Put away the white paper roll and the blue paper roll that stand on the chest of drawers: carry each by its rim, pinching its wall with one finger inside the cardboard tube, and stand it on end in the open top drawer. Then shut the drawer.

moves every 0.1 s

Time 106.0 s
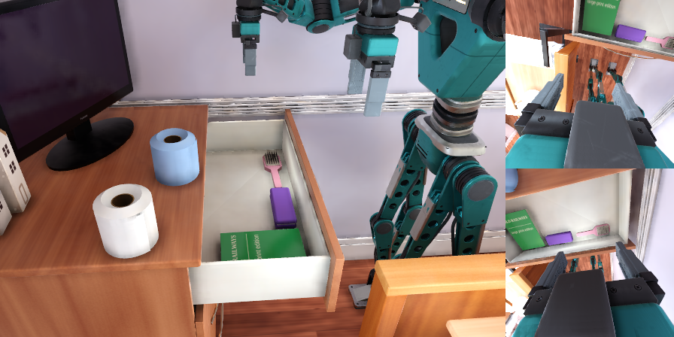C534 R499594517500600500490500600094e551568561 L556577422500600500490500600094e609502375

hold
hold
L499499498500499500500
L498498494500498501500
L498497490500496502500
L497496486500495503500e512501495
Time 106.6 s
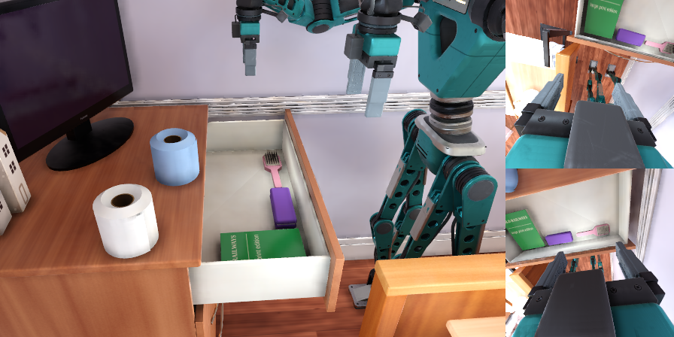C534 R499594517500600500490500600094e551568561 L555576419498600500486500599094e610503373

L496495483501494503500e514501494
L496494480501492503500e517504492
L497494477501491504500e519506491
L497493475501490505500e521509490
L497494474502489505500e521511490
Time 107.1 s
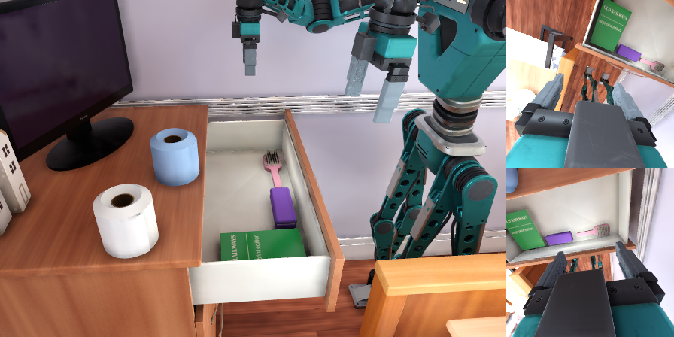C534 R499594517500600500490500600094e551568561 L553573406490599502470495595094e620506369

L498496473503488504500e522513490
L499497473504488504500e523517489
L500499474505489505500e520521490
L500502476506489504500e519523490
L499505478506490504500e516526491
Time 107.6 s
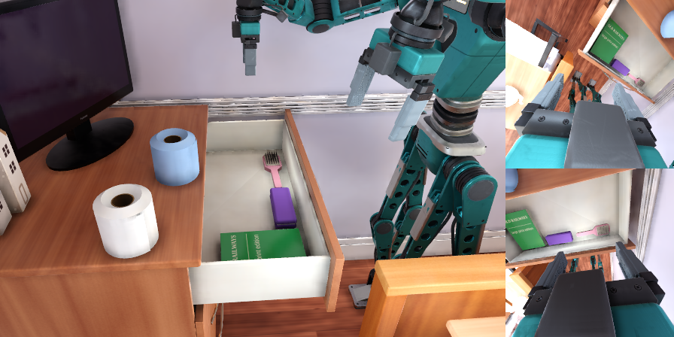C534 R499594517500600500490500600094e551568561 L553572392480598508450483585094e632517363

L497508482507491504500e513528492
L496510487508492503500e507530493
L494512492508493502500e504534493
L492514498508494502500e498534495
L489515504508496502500e494533496
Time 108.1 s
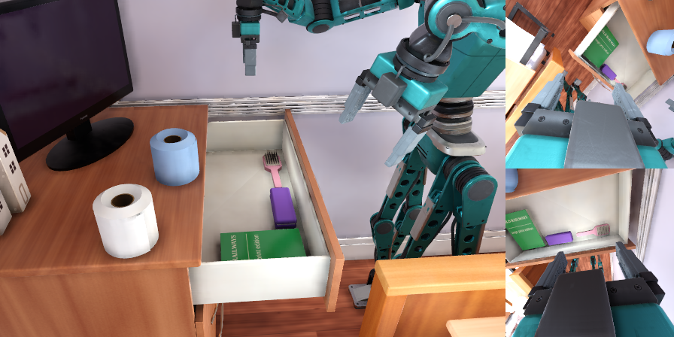C534 R499594517500600500490500600094e551568561 L550579387473594520441467574094e636534360

L486514509507499502500e488535497
L483513514506501502500e482532500
L480512520506502501500e477527502
L477508525505503501500e472523504
L477505528503505501500e469518506
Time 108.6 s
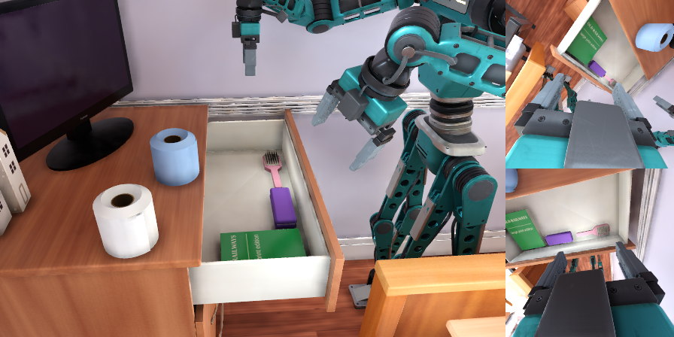C534 R499594517500600500490500600094e551568561 L539585397472590532445457572094e625551360

L477503530501506501500e468512507
L477501532500507502500e466508509
L478497532498507502500e466504510
L479495531496508502500e466498511
L480493530495508502500e467495512
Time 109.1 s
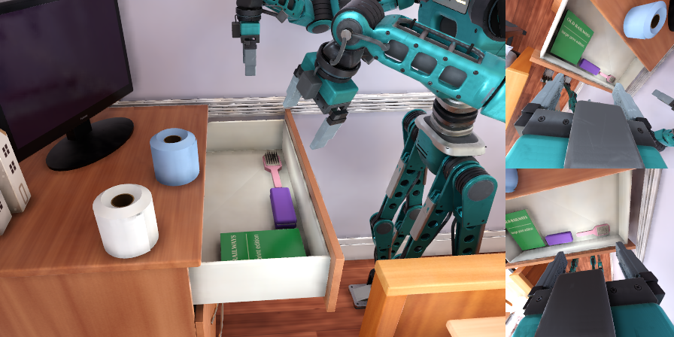C534 R499594517500600500490500600094e551568561 L526584415474591532457459580094e606555365

L482491529494507502500e469493513
L484490527493506503500e472489513
L486490524493506503500e476485512
L487490520492506503500e478484512
L488489517492505503500e479484513
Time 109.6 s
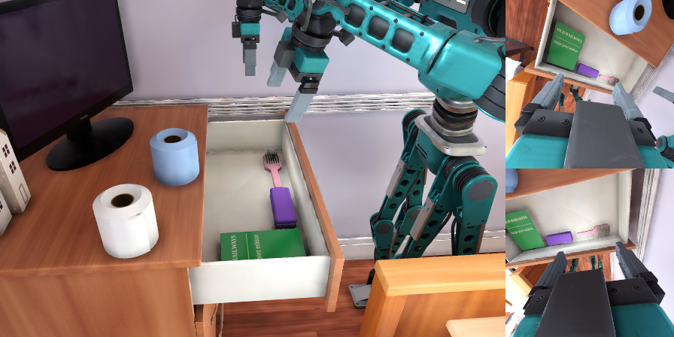C534 R499594517500600500490500600094e551568561 L517579428473594522469470590094e590548372

L490489515493504503500e483485512
L492490513493503503500e486484510
L493492510493503503500e489487509
L493493507494502503500e490489509
L495493506496502502500e493490506
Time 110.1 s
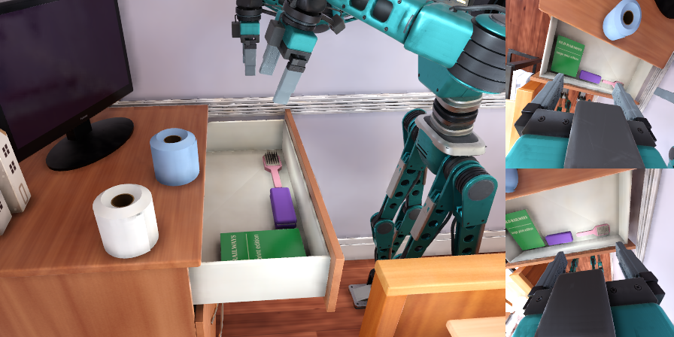C534 R499594517500600500490500600094e551567561 L513574434469594511475480595094e582540378

L497495505497501501500e495493505
L498497503498501501500e497495503
hold
hold
hold
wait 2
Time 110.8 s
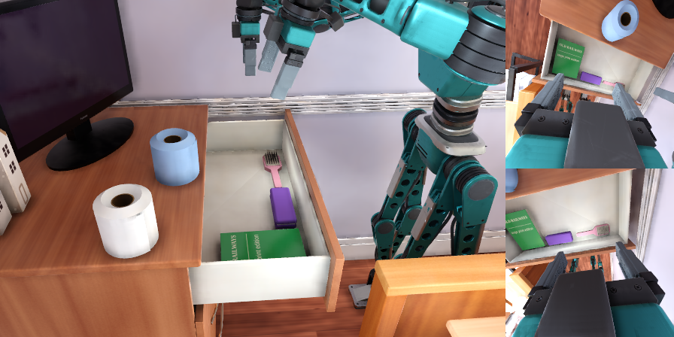C534 R499594517500600500490500600094e551567561 L512573435468594510476482596094e580538379

R497498498499500501500
R491495492497499504500e499503493
R482491484494498508500e498504486
R474488478491498512500e499506481
R467483475489498515500e499506475
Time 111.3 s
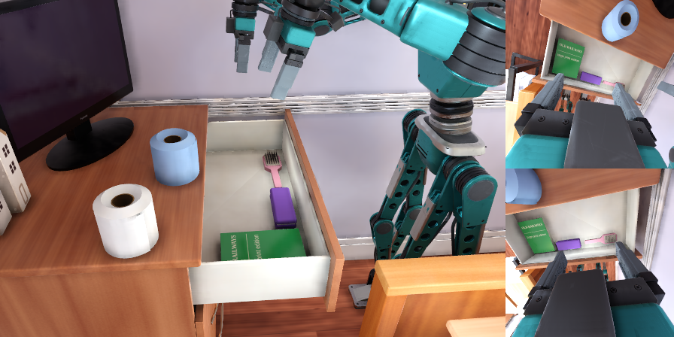C534 R492590510488599491488508599094e551569555 L512573435468594510476482596094e580538379

R464483475489499516500e500507471
R463484477490499517500e502507468
R465487480491500516500e505508467
R468492484492501514500e506508467
R473499487494501512500e506507469
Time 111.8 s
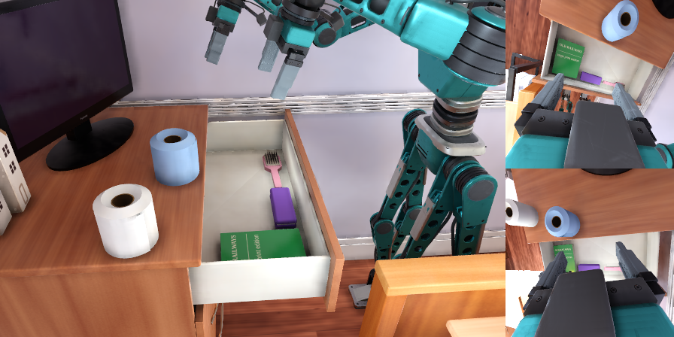C534 R473582498462588472482523596094e552572538 L512573435468594510476482596094e580538379

R479505490497501510500e508507471
R485509493499501507500e508505475
R490510494499500505500e506504481
R494508496e504502488
R497504498e502501494
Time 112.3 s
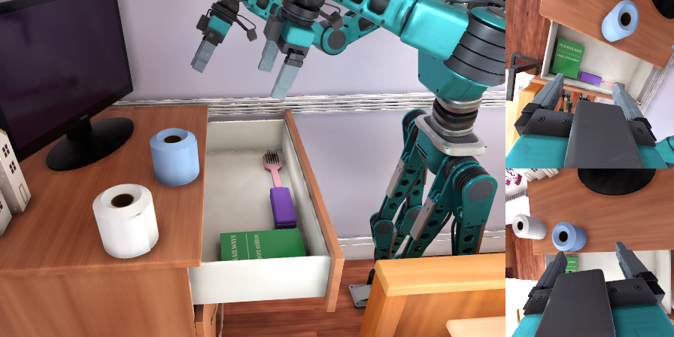C534 R465586494452582469480524595094e556574526 L512573435468594510476482596094e580538379

hold
hold
hold
hold
R491498495498500504482 L488499504501498503496
R482495489496500508460 L475497508502497505489
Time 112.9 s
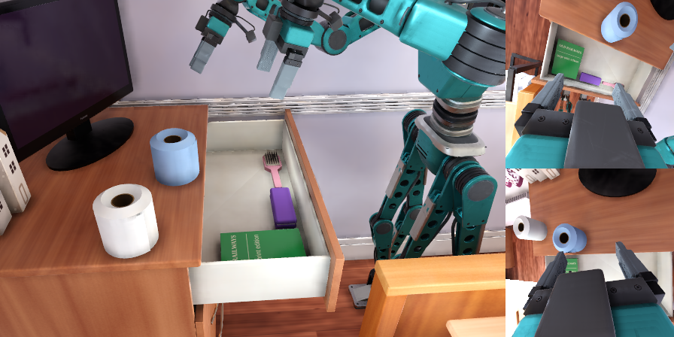C534 R463586493450580468479525595094e556574526 L510572435466594510476481595094e580538380

R474494483493499511460 L464496512503496507500
R469492480492499514460 L456495513503495509484e483498519
R467491479492499515460 L453495514504495510500e481498523
R469491479491499515460 L452494515504495511493e483500523
R476493483493499512460 L452495515504494511500
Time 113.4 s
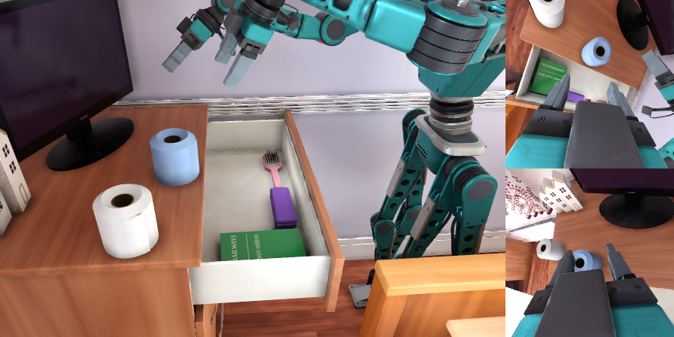C534 R447582482433560456470533590057e553566524 L486570442451586512471471591068e570538391

R483494489495499509460 L453494515504494511493
R491497495497500505460 L454494514504494510500
R497499499499500501461 L456494513504495510497
L464495511503496509500
L476496507502497506500
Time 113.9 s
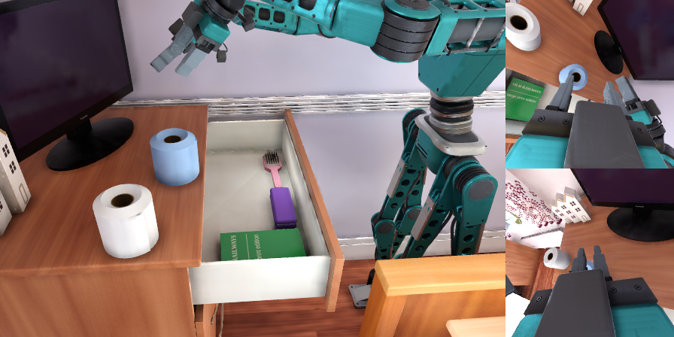C534 R443580479429553453467534588012e552562524 L462567449435575511468460586058e561539408

L488498503
hold
hold
L500500500
hold
R500503500e500506499 L500503500e501501499
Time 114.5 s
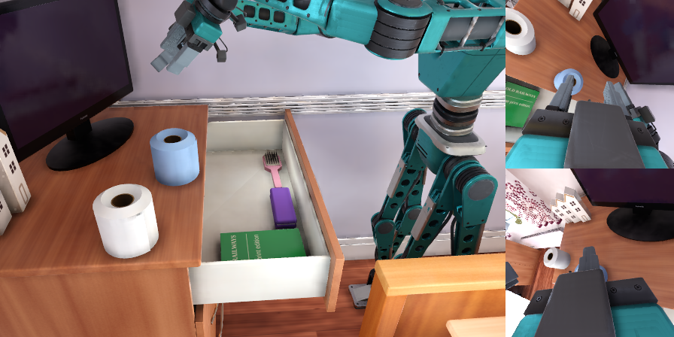C534 R443580479429553453467534588000e552562524 L459566450433574511468458585058e560539410

R500509500e500512499 L500509500e501506498
R500514499e500516500 L500514500e500514499
R500518499e500519500 L500519500e500520499
R500524500e501523500 L500524500e500524499
R500529500e501525500 L499528500e500526499
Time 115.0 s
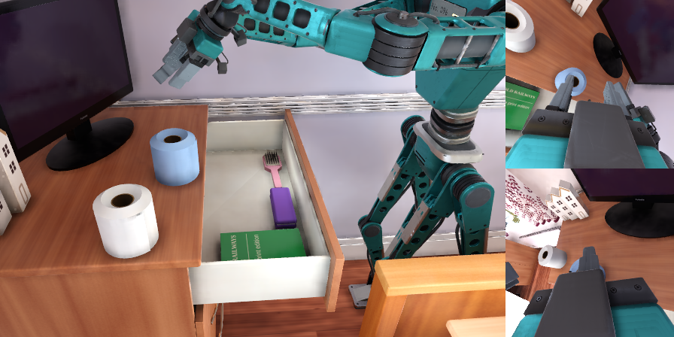C534 R443589479429553453467534588000e552572524 L459576450433574511468458585058e560548410

R500527500e501524500 L499526500e500524499
R500523500e500522500 L500523500e500522499
R500521500e500521500 L501521500e500522499
R500521500e500521500 L500521500e500522499
R500520500e500521500 L500520500e500521499
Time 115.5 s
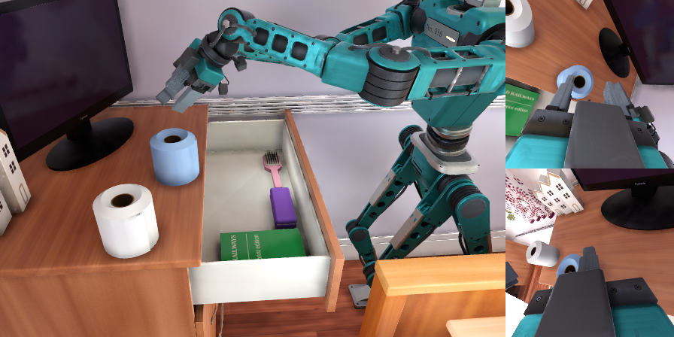C534 R443603479429553453467534588000e552584524 L459589450433574511468458585058e560561410

R500520500e500521500 L500520500e500520499
R500521501e500521500 L500521500e500521499
R499520501e500520500 L500520500e500520499
R500520500e500521500 L500520500e500521499
R500521499e500522500 L500521500e500522499
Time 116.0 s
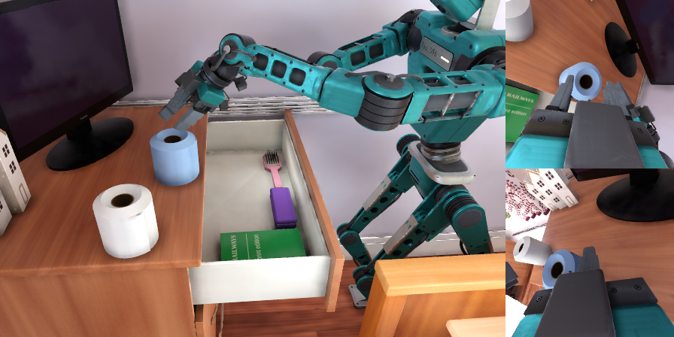C534 R443615479429553453467534588000e552596524 L459601450433574511468458585058e560572410

R500521500e500522500 L500521500e500521500
R500518500e500521500 L500518500e500520500
R500512500e500516500 L500512500e500515500
R500505500e500508500 L500505500
Re500501500 L500501500
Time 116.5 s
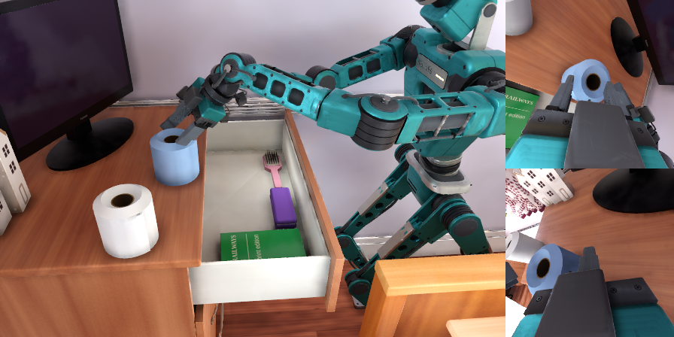C534 R443623479429553453467534588000e552606524 L459609450433574511468458585058e560581410

hold
hold
hold
R500501499 L499502499
R502502496 L496507496501500501500
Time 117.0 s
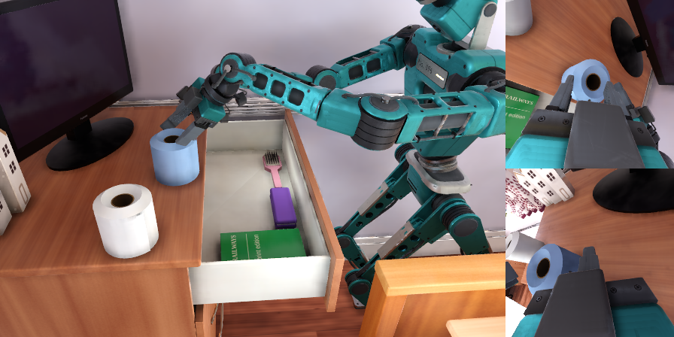C534 R443623479429553453467534588000e552605524 L459609450433574511468458585058e560581410

R505503492 L493513494
R506504490500501500500 L493517493
R505503491 L494517496
L496515498
R501501498 L497513500500500500488
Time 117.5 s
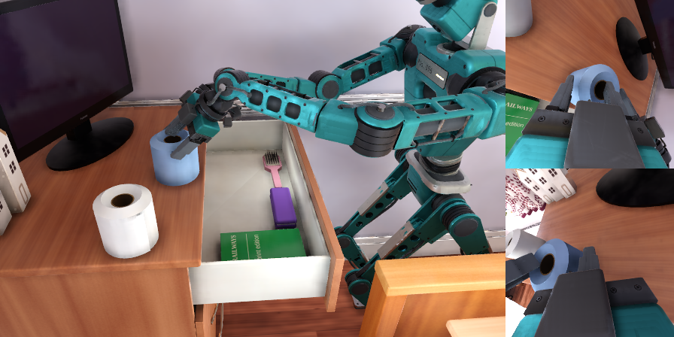C534 R445624475429553454468534588000e554608521 L456617447433573512469457585058e560586411

R502501494
R503500489 L500502500500500500476
R504500488
R504500488 L500502500500500500482
R504501488e501501499
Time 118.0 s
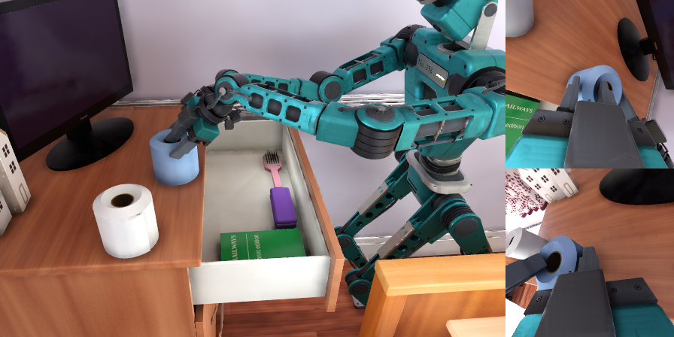C534 R447624471428552454468534589000e555608519 L456618446432573512468457585037e560586411

R505501486e500501500 L499505504500500499491
R504499488 L500503505
R504497490 L500501505
R505493492e500501502 L501497505
R506490494e499502503 L502493506
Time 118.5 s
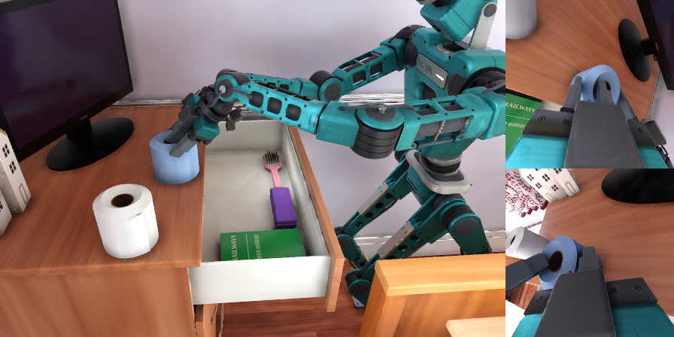C534 R448623469428553455469533589000e554609520 L456617445433573510468458585030e560585410

R506487495 L503491507
R505488494 L503492507
R503491494 L501495506
hold
hold
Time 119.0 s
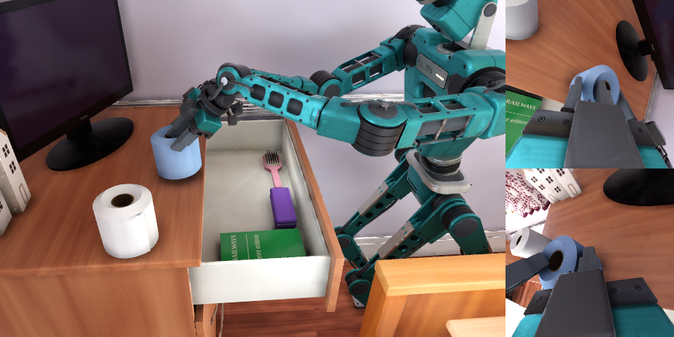C534 R449619469428553455469533589000e554609521 L457614445433573510467458585030e560584410

hold
R511497501501497496500 L510501513
R522498508504495491500 L521501521
R531498513504494490500 L530501527e505500485
R536499516504494489500 L536502530e506500485
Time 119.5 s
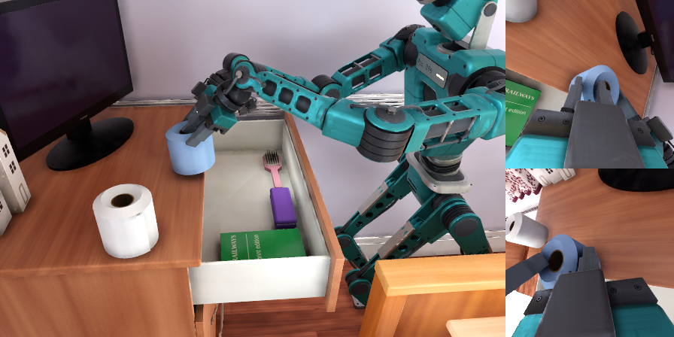C534 R459620476438565456468530590000e555613523 L467614452433573510467458585029e562584405

R539499518505495489500 L538502531e505501488
R539499519505495489500 L538502532e504501492
R539500519504495489500 L538503532e502500496
R538503519504495488500 L537506532e500501499
R531513518504495488500 L531516531e498505504
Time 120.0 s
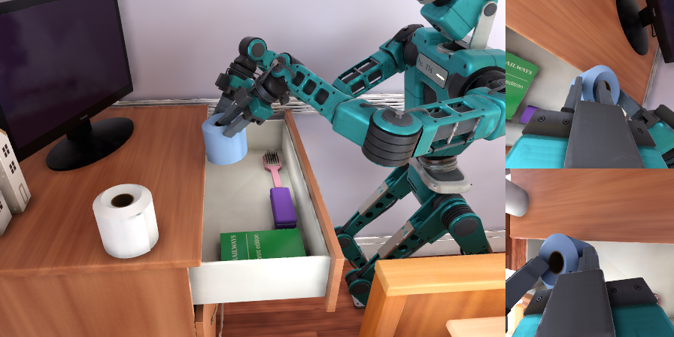C534 R478622489456581462468525591000e558622528 L487616467432573509467459585029e564584400

R523525517504495488500 L523527530
R513535513504495488500 L511536527
R505540510504496489500 L503541523502502500500
R502543509502497493500 L500543522
R501542509 L500543522
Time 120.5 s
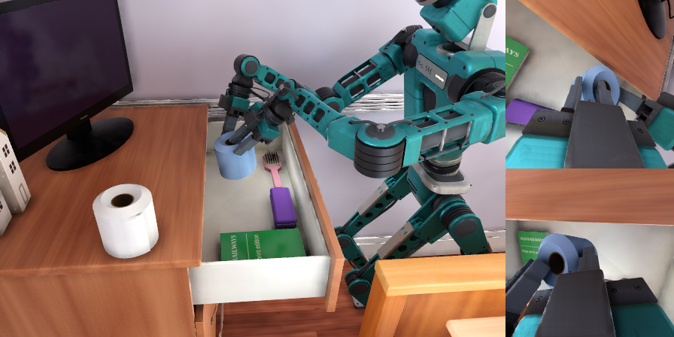C534 R482643499471590468467522592000e560627534 L490637477433574509467459585029e562594406

R501542509 L500543522e498521516
R501541508 L500542521e499520516
R501538506 L500539518e500521515
R501534503 L500534515e501520513
R501525499 L500526512e502515509
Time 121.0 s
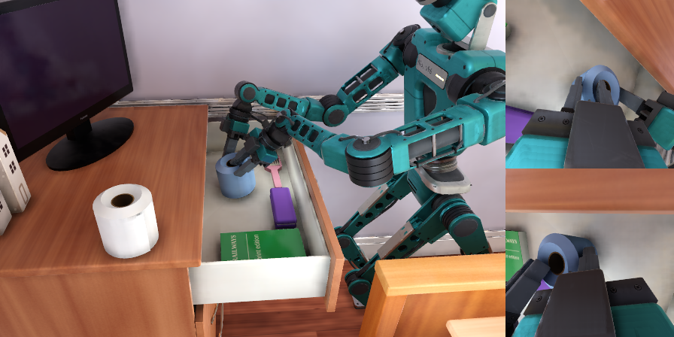C534 R481664505472590468467522592000e565635539 L490658483433574509467459585029e562604414

R501517496 L500518509
R501509496 L501511507
R501504497 L500508505502501500527
R500503501 L499506505
R498503505 L499505506501501499500
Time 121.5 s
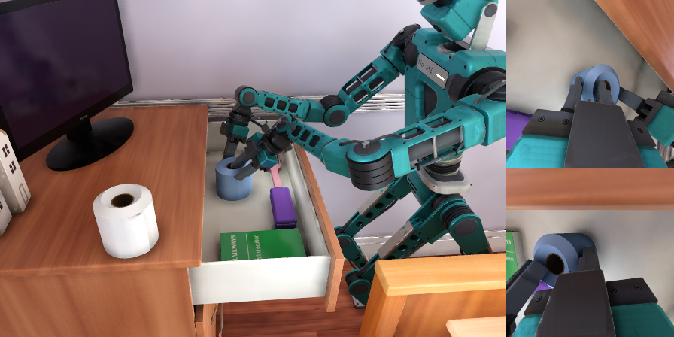C534 R481667507471590467467523591000e566636540 L490660484432573511468457585034e562607414

R498502506
R498501507 L499503502
hold
R499500502
L500500499
hold
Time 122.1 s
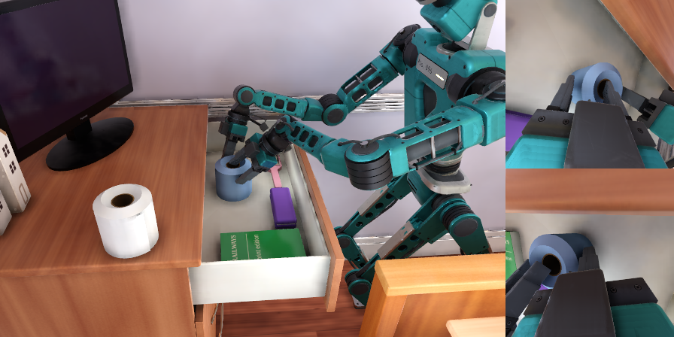C534 R480667509472590466467524591000e565636541 L490661485433573512469457585057e562607415

hold
hold
R499487499 L501488498
R498473497 L502474494
R496462491499500501500 L502462488500499501500e499480485
R493457484498501503500 L500458480500497502508e501477480
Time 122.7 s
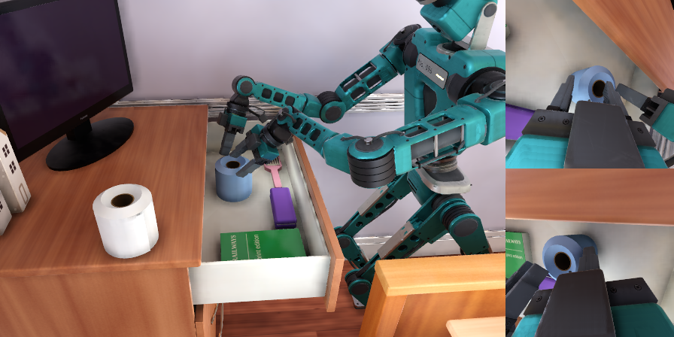C534 R479657507472590466467524591000e563632540 L491651482432573511468457585056e562602411

R490457475497502506500 L496463469501495503500e505481475
R488461467495503508500 L492470460501493504514
R484465464494503510500 L490473456501492505500
R479467464494504511500 L489474456501492505506
R472472464493504512500 L489474456501492505500e512488476
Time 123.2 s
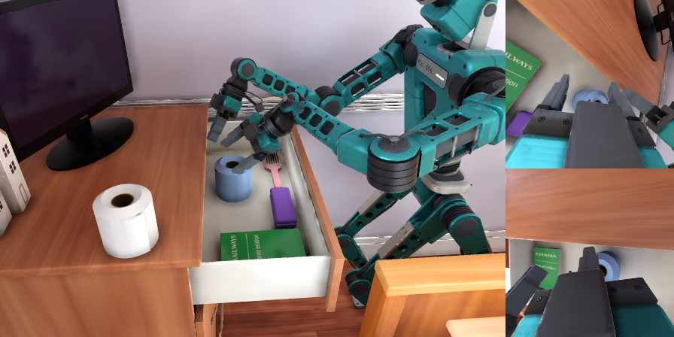C534 R471636490456580460468528590000e559624531 L487634460426567503461453579077e567595396

R466476466492504513500 L490474455501492505507e514487475
R463478468492505514500 L490474455501492505500e514490478
R463480470492505513500 L490474456501493505506e514491480
R471485476494504511500 L490475456501493505500e514493482
R480490484495503508500 L488476455501492505503e513492484
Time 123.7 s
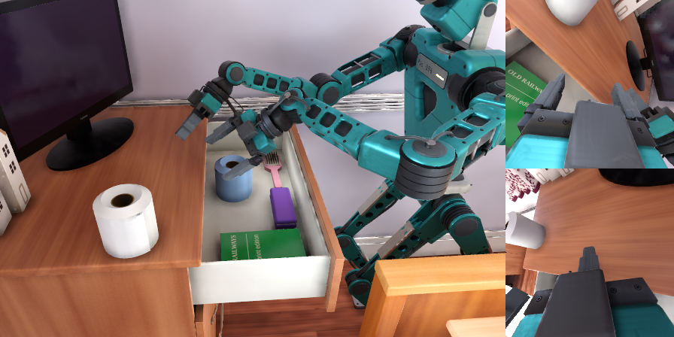C534 R453624472436562454468533589000e554610522 L482619435420559493455447572090e575589384

R489494492 L484480455501492505500
L479485455501492505500
R499500500500500501500 L474491456501493504500
L471496458501494504500
L468500460501495504500e495499505
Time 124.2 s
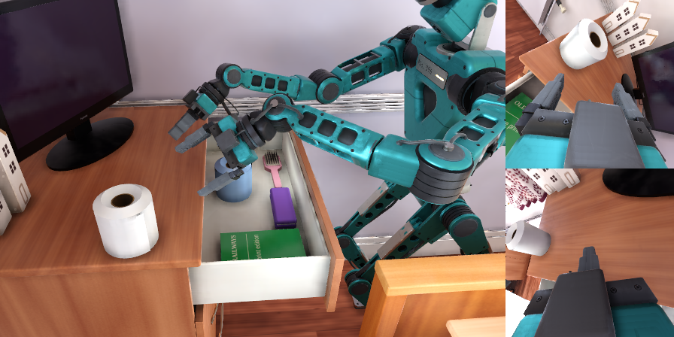C534 R450623470433558453468534588000e554608521 L470612410417553483450442564093e578588381

L467502461501495504500
L467502462501495504500
L469503463500495503500
L475502471500496503500
L482502481500497502500
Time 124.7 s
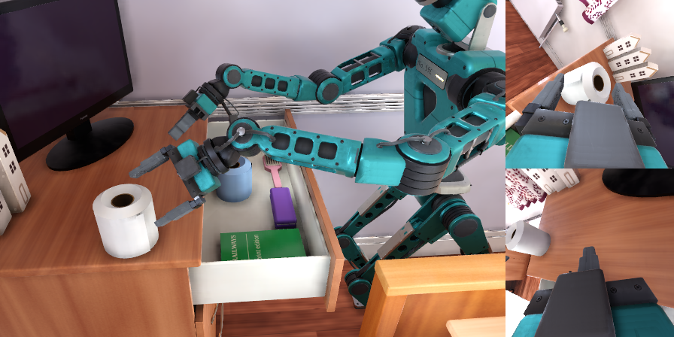C534 R450623470433558453468534588000e554608521 L455613390415548476448438559093e572589388

L491501490
hold
hold
hold
hold
hold
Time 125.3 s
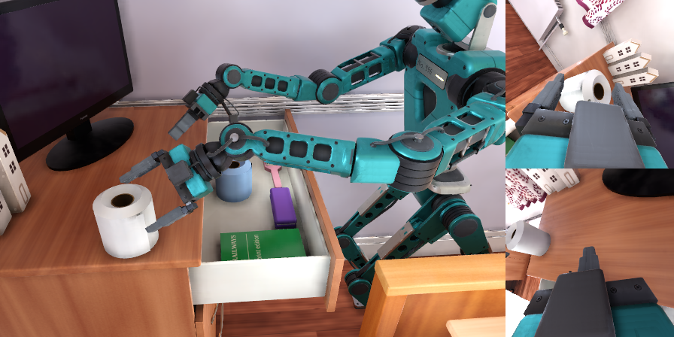C534 R450623470433558453468534588000e554608522 L451613387415547475448437558093e571589390

L492508500
L486517500
L486522500
L489521499
L493519500
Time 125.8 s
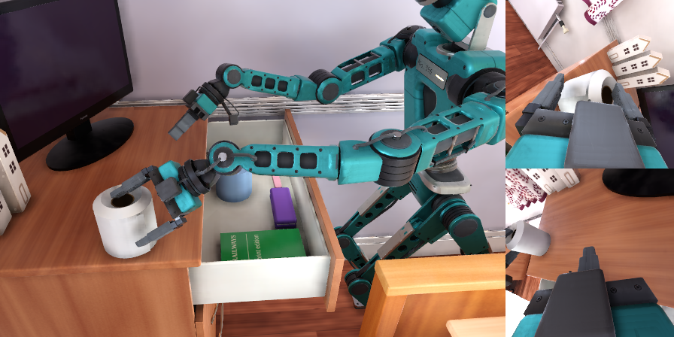C534 R450623470433558453468534588000e554608521 L445623386415547475448438558093e566593399

L497516500
R500500500 L499512500
L501510500
L511508501e509499484
L522507502e516499471
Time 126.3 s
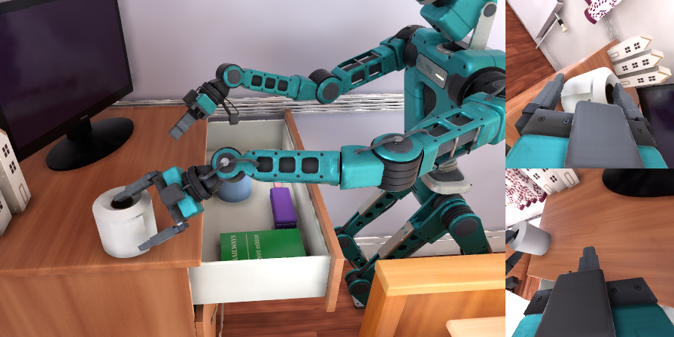C534 R450622470433558453468534588000e554608522 L448624387414545475449436558093e567594397

L525506501e518501471
L522504502e516501477
L514496501e510497486
L505485500499501499500e502491494
L495472499500505501500
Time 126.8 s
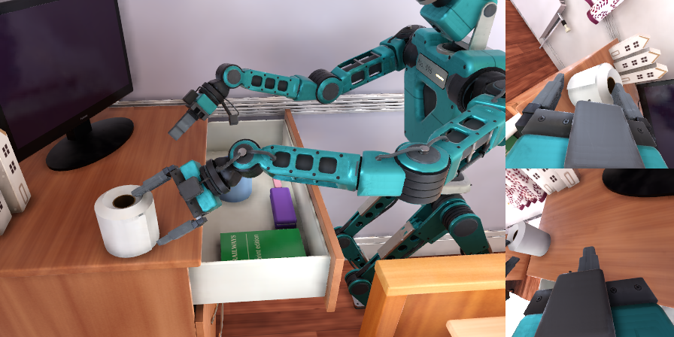C534 R450623470433558453468534588000e554608522 L454620388414546476450437559093e574593387

L490466499500509502500
L487468499499511503500
L486474499499512503500
L489481499499510503500
L493486499499507503500
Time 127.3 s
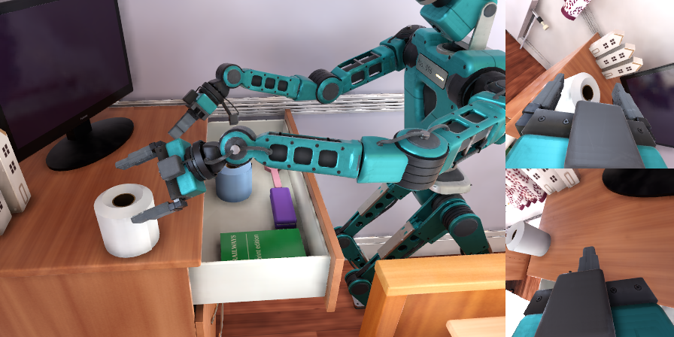C534 R450623470433558453468534588000e554608522 L448606387409541493465435568093e572587389

L496494500
L499499500500501500500
L500500500
hold
L499501500500500501500
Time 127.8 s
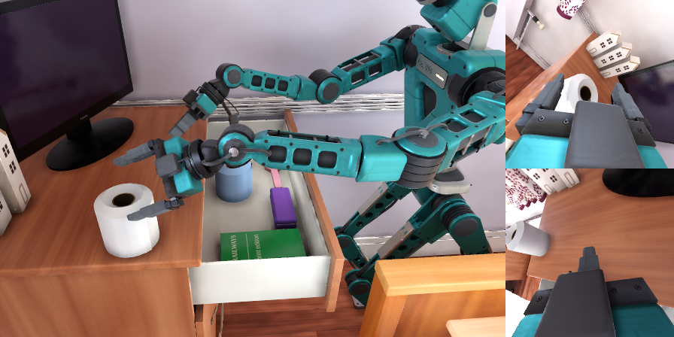C534 R450623470433558453468534588000e554608522 L447605387409540495467435569093e571587389

L496505500499500504500
L492509500498501507500
L489512501498501509500
L488513501498501511500
L488515502498501511500
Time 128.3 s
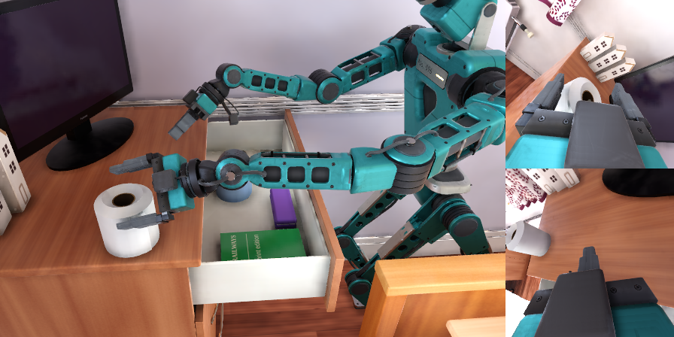C534 R450623470433558453468534588000e554608522 L443610387404527495477434571093e569592393

L488518502498501510500e490506519
L492517503498501506500e489496517
L496510500e490489513
L498509499e494492512
L497509501500500501500e493500514
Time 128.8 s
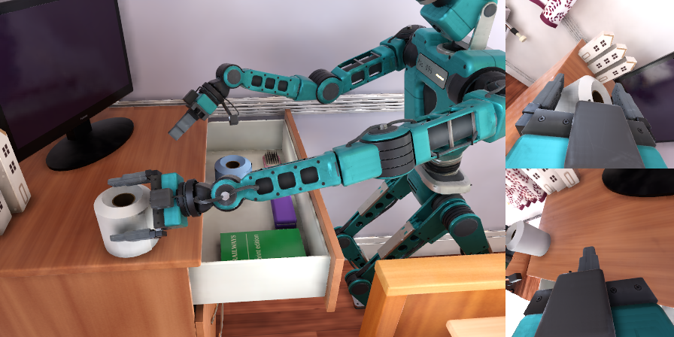C534 R450623470433558453468534588000e554608522 L439618388402517496485433573093e564592401

L497508509500502500500
L497503516499504500500
L498501520500505500500
L498501520500505499500
L498501513500504500500
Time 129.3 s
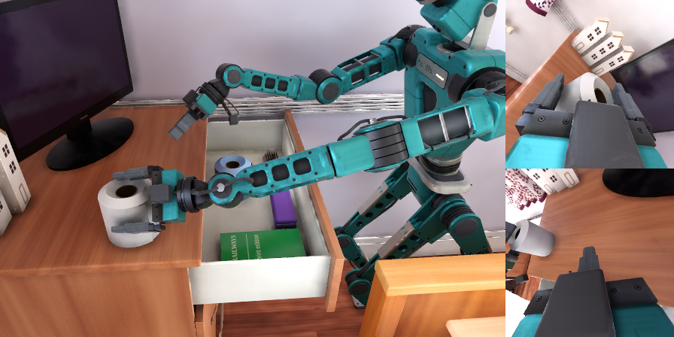C534 R450623470433558453468534588000e554608522 L437619397402517503491434574093e562591406

hold
hold
hold
R498500506 L500500511500503499500
R496500512 L499500523500507499500
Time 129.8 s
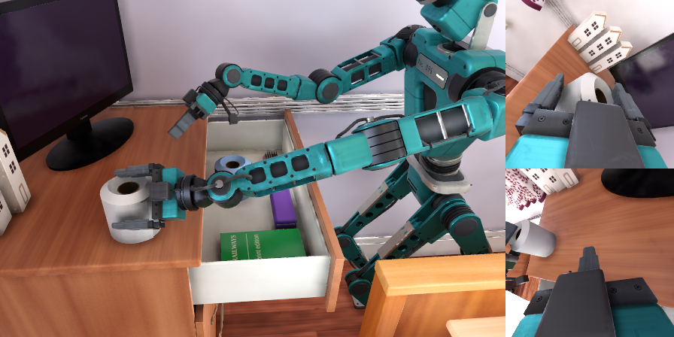C534 R450623472433558453468534588000e554608522 L437619400402517507494434575093e561591407

R495500515 L499500531500509500500
R495500515 L500500532500509500500e499501503
R495500513 L500499533500510500500e500503505
R496500511 L502500532500511500500
R498500507 L503501532500511500500
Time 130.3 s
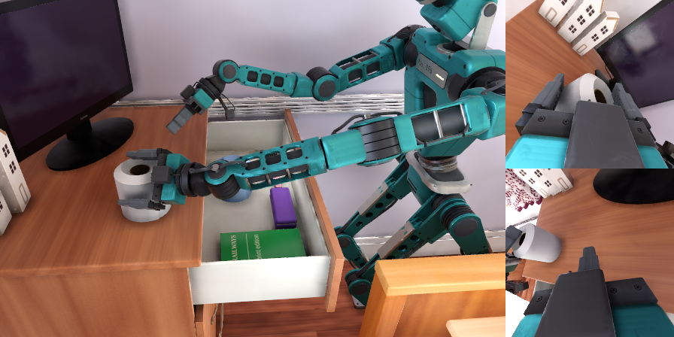C534 R447623479433558453468534588000e552608526 L437619418405517525508434575093e560591410

L504500531500510500500
R500500500 L506500530500510499500
L507500528499509498500
L508500528498505496500
L510500528498502495500
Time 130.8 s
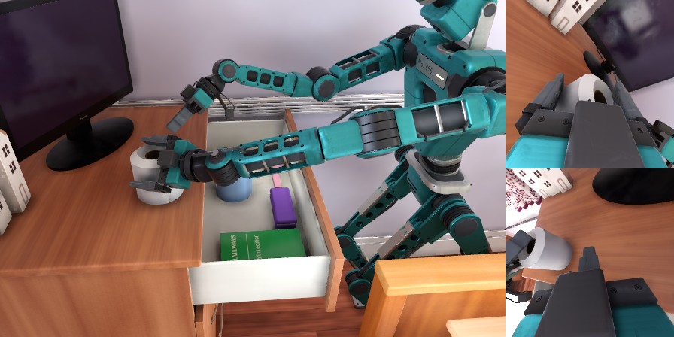C534 R447623479433558453468534588000e552608526 L440619435410522538516435574093e560587411

L512500527
L512501527
L512501526500499499500
L512500525500497500500
L510500518500494500500e509538490
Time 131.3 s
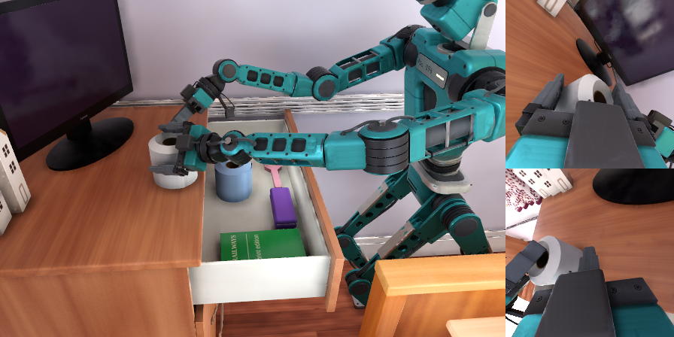C534 R447623479433558453468534588000e552608526 L446620449410524535512435575093e563591404

L507499509501491500500e508538497
L506498506501490501500e505532503
L505498506500490500500e503524507
L504498505500491498500e501514508
L505498504500493496496e499501504
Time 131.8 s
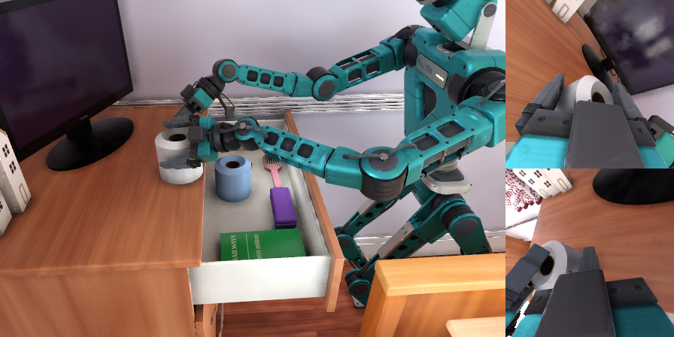C534 R447623479433558453468534588000e552608526 L449619452405527518497435576093e565606405

L507497500498497491500
L508496497496500486492
L509495495496502483500
L509495495496502482496
L509495494496502482500
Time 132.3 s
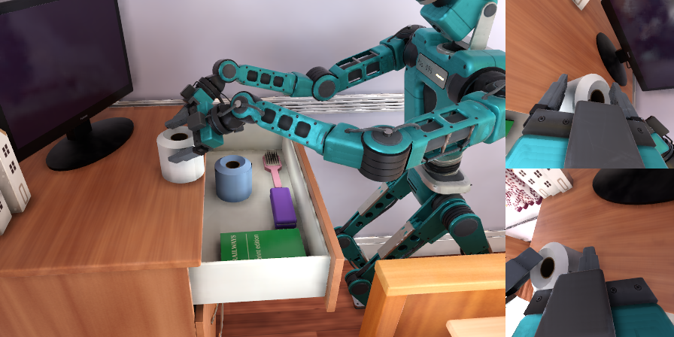C534 R447623479433558453468534588000e552608526 L454617450417553516480444580081e563593403

L510495496496503482496
L510495496496502483500
L509495496496502485500
L507496497497502488500
L505497498498501491500
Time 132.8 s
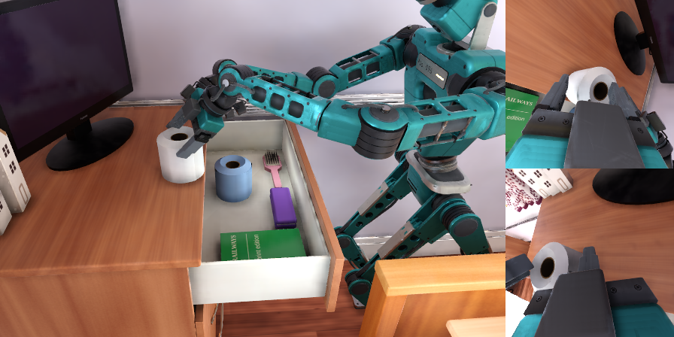C534 R447623479433558453468534588000e552608526 L459614448435574516470455584077e561585409

L503499499
hold
hold
hold
R502500498 L498506502500500500489
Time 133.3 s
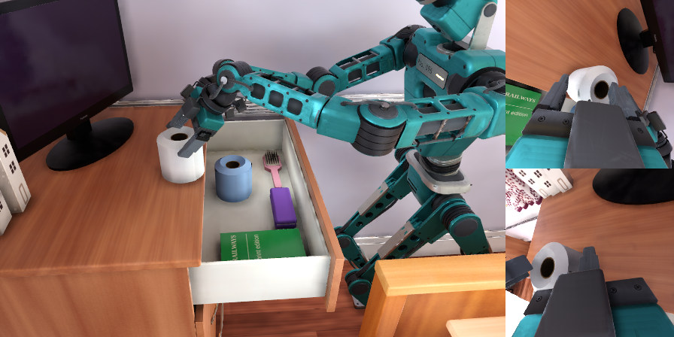C534 R447623479433558453468534588000e552608526 L460614448437577515468457585077e560584410

R504499495 L497511504500500500481
R503500496 L497513504
R502500498 L498512503500500500478
R502501495 L499508503
R503500490 L500504501500500500483
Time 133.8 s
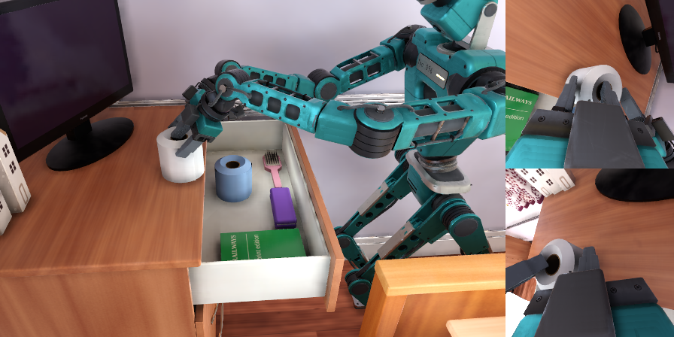C534 R449622476433558453468534588000e553609525 L458618450437576516469457584044e560586412

R503501487
R504501488 L500505501499500499491
R505501486
R505500485 L500505503
R505497488 L500503504
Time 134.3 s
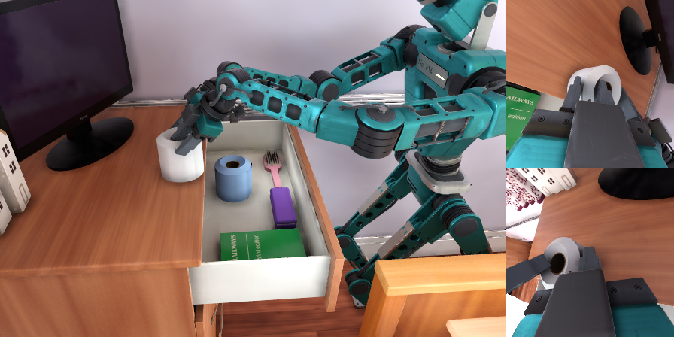C534 R450622473432558455469533589000e554609523 L459618449437576514468458585032e560586411

R505493491 L501498505
R506487492 L503492506
R506482493 L504487506
R505486494 L503491506
R503493494
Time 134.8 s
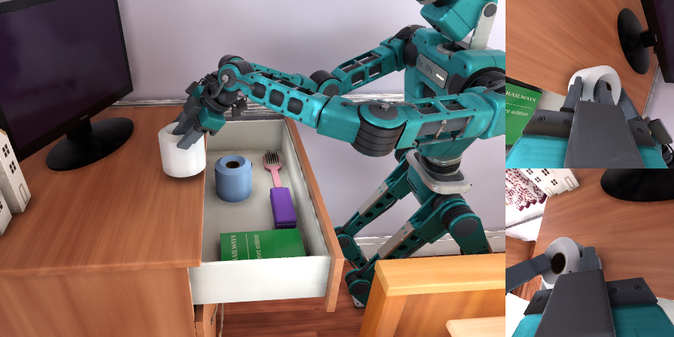C534 R452618472433559455469532589000e554609522 L460614449437577514468458585031e560584410

hold
hold
hold
hold
R513498493501497496500e501502501 L511500505e504498488
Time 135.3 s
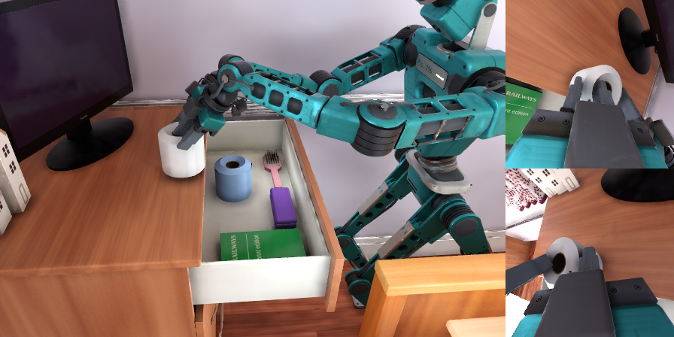C534 R452618472433559455469532589000e554609522 L461614449438577514467459585031e560584410

R526499491503496492500e501506503 L524500504
R537499490504495491500e504512502 L535500503
R543500490504495491500e506516502 L541502503
R546501489504495491500e505515504 L544502502
R545503489504495490500 L544504502
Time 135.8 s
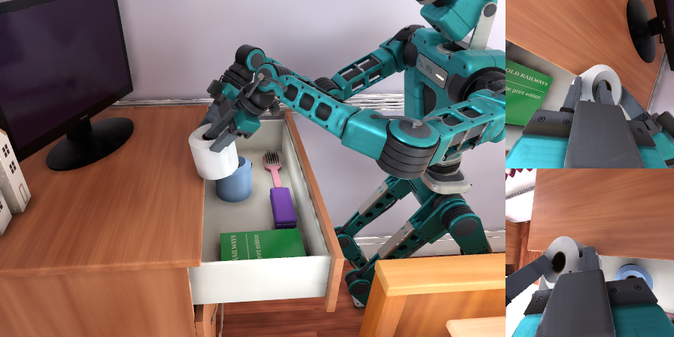C534 R473619470447574459468528591000e556616525 L482615447437577513467459585031e569584393

R540514490504496490500 L538515503
R532526490504496490500 L529527503
R518536492504495490500 L516538504
R508541493504496490500 L506543506
R503544494503497492500 L501546506e502520501
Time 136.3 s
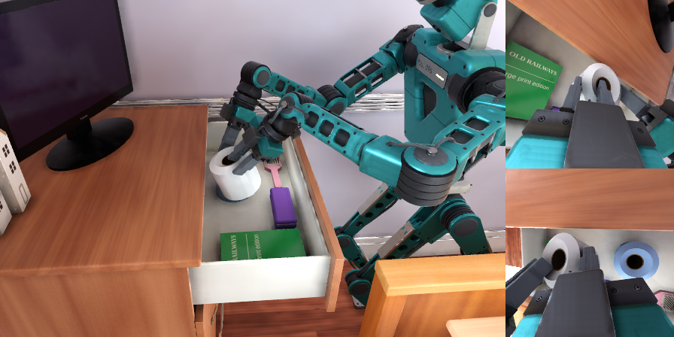C534 R483637469463586465468523592000e559622524 L492633447437577513467459585032e576592385

R502543494501497495500 L500546506e501519503
R503543494 L500546506e501520504
R502542495 L501544507e501520505
R502537495 L501539507e500518506
R502530495 L500533506
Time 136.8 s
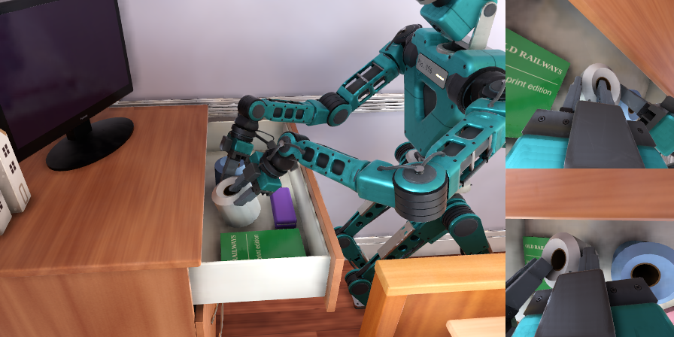C534 R483660469466588466467522592000e563628525 L492656447437577513467459585032e576602386

R502522494 L500525506
R503516494 L500518507502502500500
R502509495 L500512505
R501502496 L500509504501501499524
R500501500
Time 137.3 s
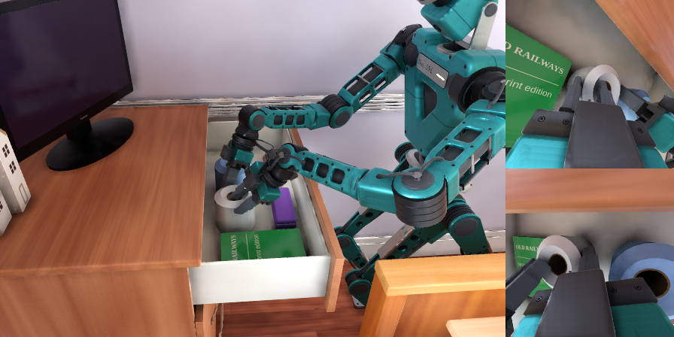C534 R483666470465587466467522592000e565630525 L492661447437576515469457585033e577606387

R499501503
R497501507 L500504503500500500500
R497500507
R498500505
hold
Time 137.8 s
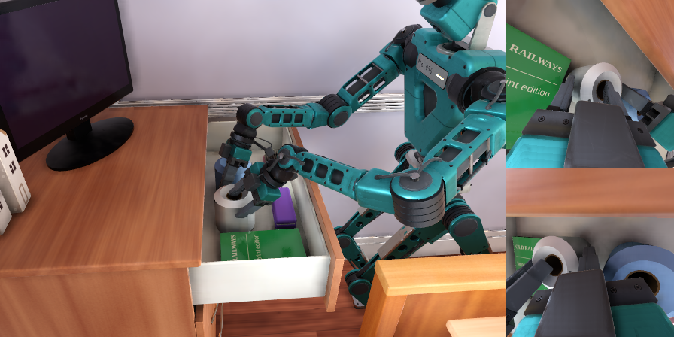C534 R482666472466587465466524591000e564630527 L492662448437576516469457585056e577607388

hold
R500500500
R500498500 L500499499
R499486499 L501487497
R497472499500500500510 L504473496499500499493
R494460504500500500509 L513464498497502498500
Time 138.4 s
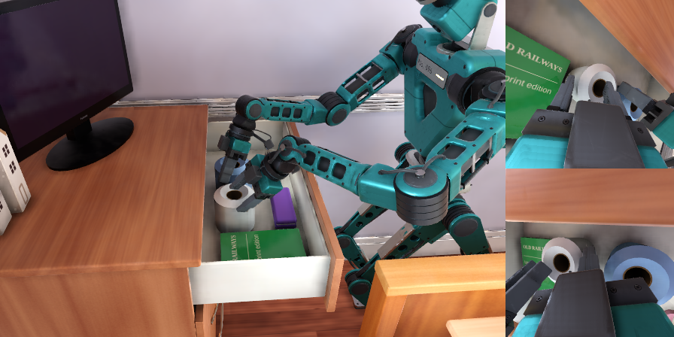C534 R481657472466587465466524591003e563628527 L494654447438577515469458585053e577604386

R490454512500500499525 L524464500494504496478e502476490
R487454521 L534473506491507493500e500476493
R484457527501500499530 L542485511489509491480
R483460530501499498500 L546491513487510490500
R484462529500499498521 L547491512487510490483
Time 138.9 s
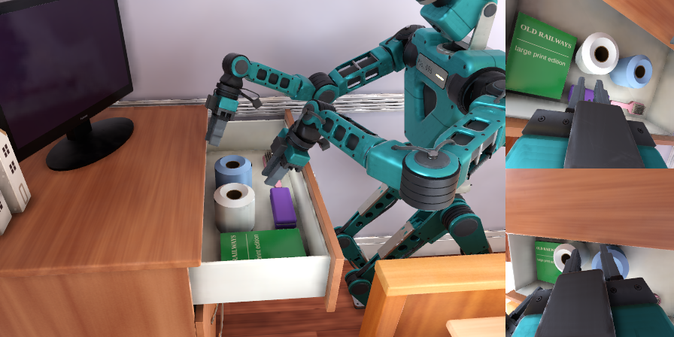C534 R473633485469588465466524591043e553614531 L515642452452588508478480595016e577594383

R487469523500500499500 L548490513487510490500
R491478516 L550491512488509490488e490484510
R495489508 L552494511491507490500
L554497509494505490500
L554503506497503491500
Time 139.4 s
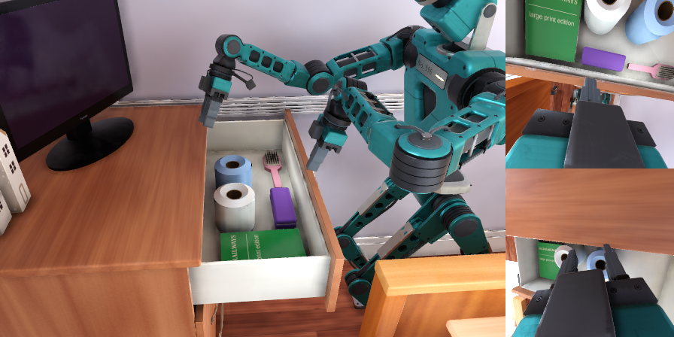C534 R469625491469589465467524591050e550606533 L543639458469595498490499599000e573588387

L549512505499501493500
L532526503500500495500
R500500500 L513537502500500497500e501518501
L502536500500500498500e502516501
L498527500e502513501
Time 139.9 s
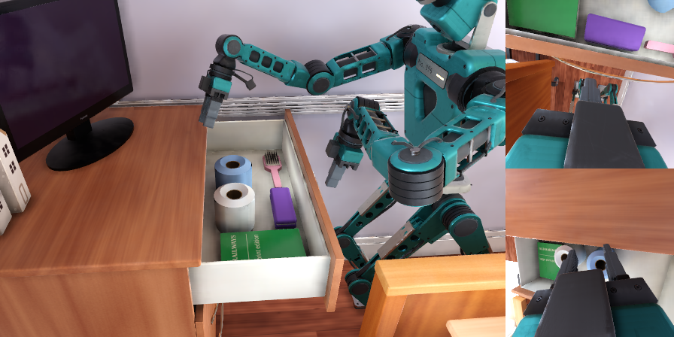C534 R469625491469589465467524591050e550606533 L554654460476597498490500600000e573595388

L498515500
hold
hold
hold
hold
L490500499500500501500
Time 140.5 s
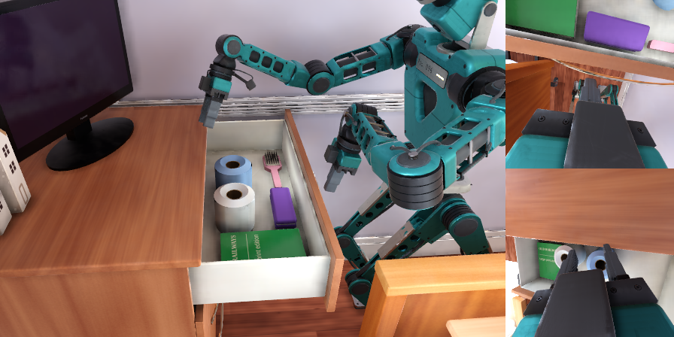C534 R469625491469589465467524591050e550606533 L554657460475597498490500600000e574597388

L478500498500500503500
L468500498500500505500
L462501498499500508500
L449501497499500512500e496497504
L444502496499500513500e495496505
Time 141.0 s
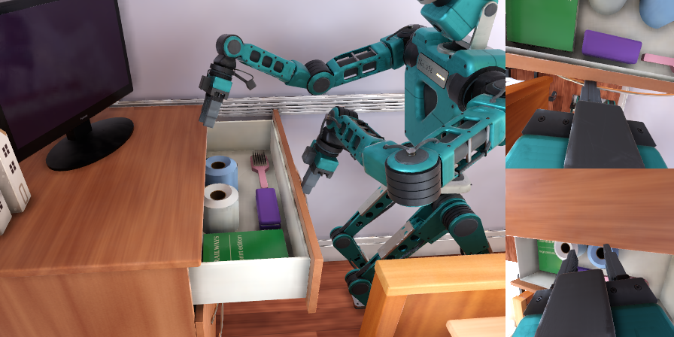C534 R469625491469589465467524591050e550606533 L534657458463593497491500600000e573596389

L444501496499500513500
L445501496499500513500
L444501496500500514500
L444500496500500514500
L445500496499500513500e492502513
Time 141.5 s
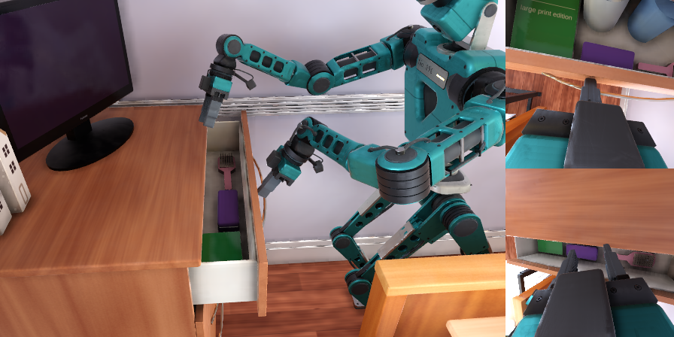C534 R469625491469588465467524591050e550606533 L506658455443582495491499600000e570598393

L445500496499500513500e491501515
L446500496499500513500
L450499496499500512500
L458499497499500510500
L467499498499500508500
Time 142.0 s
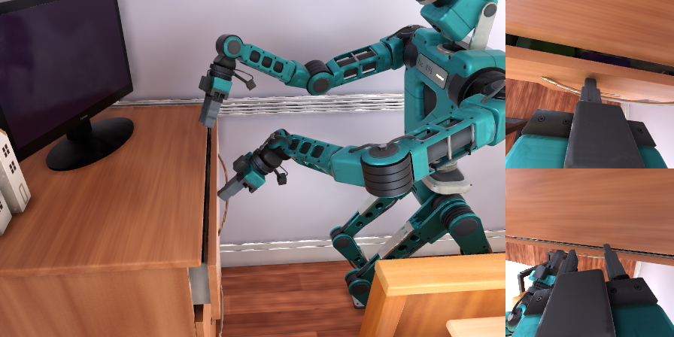C534 R469625491469589465467524591050e550606533 L482659453429570493491500600000e566601401

L475499498500500507500
L480498499500500505500e496500509
L487498499500500503500
hold
L497498500
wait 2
L496498500
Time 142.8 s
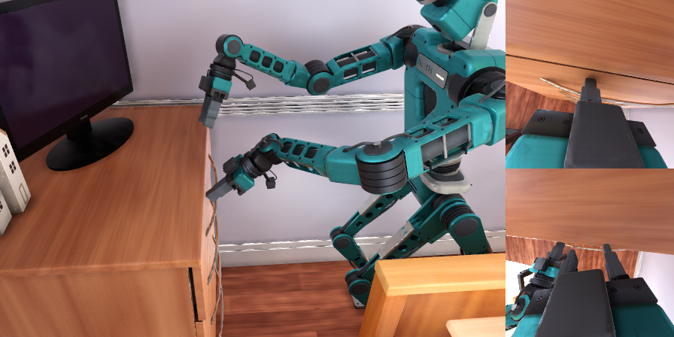C534 R469625491469589465467524591050e550606533 L474659452424565493491500600000e565602405

L494498500
L493498500
L493498500
L493498500
L493498500
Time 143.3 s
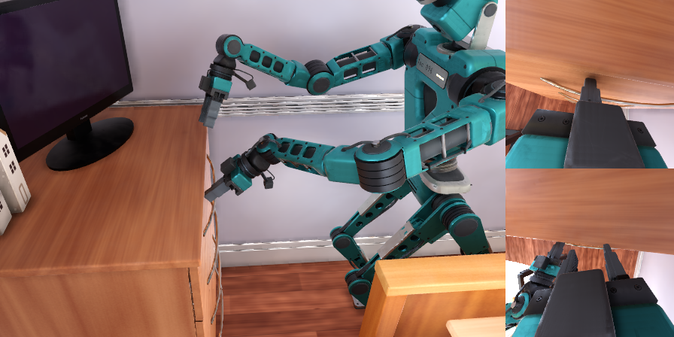C534 R469625491469589465467524591050e550606533 L473659452424565493491500600000e564602406

L494498500
L493498500
L492498500
L499500500500500500500
L499499500500500501500
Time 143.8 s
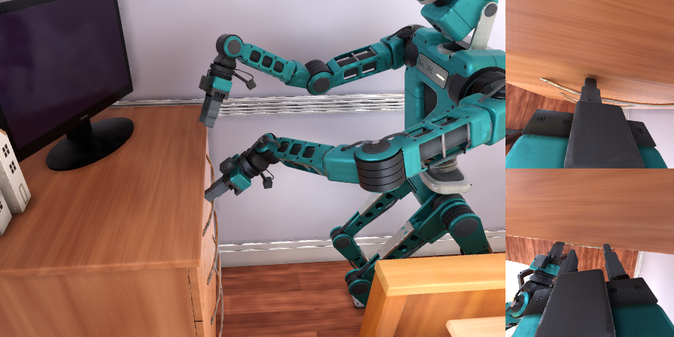C534 R469625491469589465467524591050e550606533 L472659452425565493490500600000e564602406

hold
hold
L499500500
hold
L502498500500500501512
L511496501
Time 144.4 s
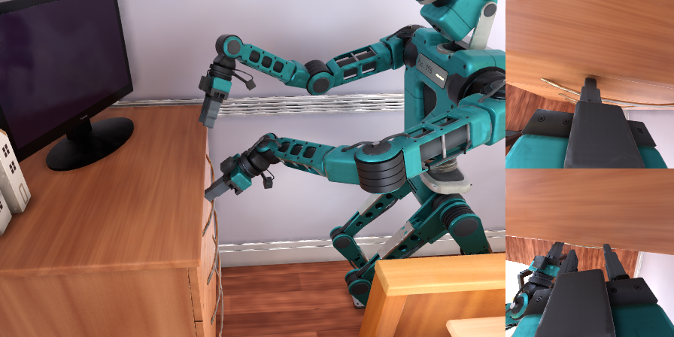C534 R469625491469589465467524591050e550606533 L473658452423564493490500600000e564602405

L523494501500500500538
L531487499
L535481497500500500540e510489476
L534477494500500500540e511485475
L529476493500500500540
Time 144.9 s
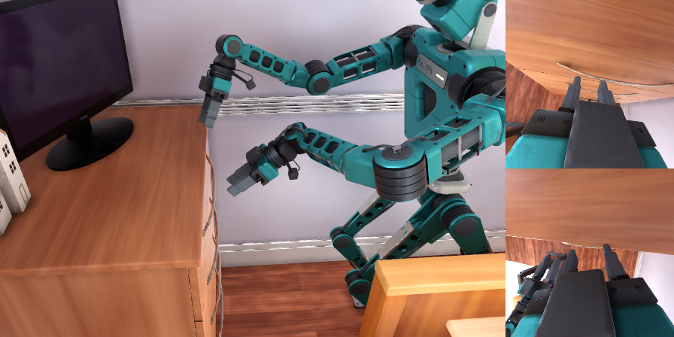C534 R469625491469589465467524591050e550606533 L490648450423564493491500600039e569598394

L521481494500500499540
L513488496500500499537
L506494498
hold
hold
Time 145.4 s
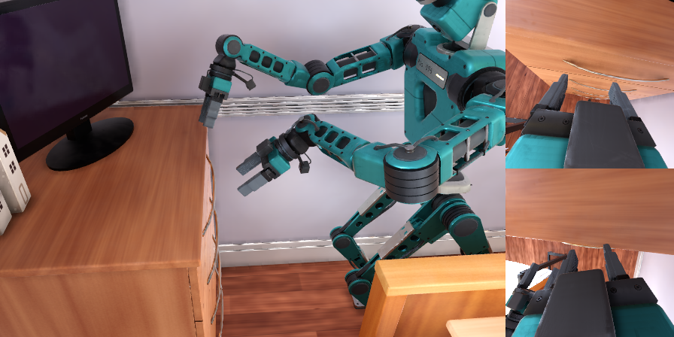C534 R469625491469589465467524591050e550606533 L495643449424564493491500600080e572595389

hold
hold
hold
hold
hold
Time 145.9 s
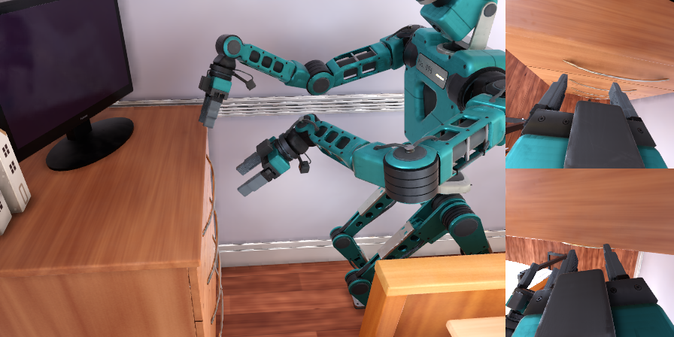C534 R469625491469589465467524591050e550606533 L495644449424564493491500600080e572595389

hold
hold
hold
hold
hold
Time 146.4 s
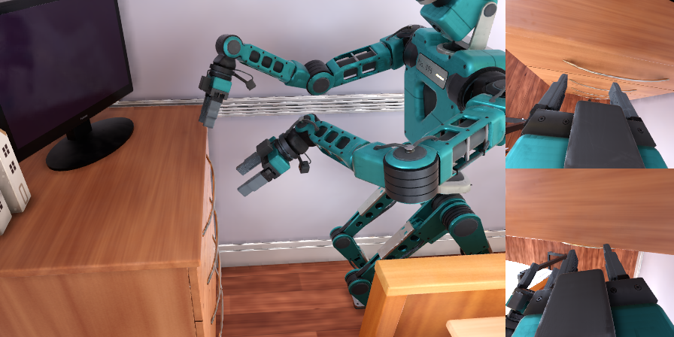C534 R469625491469589465467524591050e550606533 L495644449424564493491500600080e572595389

done
